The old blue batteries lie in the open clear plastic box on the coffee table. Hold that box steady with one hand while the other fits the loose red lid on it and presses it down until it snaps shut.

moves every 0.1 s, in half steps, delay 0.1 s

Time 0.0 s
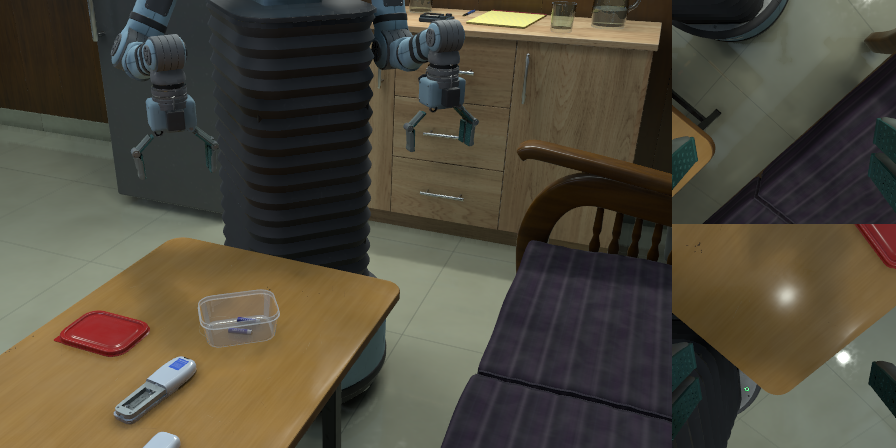C526 R424630577500600500407500464120e398584630 L555630613500600500593500535120e535590666

hold
R503498491500494500500 L498502494501496504500
R507492478499488498500 L498504482498492511500
R514486462499480496500 L498504471498486518500
R518484450499472496500 L498504463497480525500
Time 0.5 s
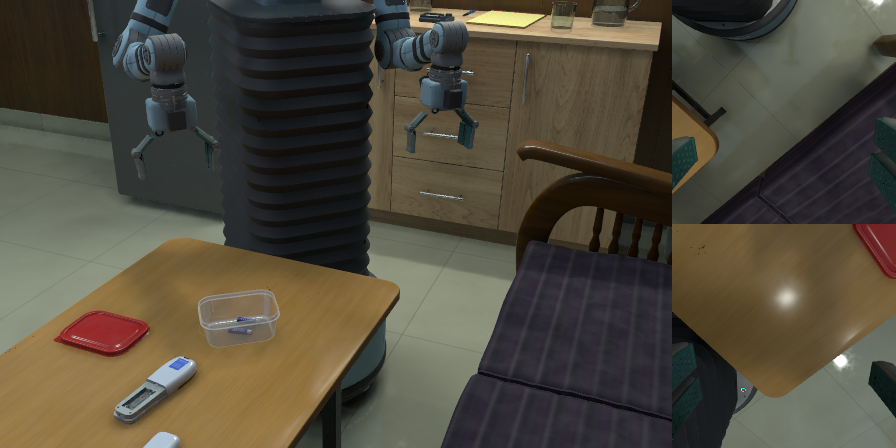C526 R425629574501600500409501459120e399584628 L555631610495600499592505539120e537589665

R521480444498466494500 L497498462500476529500
R521476441497466492500 L495492463500476529500
R521474441497464492500 L493484464501474531500
R522472443496464493500 L493480467501474531500
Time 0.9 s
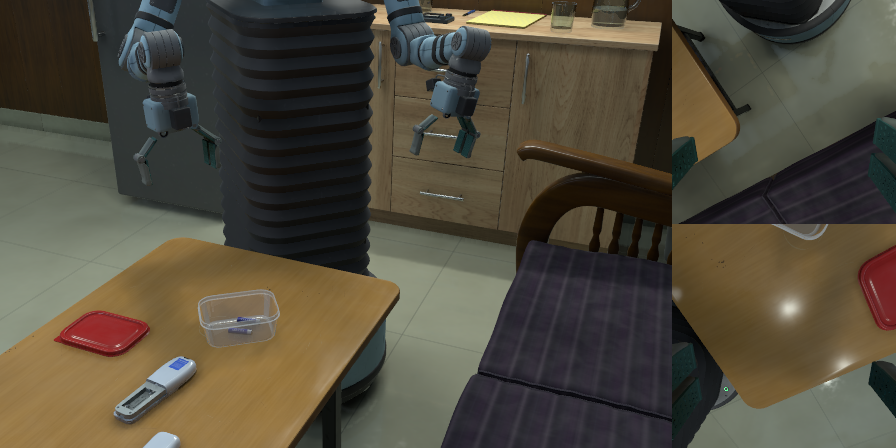C526 R429625562506600501422505438120e404582618 L554630602475597498581522554120e545586659

R522472443496464493500 L491474468504476531500
R522470443496464493500 L489468469505476533500
R520470446496466493500 L489464469506476532500
R519468449496466493500 L488462470506476532500
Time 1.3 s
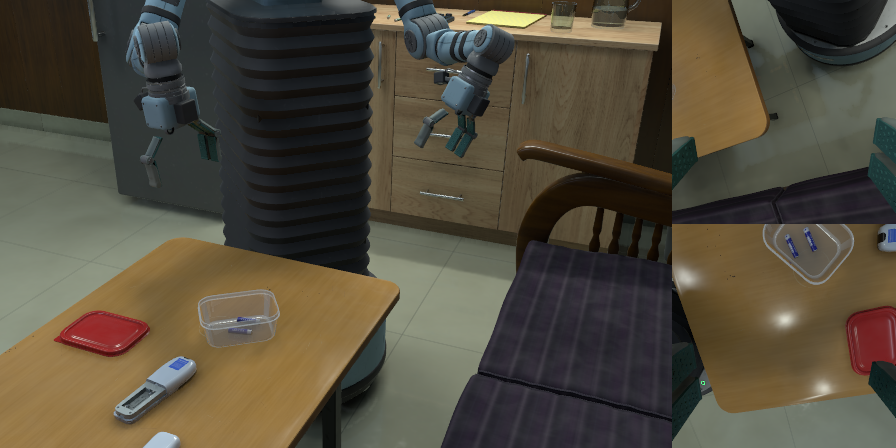C526 R434619550511599502442508419120e411577606 L552625596455589495563536569120e552580654

R519466452496464493500 L486460471508478531500
R520464454494464494500 L487456473508478531500
R519462456493464493500 L487456473508478531500
R520460458493464493500 L487456473509476532500
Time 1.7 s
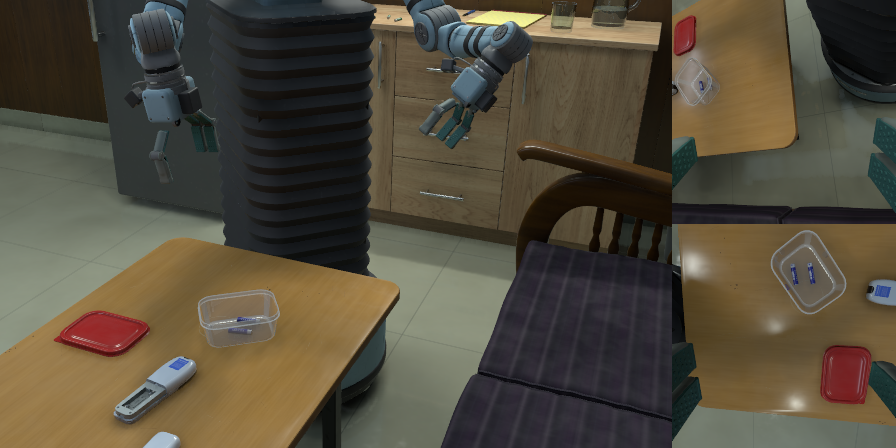C526 R438612540516599503465509407120e417570597 L549616589437577491542543580120e557575648

R520460461493464493500 L487458473509476532500
R517460463494466494500 L487460473508476531500
R516458466494466494500 L487460473508478531500
R517458467493466493500 L486462471508478531500
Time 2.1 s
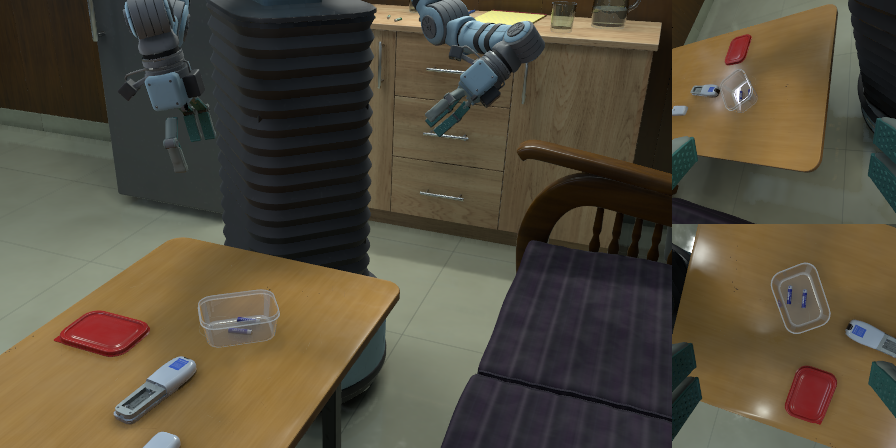C526 R442604532520598505491507401120e422561588 L546607584424562484517543588120e560571645

R516458470492466491500 L486462471508476531500
R515460476493470493500 L488464474507478529500
R513466480494474494500 L490468478505482526500
R509474485495480496500 L494474483503486519500
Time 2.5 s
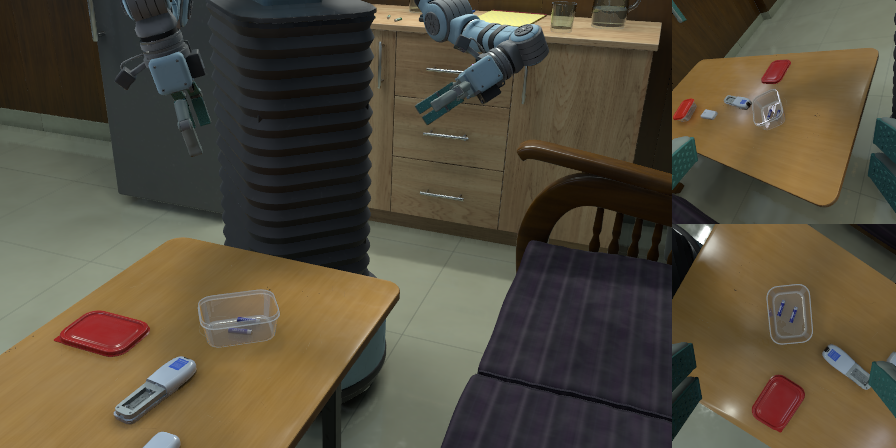C526 R445595526524597506516502401120e426550582 L543600578415547475494539592120e561569644

R506482491496488498500 L496484491503492512500
L498494497
hold
L500500500
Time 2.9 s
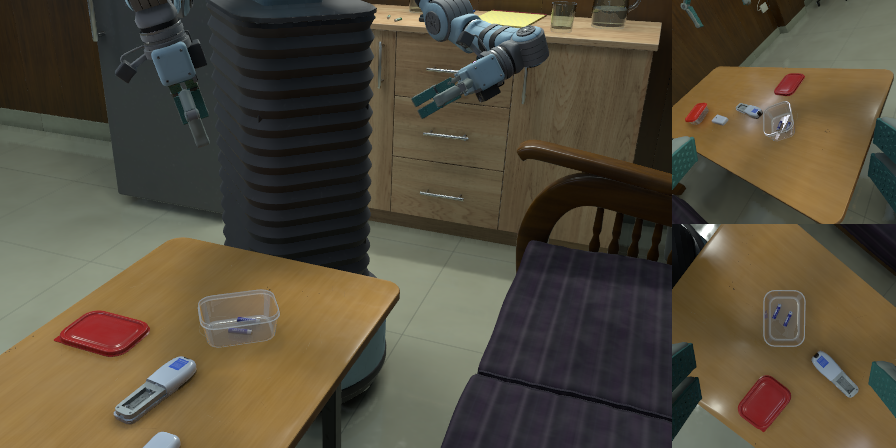C526 R446592524525597506524500403120e427546580 L542597576413541472487536592120e562569644

hold
R500502500 L500502500
R500508500e500510500 L500508500e499510503
R500518500e500520500 L500518500e499520503
R500526500e500528500 L500526500e499530503
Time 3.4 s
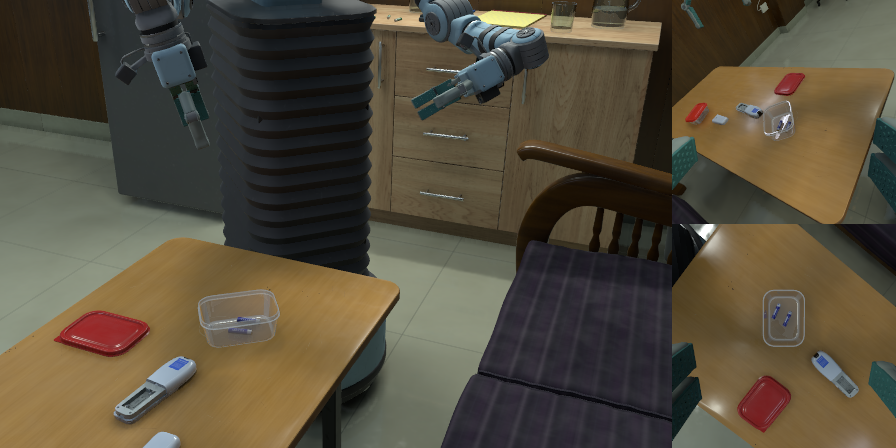C526 R446594524525597506523500403120e427546580 L542598576413541471487536592120e562569644

R500532500e500534500 L500532500e501536502
R500540500e500542500 L500542500e501542502
R500548500e500546500 L500550500e500546500
R500556500e498548501 L500554500e500546500
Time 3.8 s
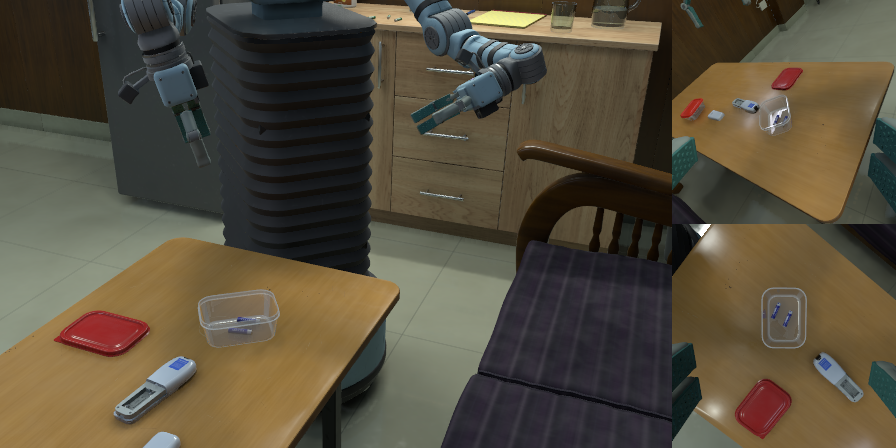C526 R446602524525597506523500403120e427554580 L542606576413541472487536592120e562576644

R500552500e498548501 L500550500e500544500
R500546500e498546501 L500546500e500544500
R498544501e500546500 L500546500e501546502
R498546501e500546500 L500546500e501546502
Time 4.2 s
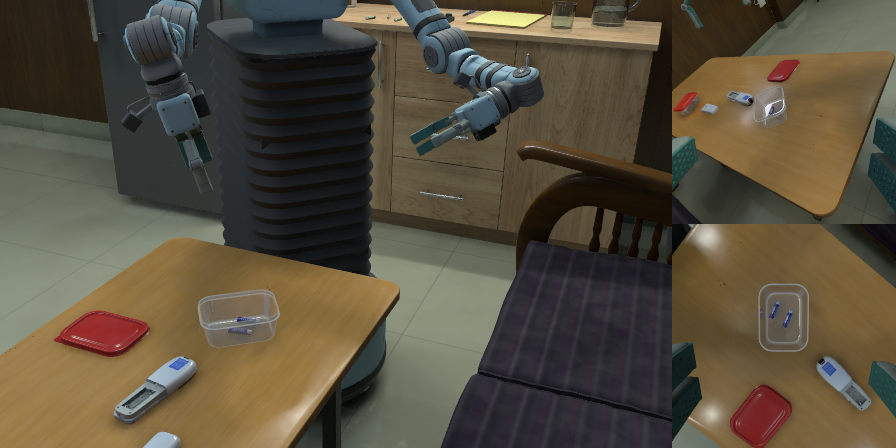C526 R446613524525597506523500403120e427564580 L542617576413541472487536592120e562586643

R500548500e500546500 L500548500e501546502
R500546500e500546500 L500546500e501546502
R500546500e500548500 L500546500e501546502
R500546500e500548500 L500546500e501546502
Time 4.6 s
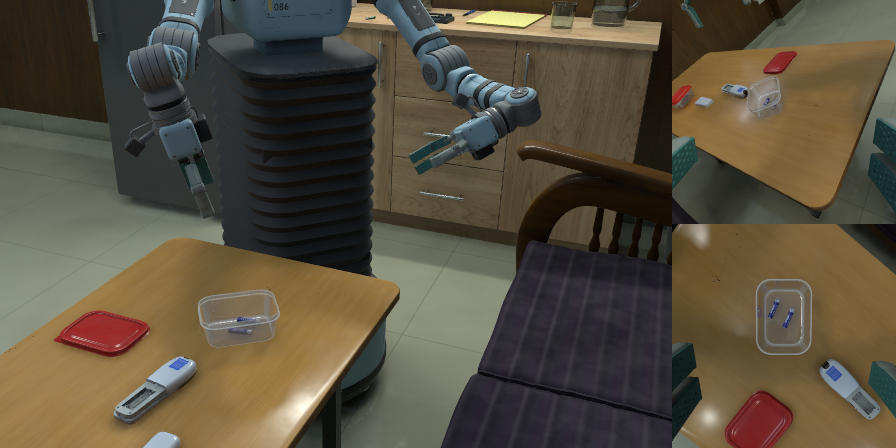C526 R446623524525597506523500403120e427573580 L542627576413541471487536592120e561596643

R501546502e500548500 L500546500e501548502
R501546502e500548500 L500546500e499548503
R500544500e500546500 L500544500e499548503
R500548500e500546500 L500548500e501548502
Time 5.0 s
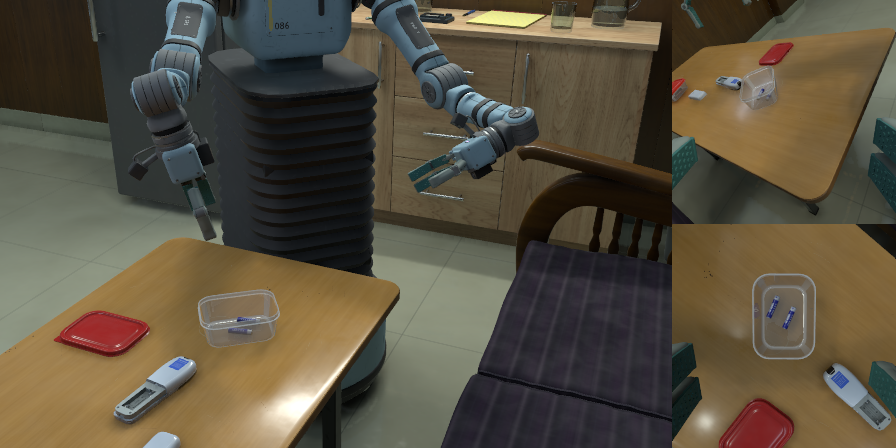C526 R446633524525597506523500403120e427583580 L542637576413541471487536592120e561605643

R500546500e500548500 L501548502e501548502
R500546500e500548500 L500546500e499548503
R500546500e500548500 L500546500e499548503
R498546501e498546501 L500546500e500546500
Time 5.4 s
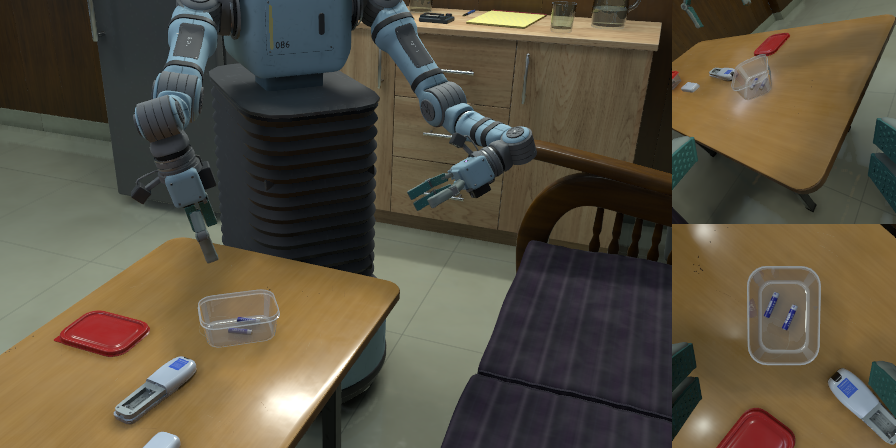C526 R446643524525597506523500403120e427593580 L542647576413541471487536592120e562616643

R498546501e498548501 L500548500e501546502
R500546500e500546500 L500546500e501546502
R500546500e500546500 L500546500e499548503
R500546500e500546500 L500546500e499548503
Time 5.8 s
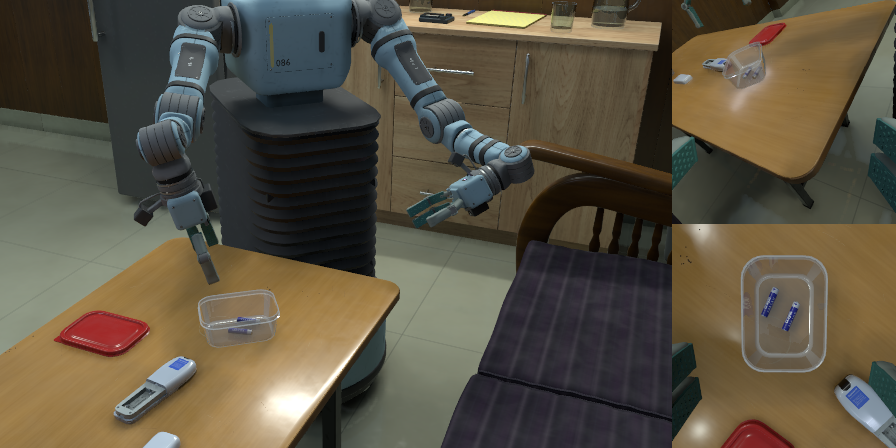C526 R446653524525597506523500403120e427603580 L542657576413541471487536592120e562625643

R500542500e500546500 L500542500e499546503
R500538500e500544500 L500536500e499546503
R500528500e500538500 L500528500e501542504
R500518500e500524500 L500520500e499528503
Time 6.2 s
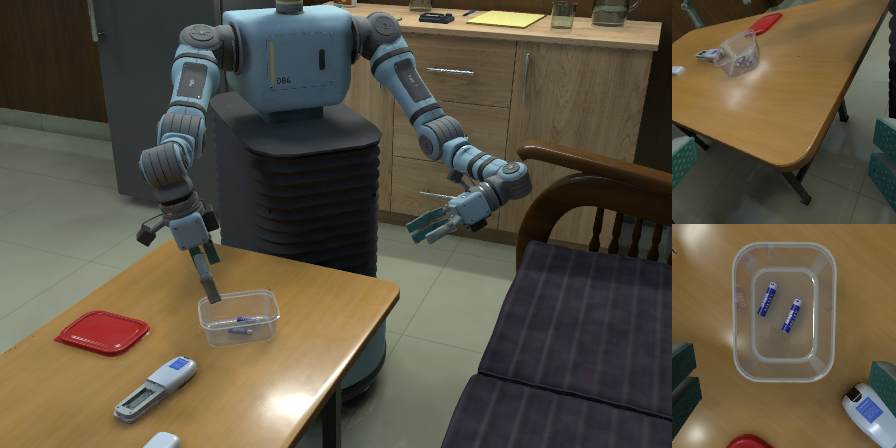C526 R446661524525597506523500403120e427613580 L542665576413541472487536592120e562636644

R500510500 L500510500
hold
hold
hold
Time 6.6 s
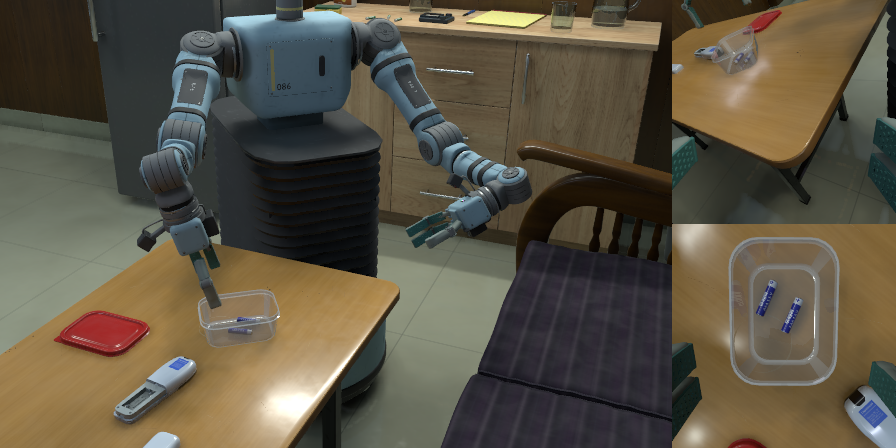C526 R446663524525597506523500403120e427616580 L542667576413541472487536592120e562639644

hold
R506518501
R511534502
R512546504
R512548504
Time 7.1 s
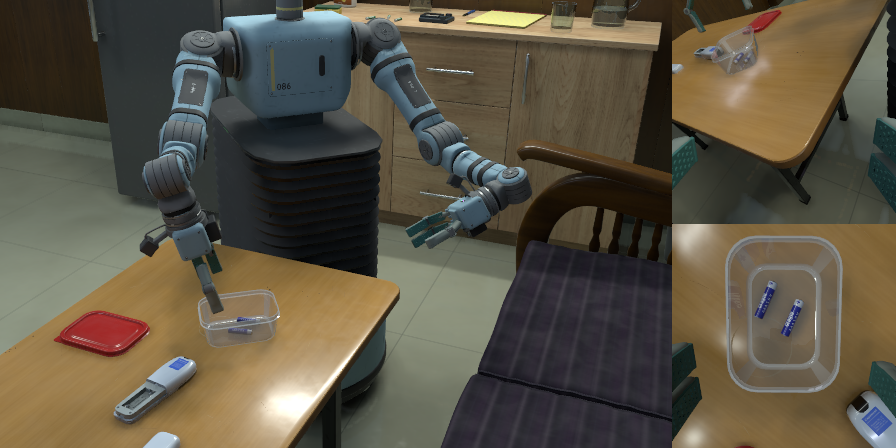C526 R447666525525597506523500403120e428617580 L542667576413541472487536592120e562639644

R509544503
R506536501
R503522501
hold
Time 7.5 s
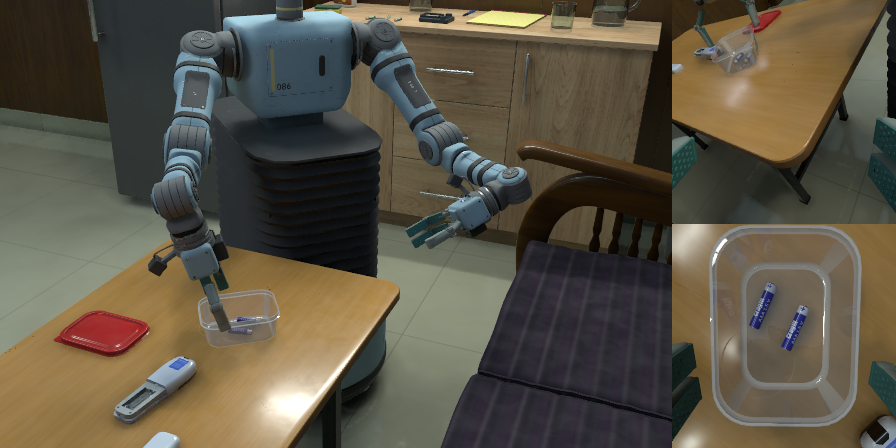C526 R449676525525597507524500403120e429619581 L542667576413541472487536592120e562639644

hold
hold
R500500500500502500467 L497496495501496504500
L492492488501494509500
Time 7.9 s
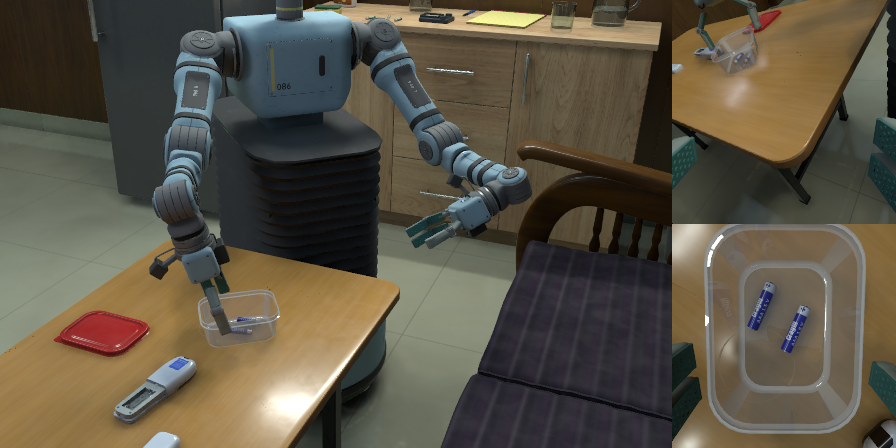C526 R449677525525597506523500403120e429620582 L542667575413540471486536592120e562639644

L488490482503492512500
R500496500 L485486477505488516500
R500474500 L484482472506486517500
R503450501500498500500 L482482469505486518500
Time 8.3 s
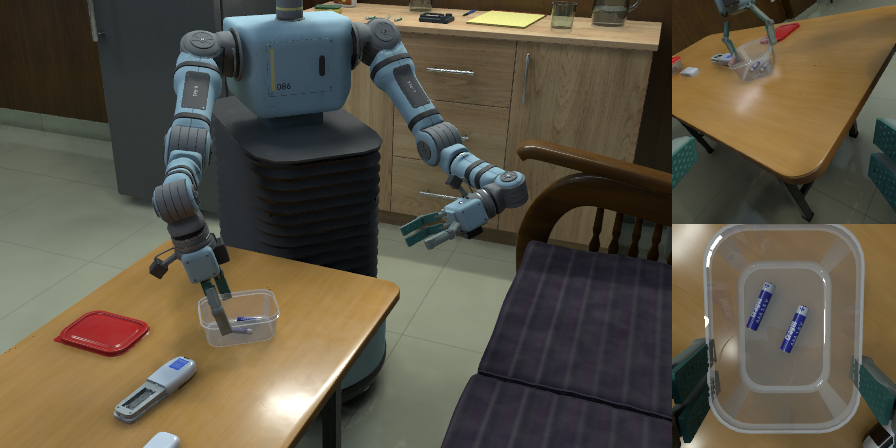C526 R449676525525597506523500403098e429620582 L539665571412533466476531592120e561639643

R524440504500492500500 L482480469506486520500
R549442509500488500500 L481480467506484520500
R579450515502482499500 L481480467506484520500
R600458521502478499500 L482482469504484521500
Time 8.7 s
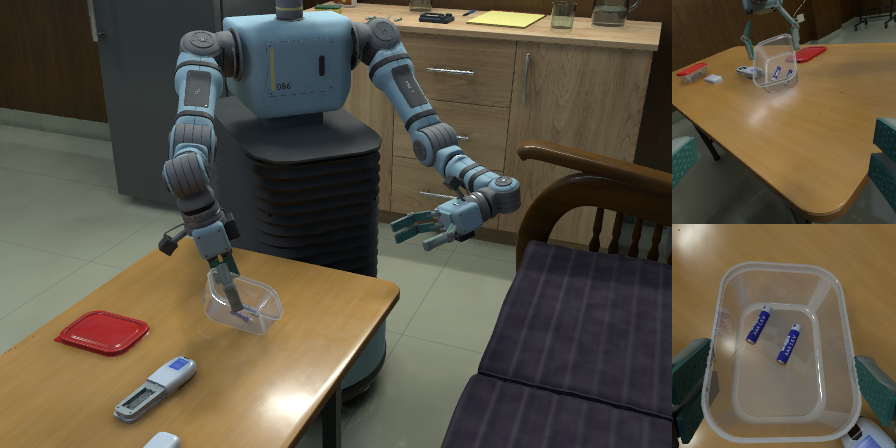C526 R456664526525597507528499404100e432618581 L535660564412522458463523590120e558638641

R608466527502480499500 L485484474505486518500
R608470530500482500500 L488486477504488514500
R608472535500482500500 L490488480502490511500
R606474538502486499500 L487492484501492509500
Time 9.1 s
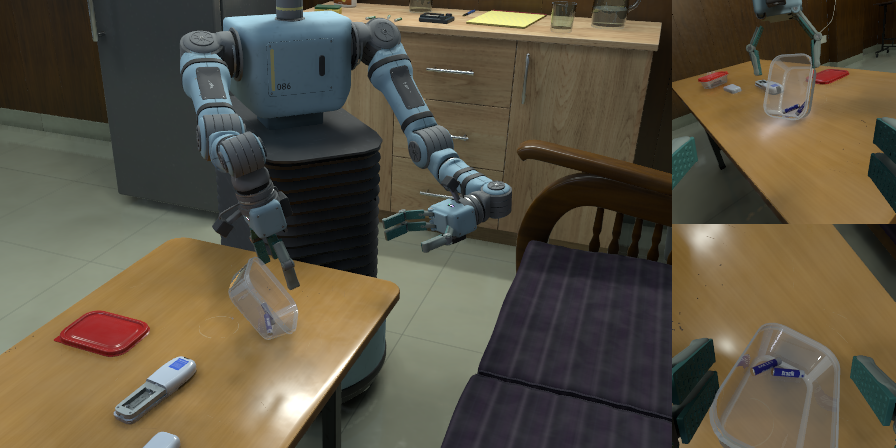C526 R478657531523597511542500409100e446614581 L532657559414513451453514587120e555640640

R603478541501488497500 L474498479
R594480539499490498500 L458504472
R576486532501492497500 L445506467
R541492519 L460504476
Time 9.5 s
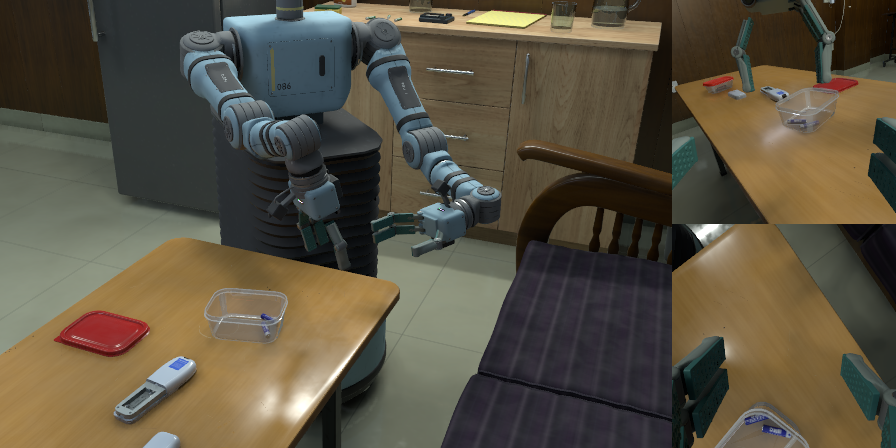C526 R499653540522597513550500413087e459609585 L525657554414510449450512586120e552639638

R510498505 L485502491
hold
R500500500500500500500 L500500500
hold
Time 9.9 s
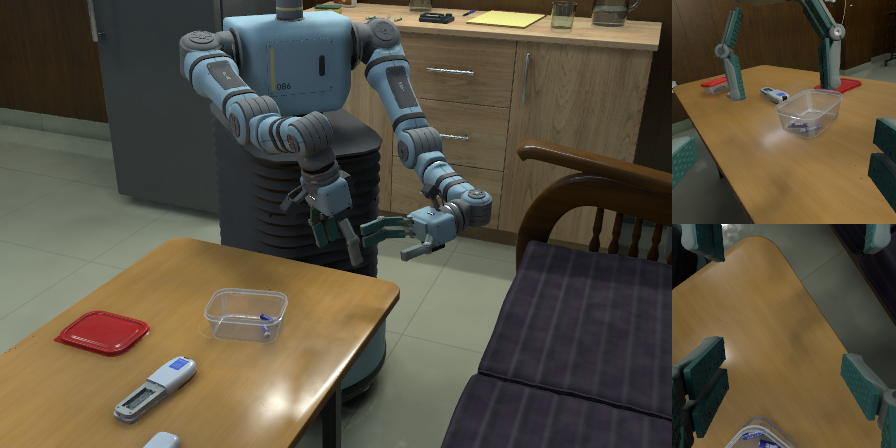C526 R502652541523597513551500414087e462607586 L522657552415511449450512586120e549638635

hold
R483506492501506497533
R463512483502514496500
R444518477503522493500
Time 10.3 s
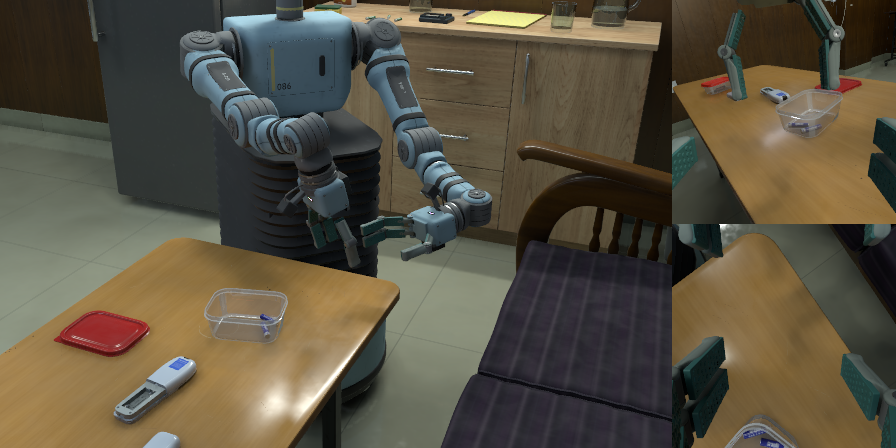C526 R500653540524596513548500412090e461608586 L522657552415511449450512586120e549638635

R429522472502528492500
R420526473502530492500
R416526474502532492500
R411524477502534492500
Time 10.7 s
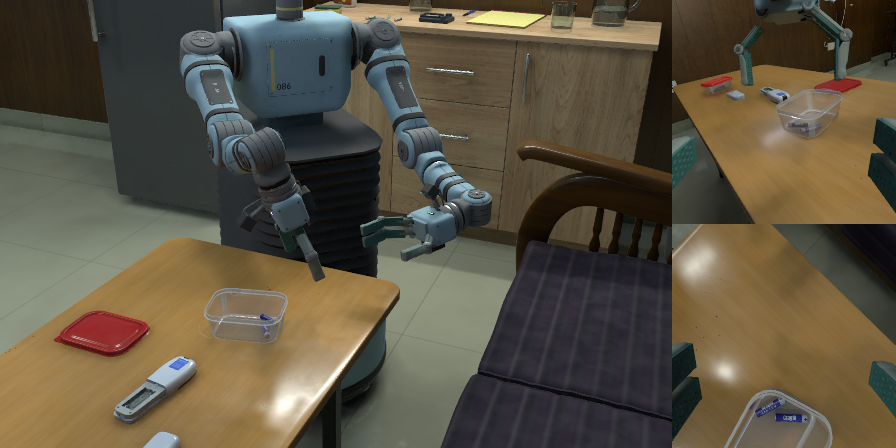C526 R485658534531595508529499404120e451618585 L522657552415511449450512586120e549638635

R410520482502534492500
R407516489502534492500
R405514493503532493500
R410512497503530493500
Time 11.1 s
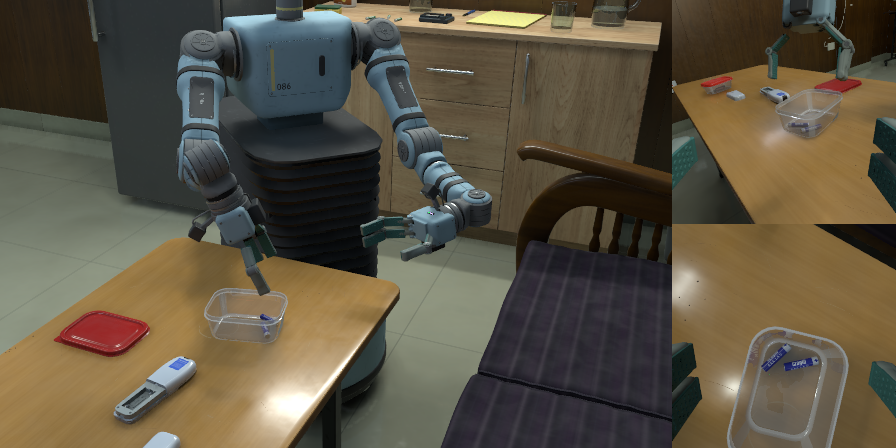C526 R466661531539592500504498400120e434628586 L522657552415511449450512586120e549638635

R418510499501528494500
R433506500502522496500
R452504500503516498500
R474502500502508499500
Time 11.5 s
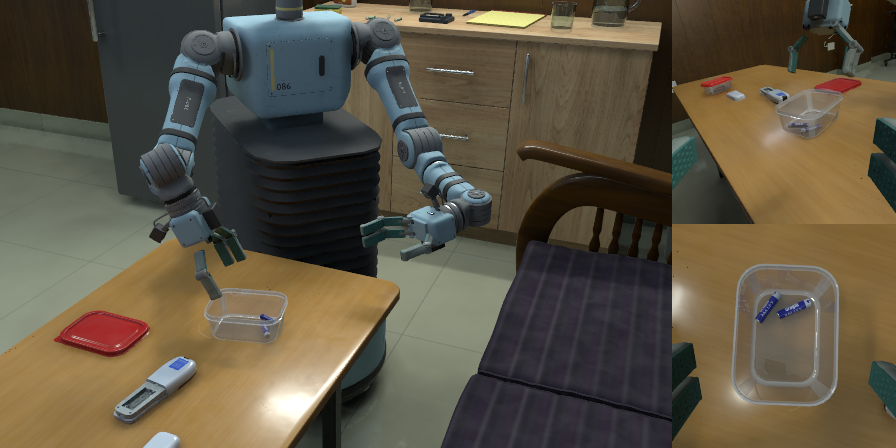C526 R450663531541591493485499401120e418633590 L522657552415511449450512586120e549638635

hold
R498500501500500500500
hold
R500500500
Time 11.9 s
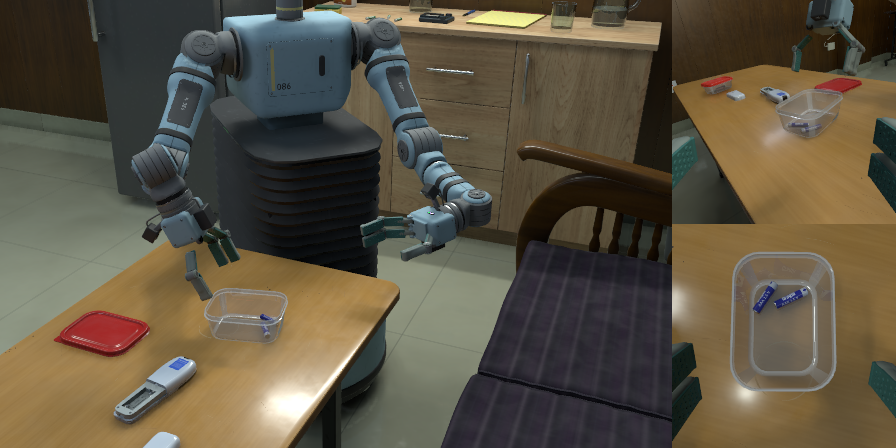C526 R448663531542591493483500401120e415633590 L522657552415511449450512586120e549638635

R502502499
R507518500
R512534500500502500500
R516546499
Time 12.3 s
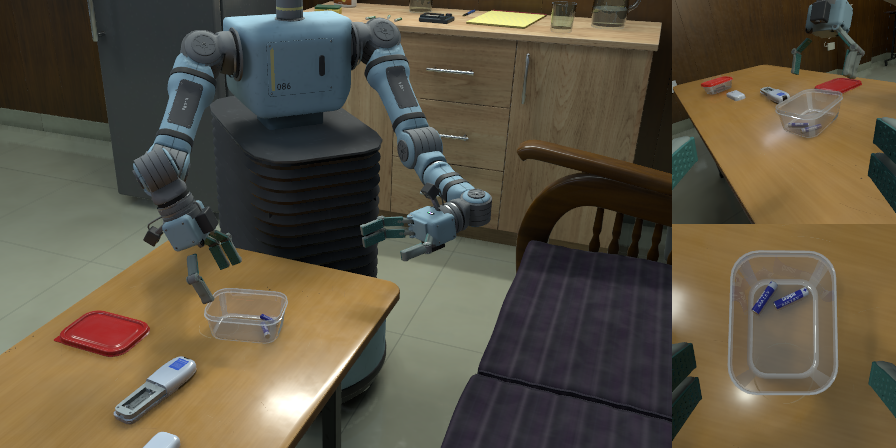C526 R449666531542591493483500401120e416633591 L522657552415511449450512586120e549638635

R515546497
R515542497
R513534498
R507520500
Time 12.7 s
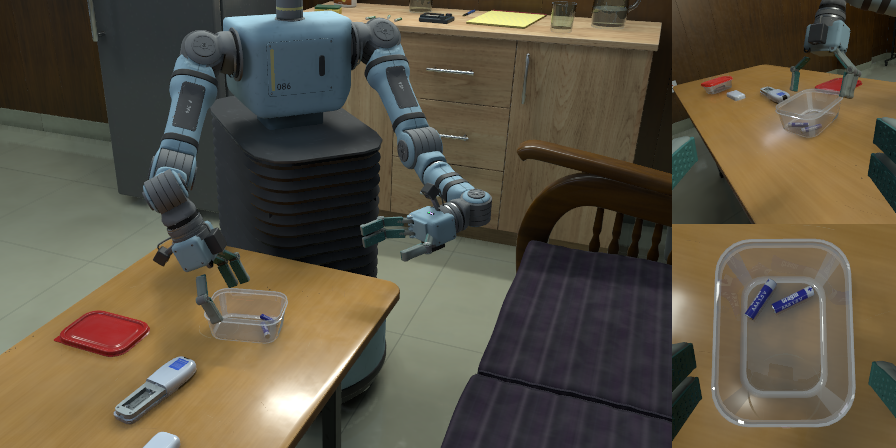C526 R452675530542591493482500402120e419636592 L522657552415511449450512586120e549638635

hold
hold
hold
R500500500500500500467
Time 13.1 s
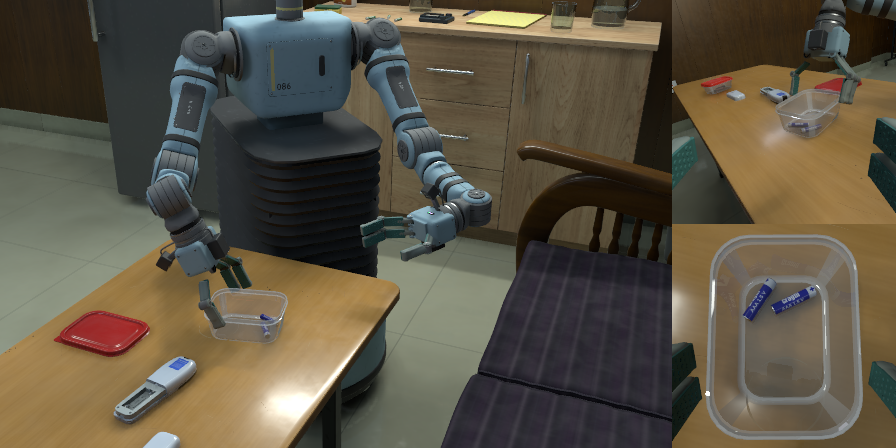C526 R453677530542591492482500402120e419637593 L522657552415511449450512586120e549638635

hold
hold
hold
hold
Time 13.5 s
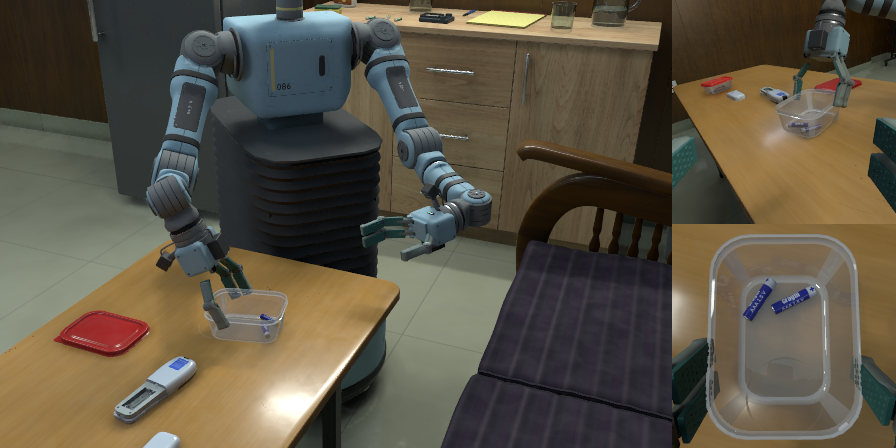C526 R453677530542591492482500402099e419637593 L522657552415511449450512586120e549638635

hold
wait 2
R500476500
R502454499500498500500
R513442501500492500500
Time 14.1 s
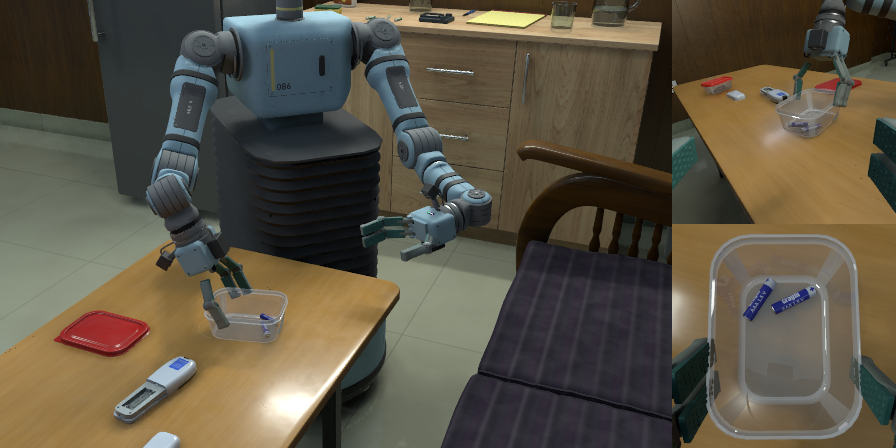C526 R453675530542591492482500402098e419637593 L522657552415511449450512586120e549638635

R527446501500484500500
R545456504500474500500
R558468505502466499500
R569474507500462500500
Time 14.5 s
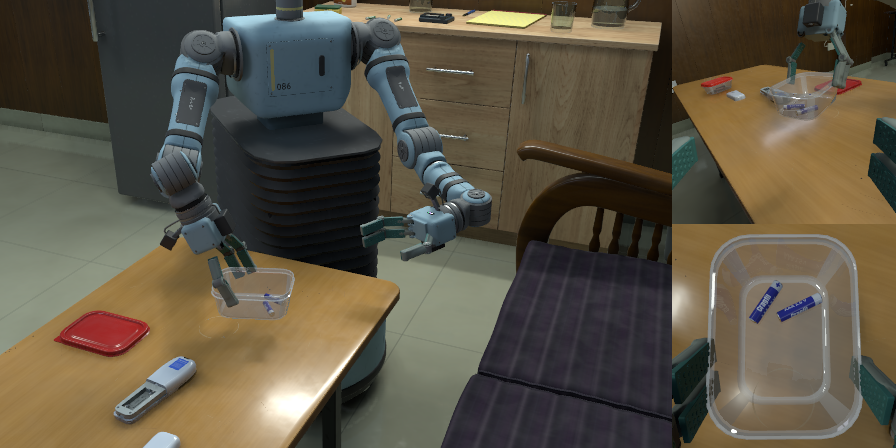C526 R458665530542591497493500400098e424632588 L522657552415511449450512586120e549638635

R575474509500462500500
R583472510498464501500
R589472516498466501500
R595472522499468498500
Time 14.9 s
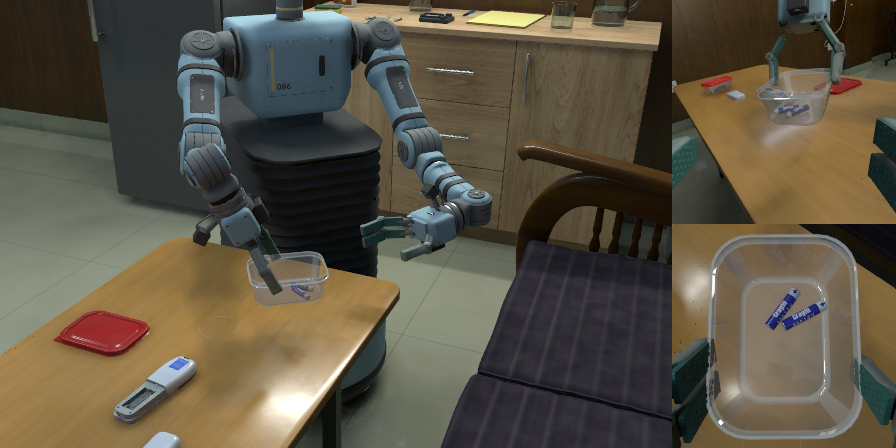C526 R474659532541591510521501402098e437622583 L522657552415511449450512586120e549639635

R597474528499470498500
R593476530499474498500
R583480529499478498500 L497500499
R565484527499484498500 L485502491
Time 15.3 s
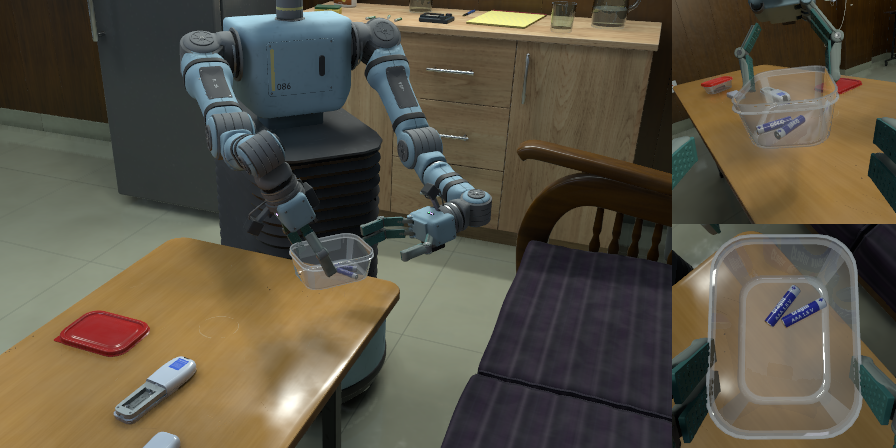C526 R494654538538591518543501410098e452612583 L522657552415511449450512586120e549638635

R547488522499488498500 L469502482
R526494511 L463502479
R509496503 L468502480500500500500
L481502489
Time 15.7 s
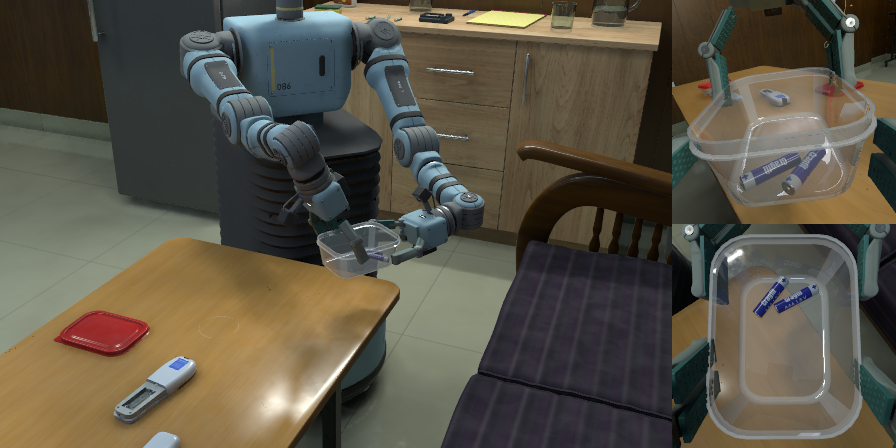C526 R505652542536591521551500414098e459606584 L516658549415510449450512586120e546636633

hold
hold
hold
hold
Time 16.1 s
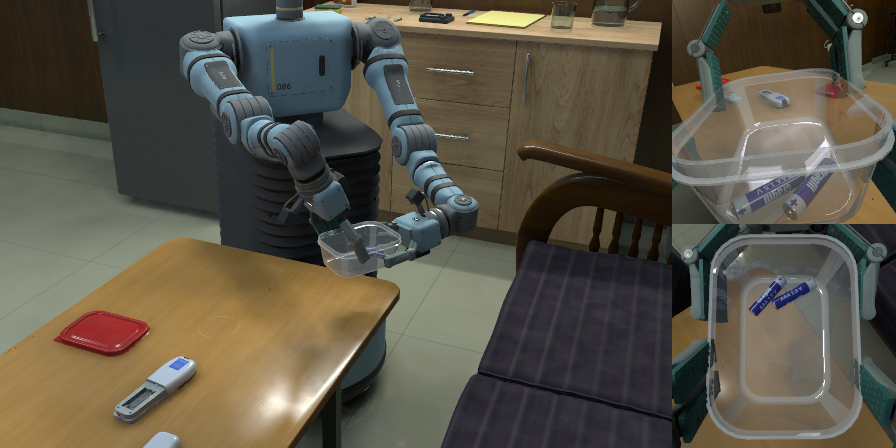C526 R505652542536591521551500414098e459606584 L514658547414510449450512586120e545635631

L500500500500500500461
hold
hold
hold
hold
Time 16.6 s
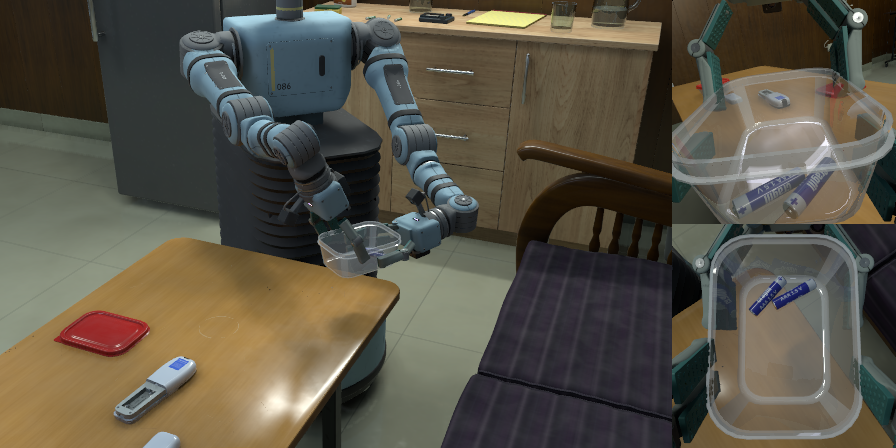C526 R505652542536591521551500414098e459606584 L514658547415510449450512586092e545635631

hold
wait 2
R500500500500500500522
hold
hold
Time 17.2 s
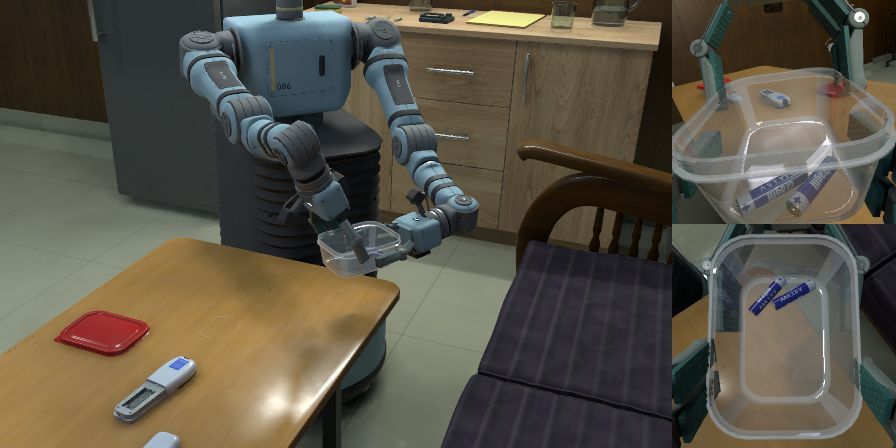C526 R505652542536591522551500414099e459606584 L514658547415510449450512586092e545635631

hold
hold
hold
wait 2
R496486498
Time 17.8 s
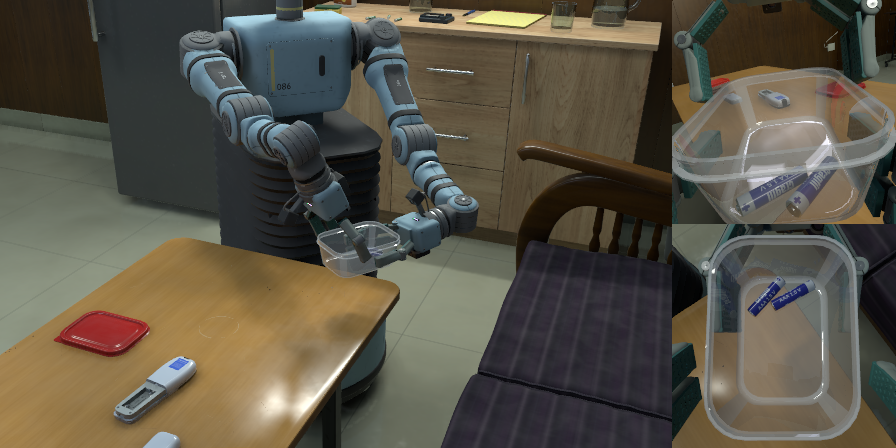C526 R505652542536591522551500414120e459606584 L514658547414510449450512586092e545635631

R488464493
R473450484500502500500
R454450477501506502500
R433464467502512503500 L500500500
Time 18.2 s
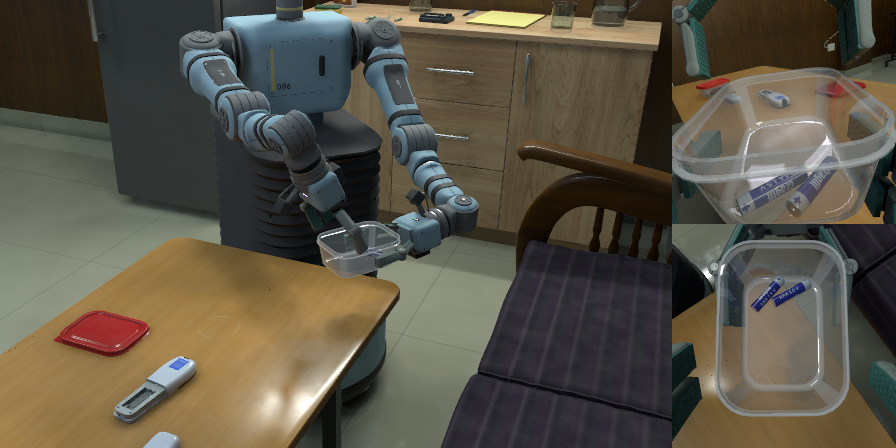C526 R502646540536591521550500414120e457603583 L514658547414510449450512586092e545635631

R414484460503518505500
R402502459504522507500
R398512461504524507500
R396526465504526507500
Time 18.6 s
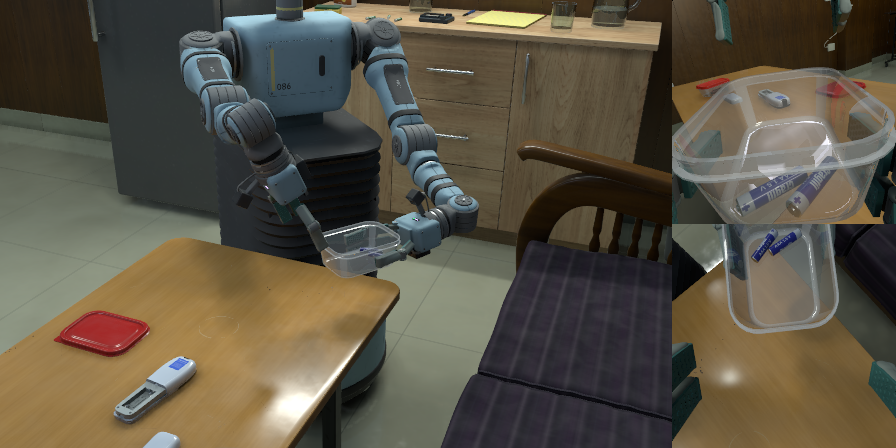C526 R485641533536591519540503408120e448599579 L514658547414510449450512586092e545635631

R400536472503528508500
R403546475500528507500
R403554479498526508500
R402556485498526511500
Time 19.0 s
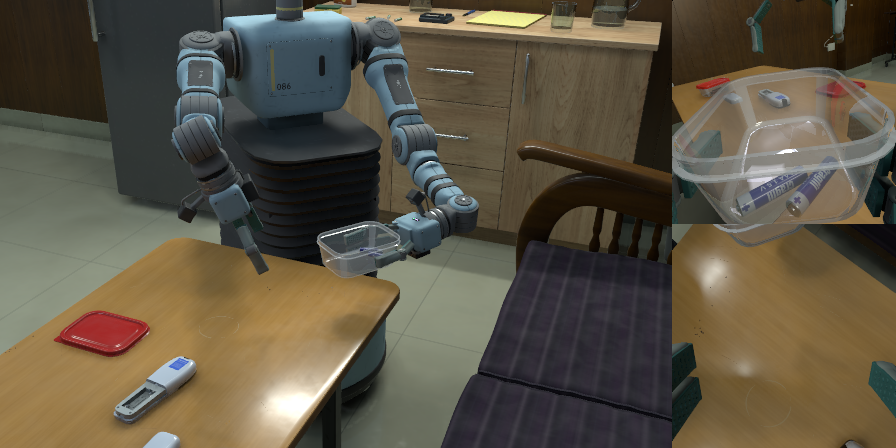C526 R464648526536592514520507402120e436605577 L514658547415510449450512586092e545635631

R401550491499526513500
R397546493499526513500
R396540494500526512500
R392534496500526512500
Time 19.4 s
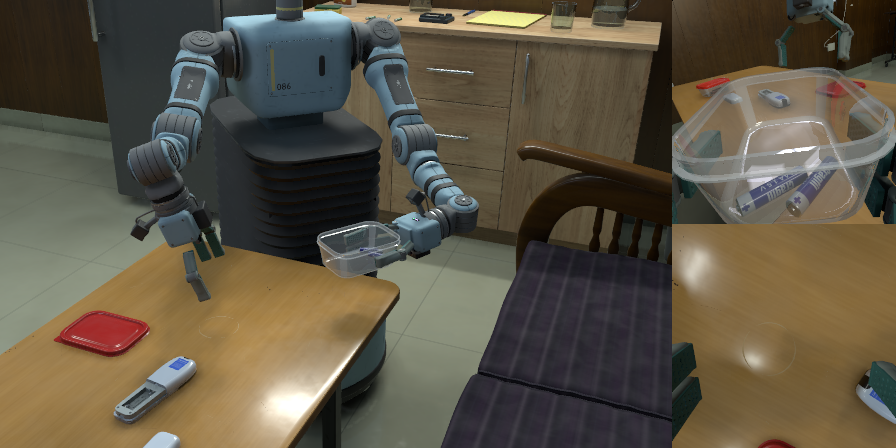C526 R443659524530595507501507400120e424614579 L514658547414510449450512586092e545635631

R393528500498526511500
R392526503498528511500
R391528504499528513500
R396530508499526513500
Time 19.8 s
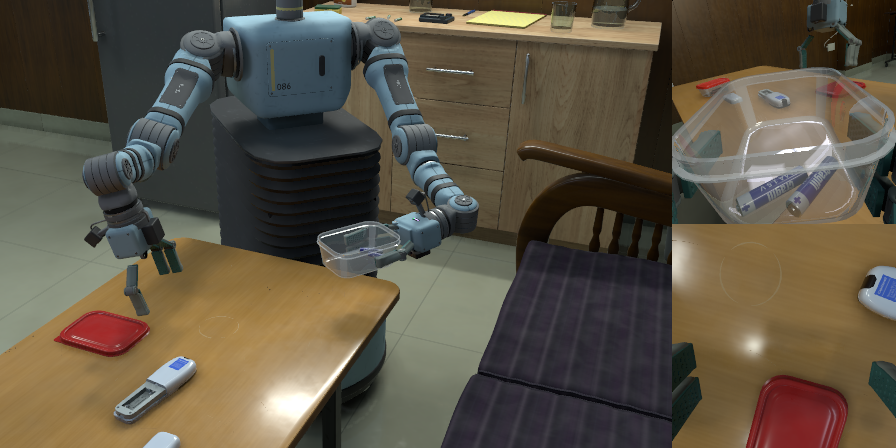C526 R420666524524597501481506402120e411617583 L514658547414510449450512586092e545635631

R399530511497526514500
R417526511496520512500
R434522509497516509500
R458514506497510507500
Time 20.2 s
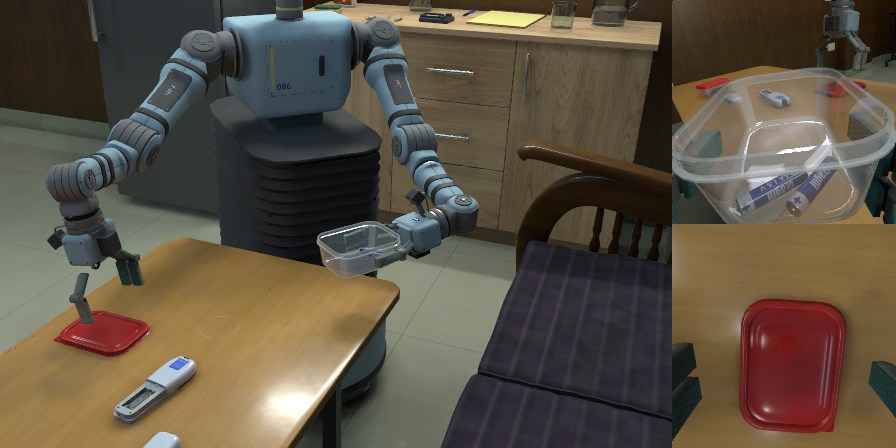C526 R399672526516599496463502407120e401620587 L514658547414510449450512586092e545635631

hold
R497500499499502503500
hold
hold
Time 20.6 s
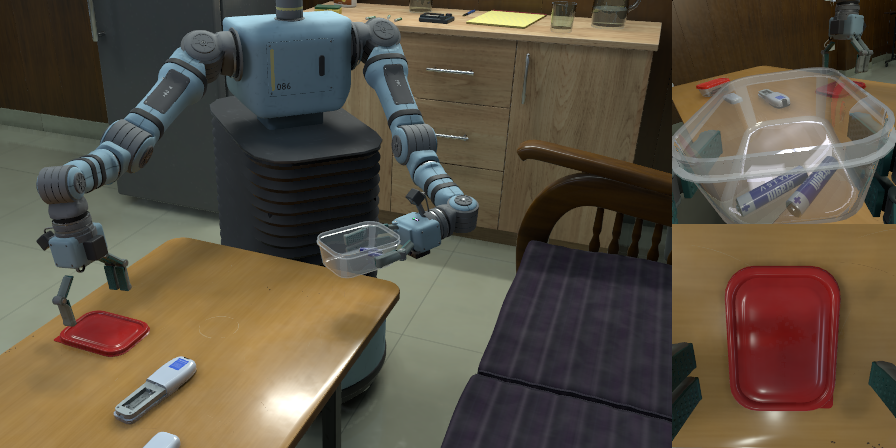C526 R394674527513599494459500409120e398620589 L514658547415510449450512586092e545635631

R506514498
R514530496
R517542496
R512544497
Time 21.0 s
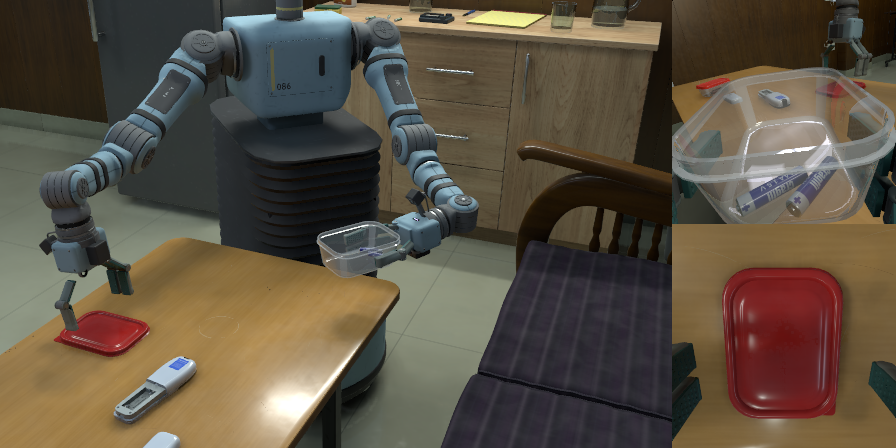C526 R395677526513599494459500409120e400621588 L514658547415510449450512586092e545635631

R508538497
R502528499
R500514500
R500504500
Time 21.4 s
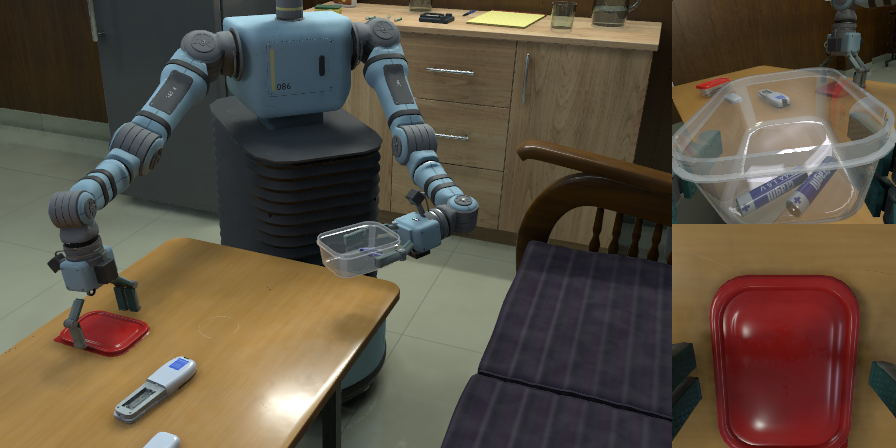C526 R397685526513599495459500409120e403621587 L514658547415510449450512586092e545635631

hold
hold
R500500500500500500474
hold
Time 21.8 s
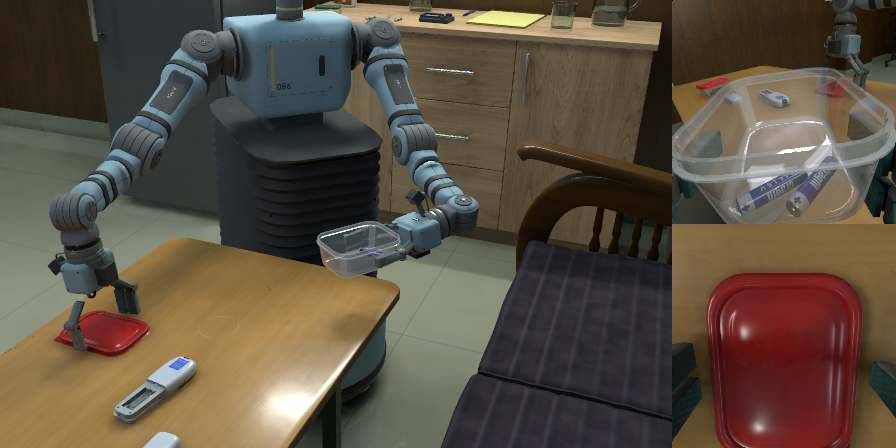C526 R397686526513599494459500409120e403621587 L514658547414510449450512586092e545635631

hold
hold
hold
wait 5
R502486499
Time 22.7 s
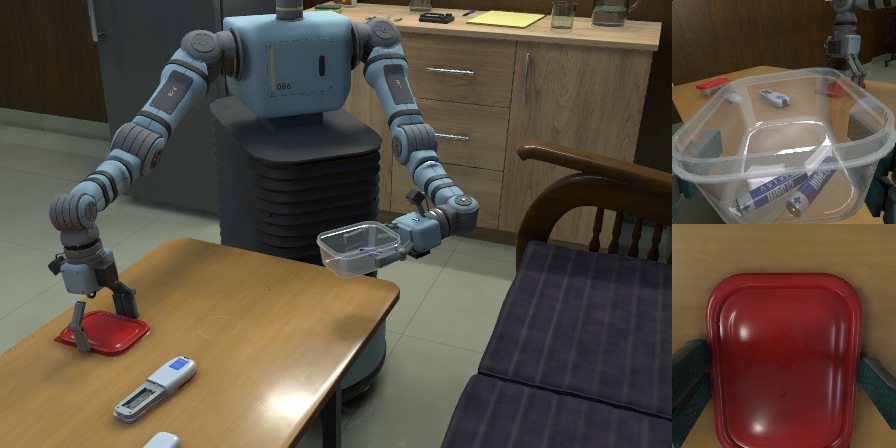C526 R397686526513599494459500409106e403621587 L514658547415510449450512586092e545635631

R509464499
R531450499499492498500
R563450497501484497500
R587454498502478496500
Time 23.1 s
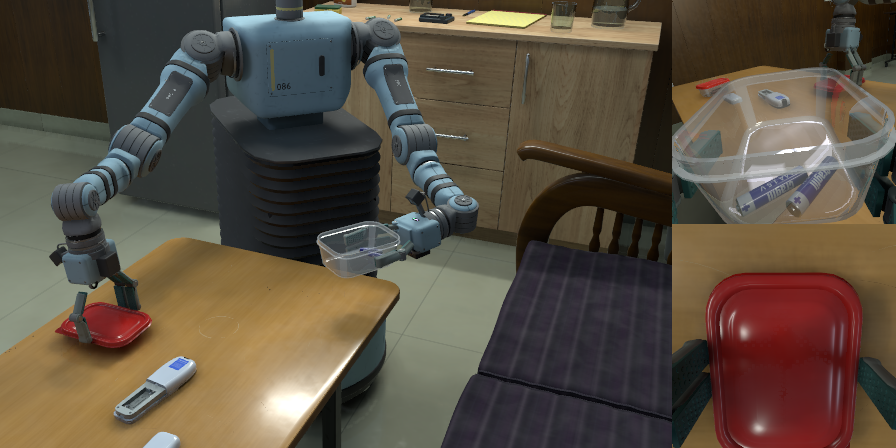C526 R399679525512599493460499408106e402623588 L514658547414510449450512586092e545635631

R599456498501474497500
R602456498501472497500
R606456498501472497500
R605458496503472498500
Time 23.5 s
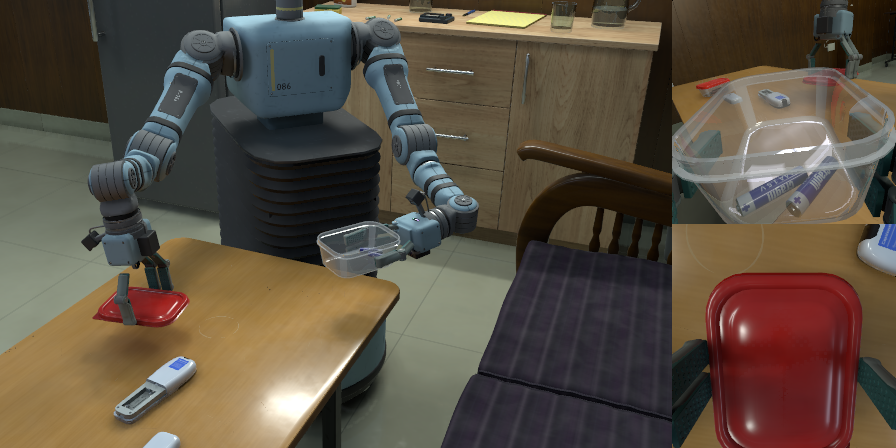C526 R419670524514599496477499403106e411624586 L514658547414510449450512586092e545635631

R604456492502472499500
R604452492501474497500
R600448492501474497500
R596444497501474497500
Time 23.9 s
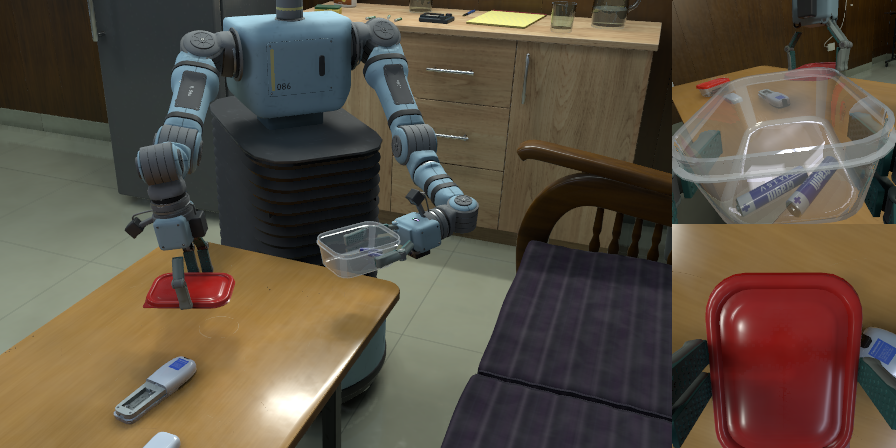C526 R441661523515599500497500400106e426618581 L514658547415510449450512586092e545635631

R594440501502476499500
R595438507502476499500
R594440515502476499500
R593448523499476498500
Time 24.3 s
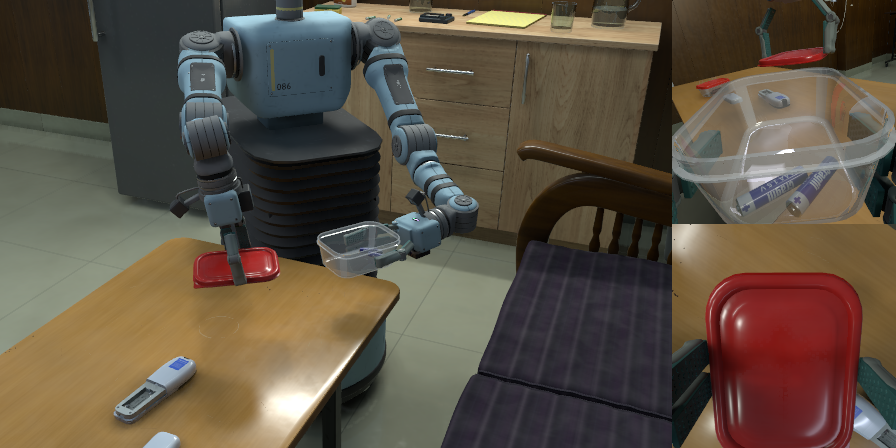C526 R461649523516599505516502401106e441605578 L514658547415510449450512586092e545635631

R596458530500476500500
R598470537500478500500
R598482544498478501500
R597494549498480501500
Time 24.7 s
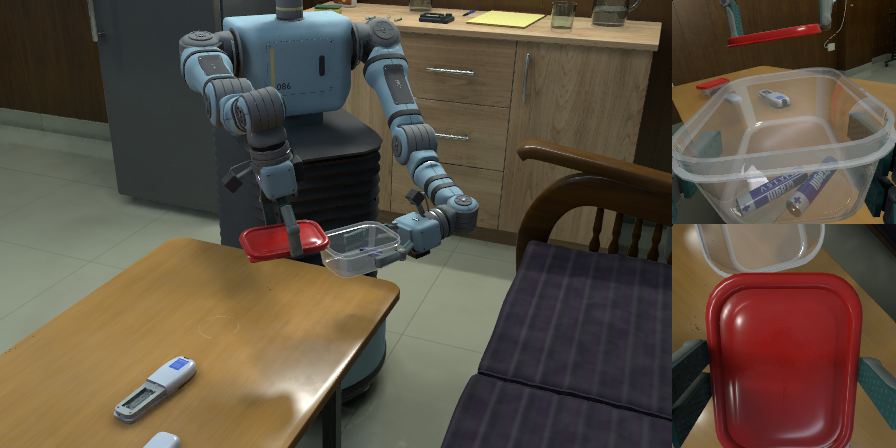C526 R482640529514599507533502405106e453596580 L514658547414510449450512586092e545635631

R597504554498480501500
R590510554499482498500
R582514552499484498500
R563520542499488498500
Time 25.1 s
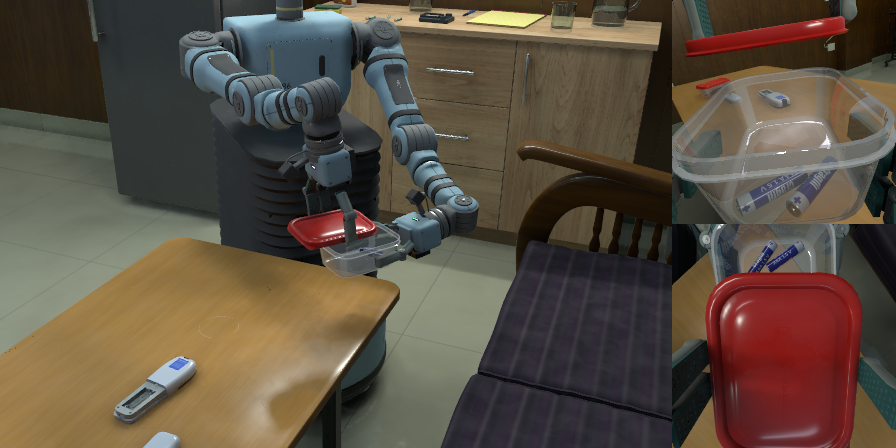C526 R502640540511599507546501411106e466597586 L514658547414510449450512586092e545635631

R542530528
R521526515
R508514505
hold
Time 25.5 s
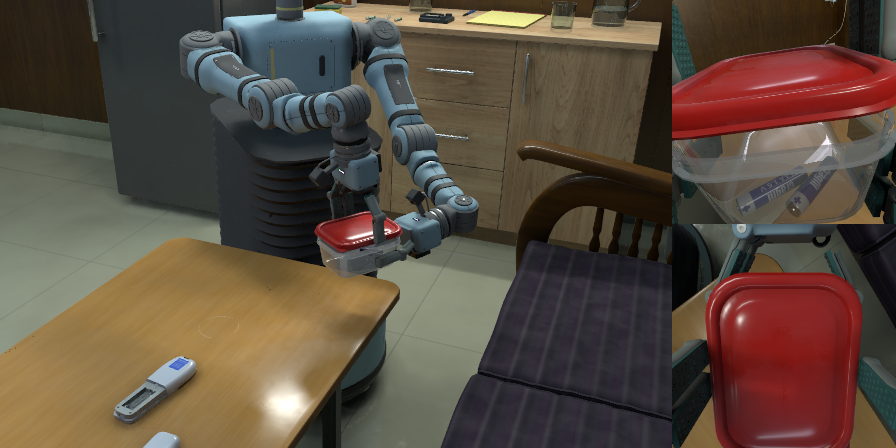C526 R512645546511599507551501414106e471600590 L514658547415510449450512586092e545635631

hold
hold
R498506501
R498510501
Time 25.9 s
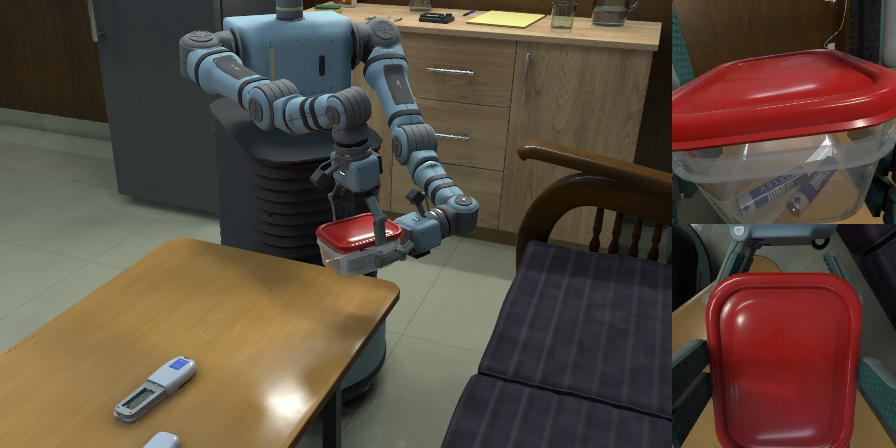C526 R512645546512599507551500414106e471600590 L514658547414510449450512586092e545635631

R498512501
R500510500
R500510500
R500508500
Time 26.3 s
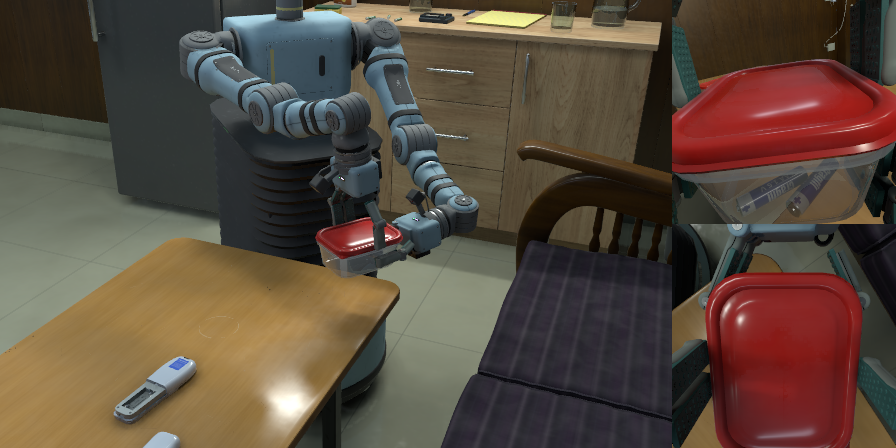C526 R512648546512599507551501414106e471602590 L514658547415510449450512586092e545635631

hold
R500502500
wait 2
R500506500
R500510500
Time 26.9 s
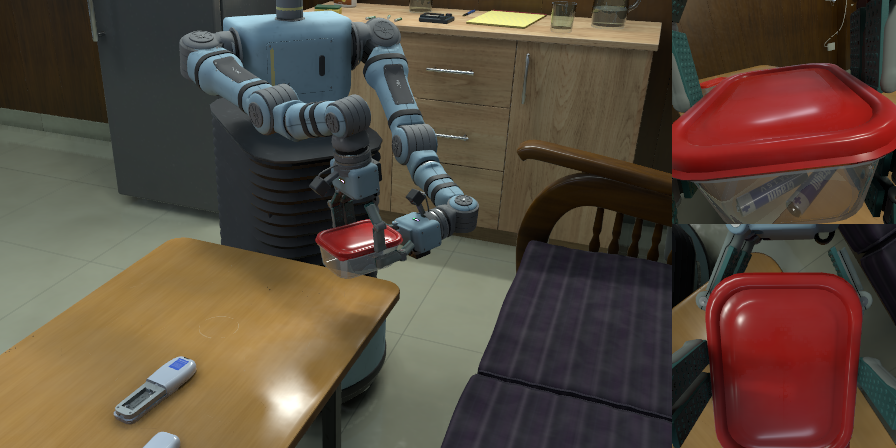C526 R512649546512599507551500414106e471603591 L514659547415511449450512586092e545635631

R500512500
R500514500
R498516501
R498518501
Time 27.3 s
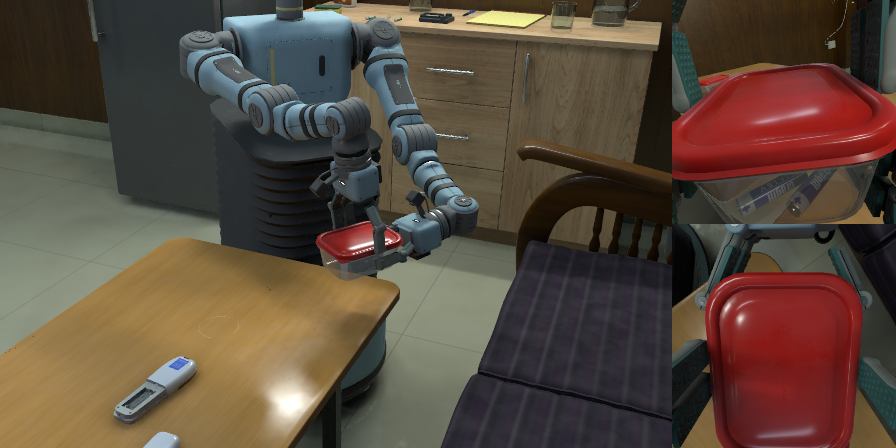C526 R512650546512599507551500414106e471603591 L514660547415512449450512586092e545635631

hold
hold
R501514502
hold
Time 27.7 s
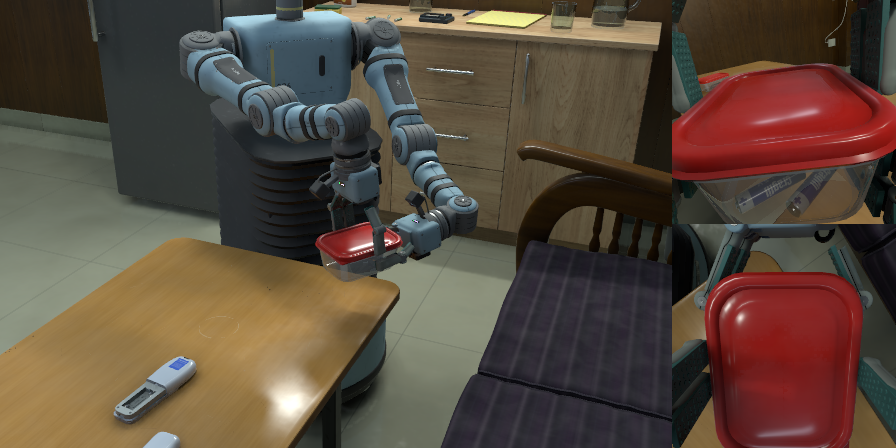C526 R512650546512599507551500414106e471603591 L514660547415512449450512586092e545635631

R500514500502500499500
hold
hold
R501504502
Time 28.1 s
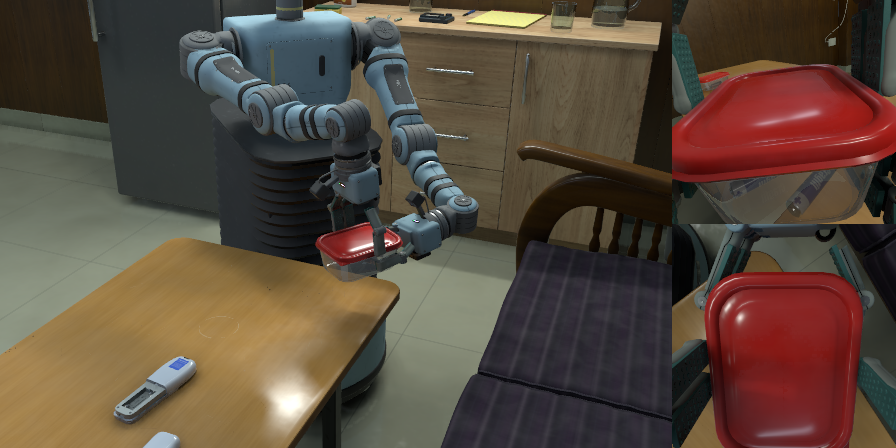C526 R512651546511599507551501414106e471603591 L514660547415513449450511586092e545635631

R501496502
R501492502
R498490501
R498492501
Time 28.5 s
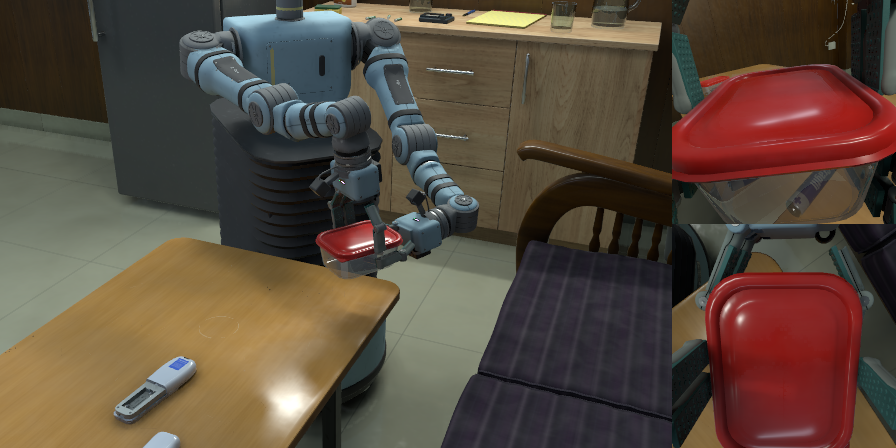C526 R512649546512599507551501414106e471602591 L514659547415511449450512586092e545635631

hold
hold
L499502503500500500528
hold
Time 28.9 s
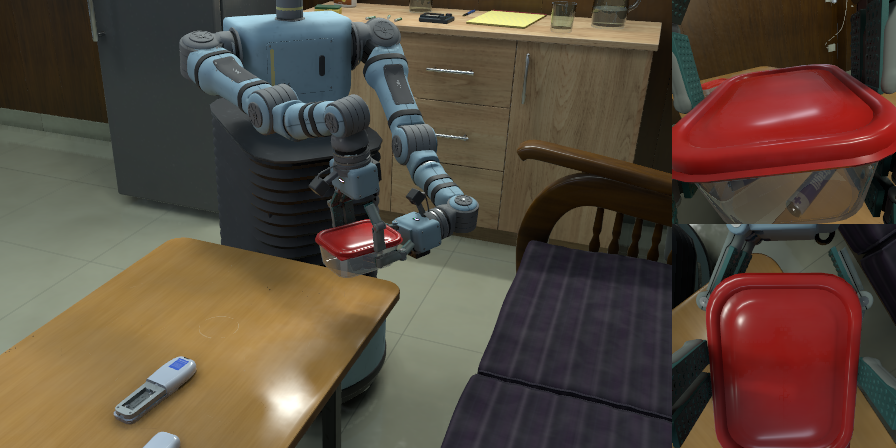C526 R512649546512599508551501414106e471603590 L514658547415510449450512586092e545635631

L500500500
R500498500
hold
hold
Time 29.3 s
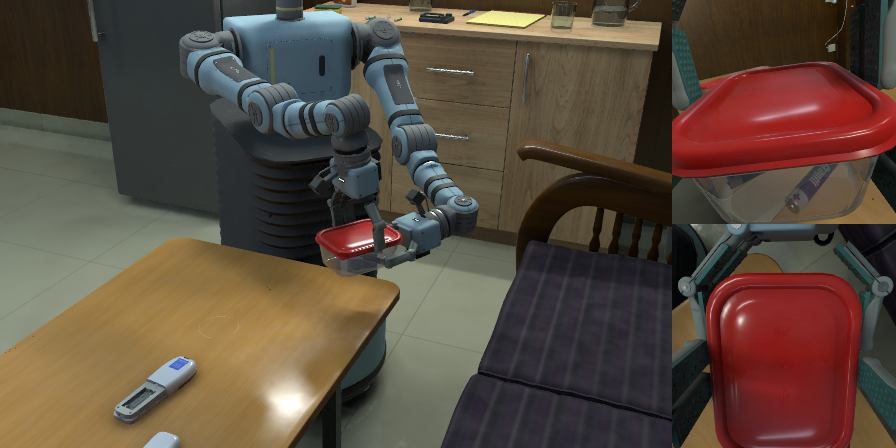C526 R512648546512599508551501414106e471602590 L514659547415510449450512586120e545635631

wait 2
L520496513
R496500498 L544494527
R481504489500502500500 L561492539
R459510477500504500500 L569490544
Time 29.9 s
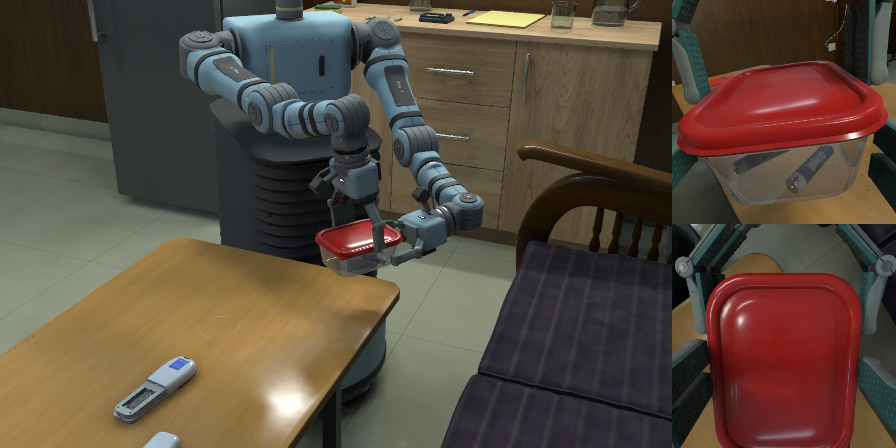C526 R511648546512599508551501414106e471602590 L518658550415511449450512586120e547637634

R434518464500508500500 L561492539
R417522456500510500500 L546494530
R407526456500512500500 L525496517
R403528458500512500500
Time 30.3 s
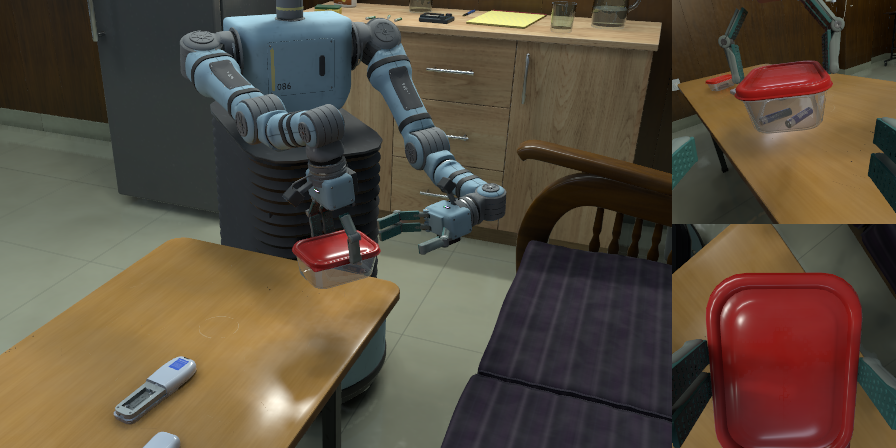C526 R499652539513599507546500411106e463607587 L531656557415511449450512586120e554641640

R399530463500514500500
R397532467501516502500
R398534471500518500500
R401534476498518501500
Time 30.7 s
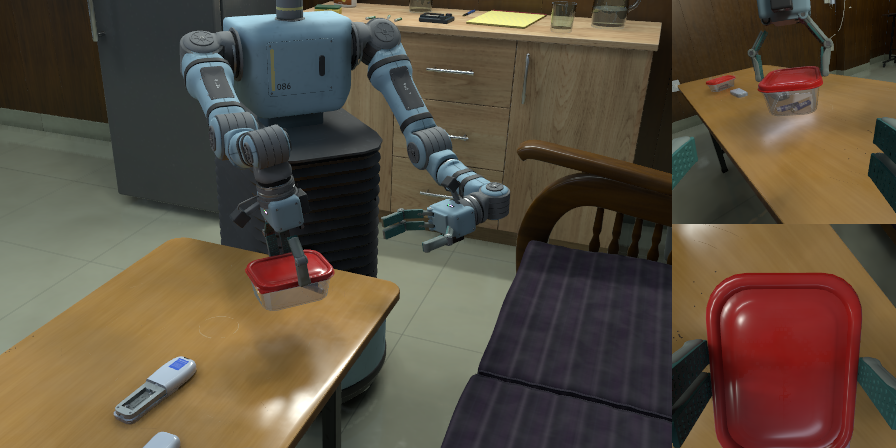C526 R478658531514599506537501407106e450614583 L532656558415510449450512586120e555640640

R413536483498518501500
R431536490499516503500
R458536494499510503500
R482536498
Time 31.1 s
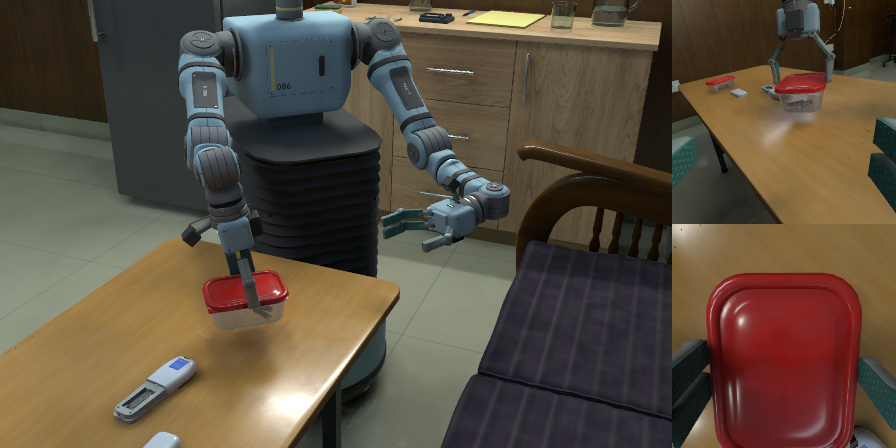C526 R459666527515599504525500403106e438621583 L532656558415510449450512586120e555640640

R497534499
R500528500
R500516500
R500506500
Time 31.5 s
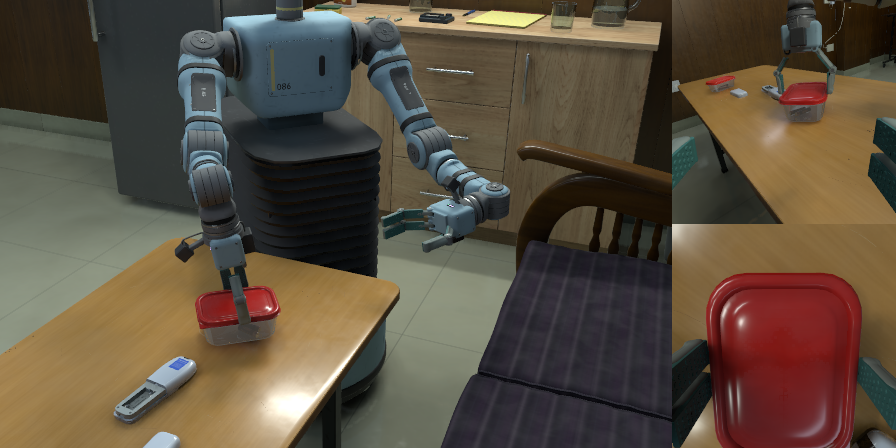C526 R457673527514599504523500403106e437622583 L532656558415510449450512586120e555640640

hold
hold
R500500500500500500514
hold
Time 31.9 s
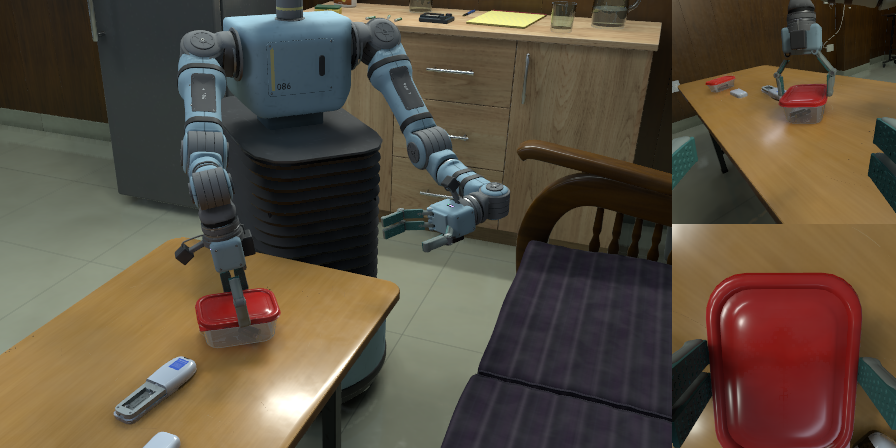C526 R457674527514599503523500403107e437623584 L532656558415510449450512586120e555640640

hold
hold
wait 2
R501486502501500494500
R503462501503500486500
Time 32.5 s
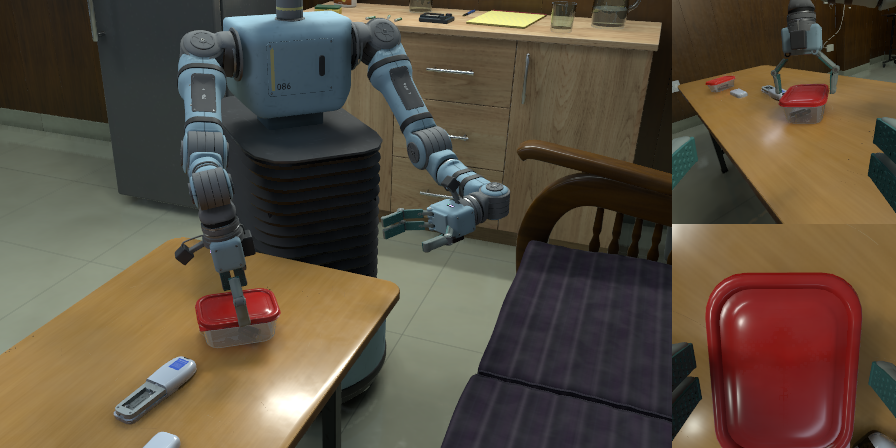C526 R457674527514599503523500403120e437623584 L532656558415510449450512586120e555640640

R497440499506500480500
R490424495507500474500
R483422492507500474500
R478434493507500478500
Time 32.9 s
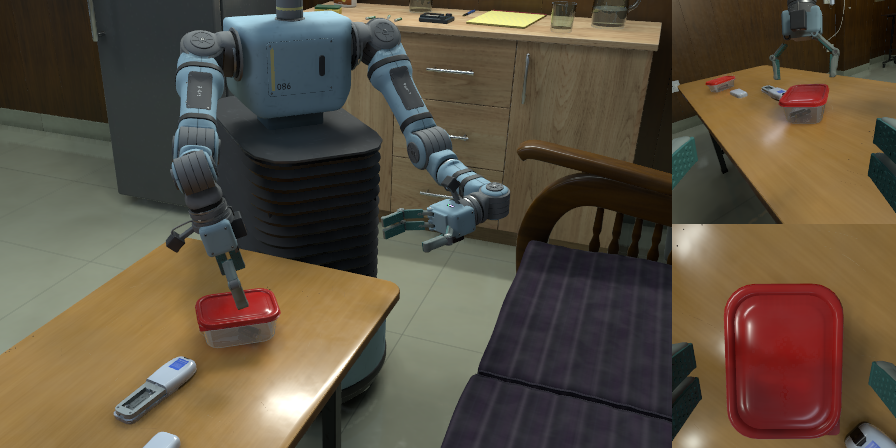C526 R457663527527596506523500403120e432619581 L532656558415510449450512586120e555640640

R482458495505500485500
R491480497
hold
hold
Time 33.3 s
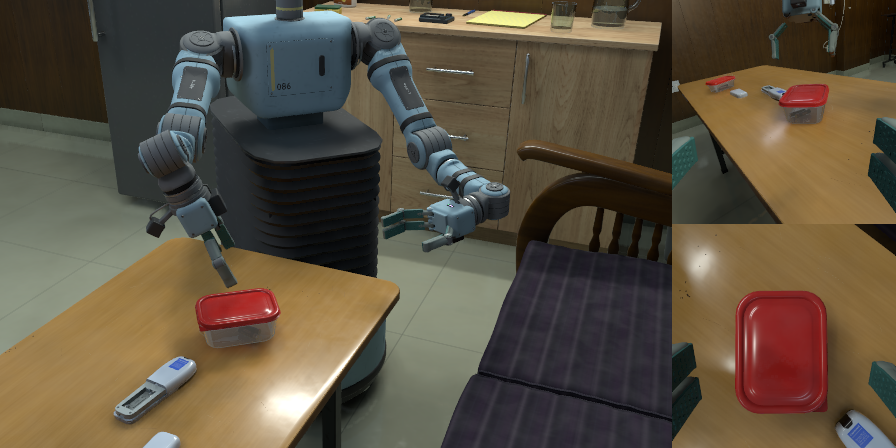C526 R453653525537592509523500403120e427613579 L532656558415510449450512586120e555640640

hold
hold
hold
hold
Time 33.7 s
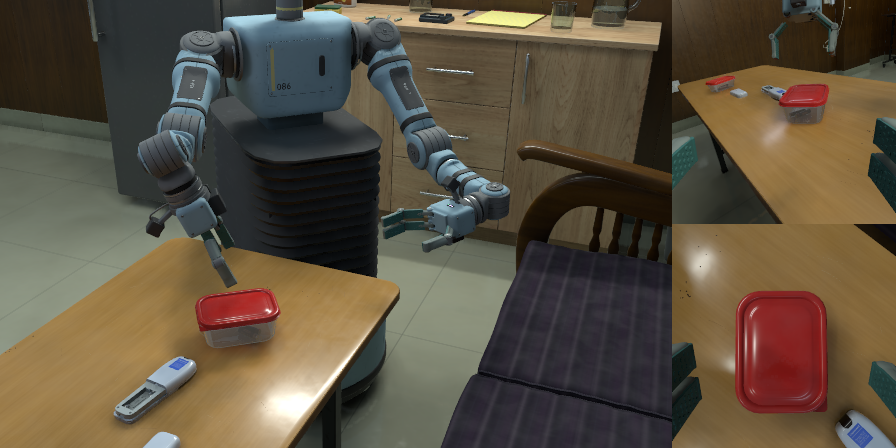C526 R453653525537592509523500403120e427613579 L532656558415510449450512586120e555640640

hold
hold
hold
hold
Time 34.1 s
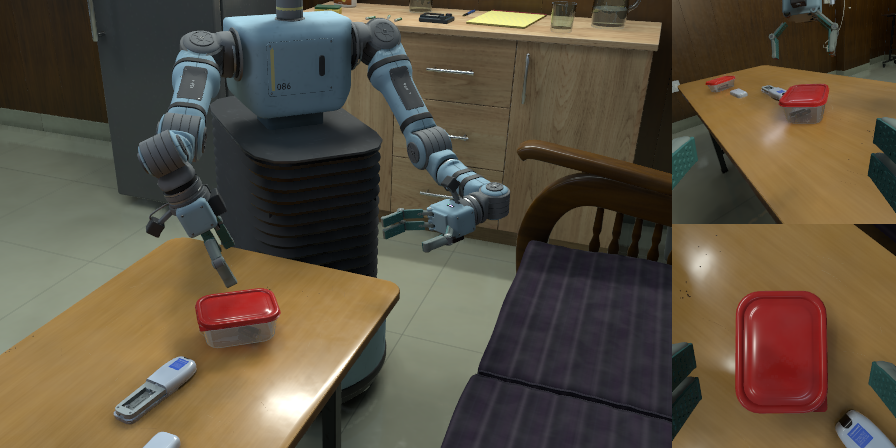C526 R453653525537592509523500403120e427613579 L532656558415510449450512586120e555640640

done
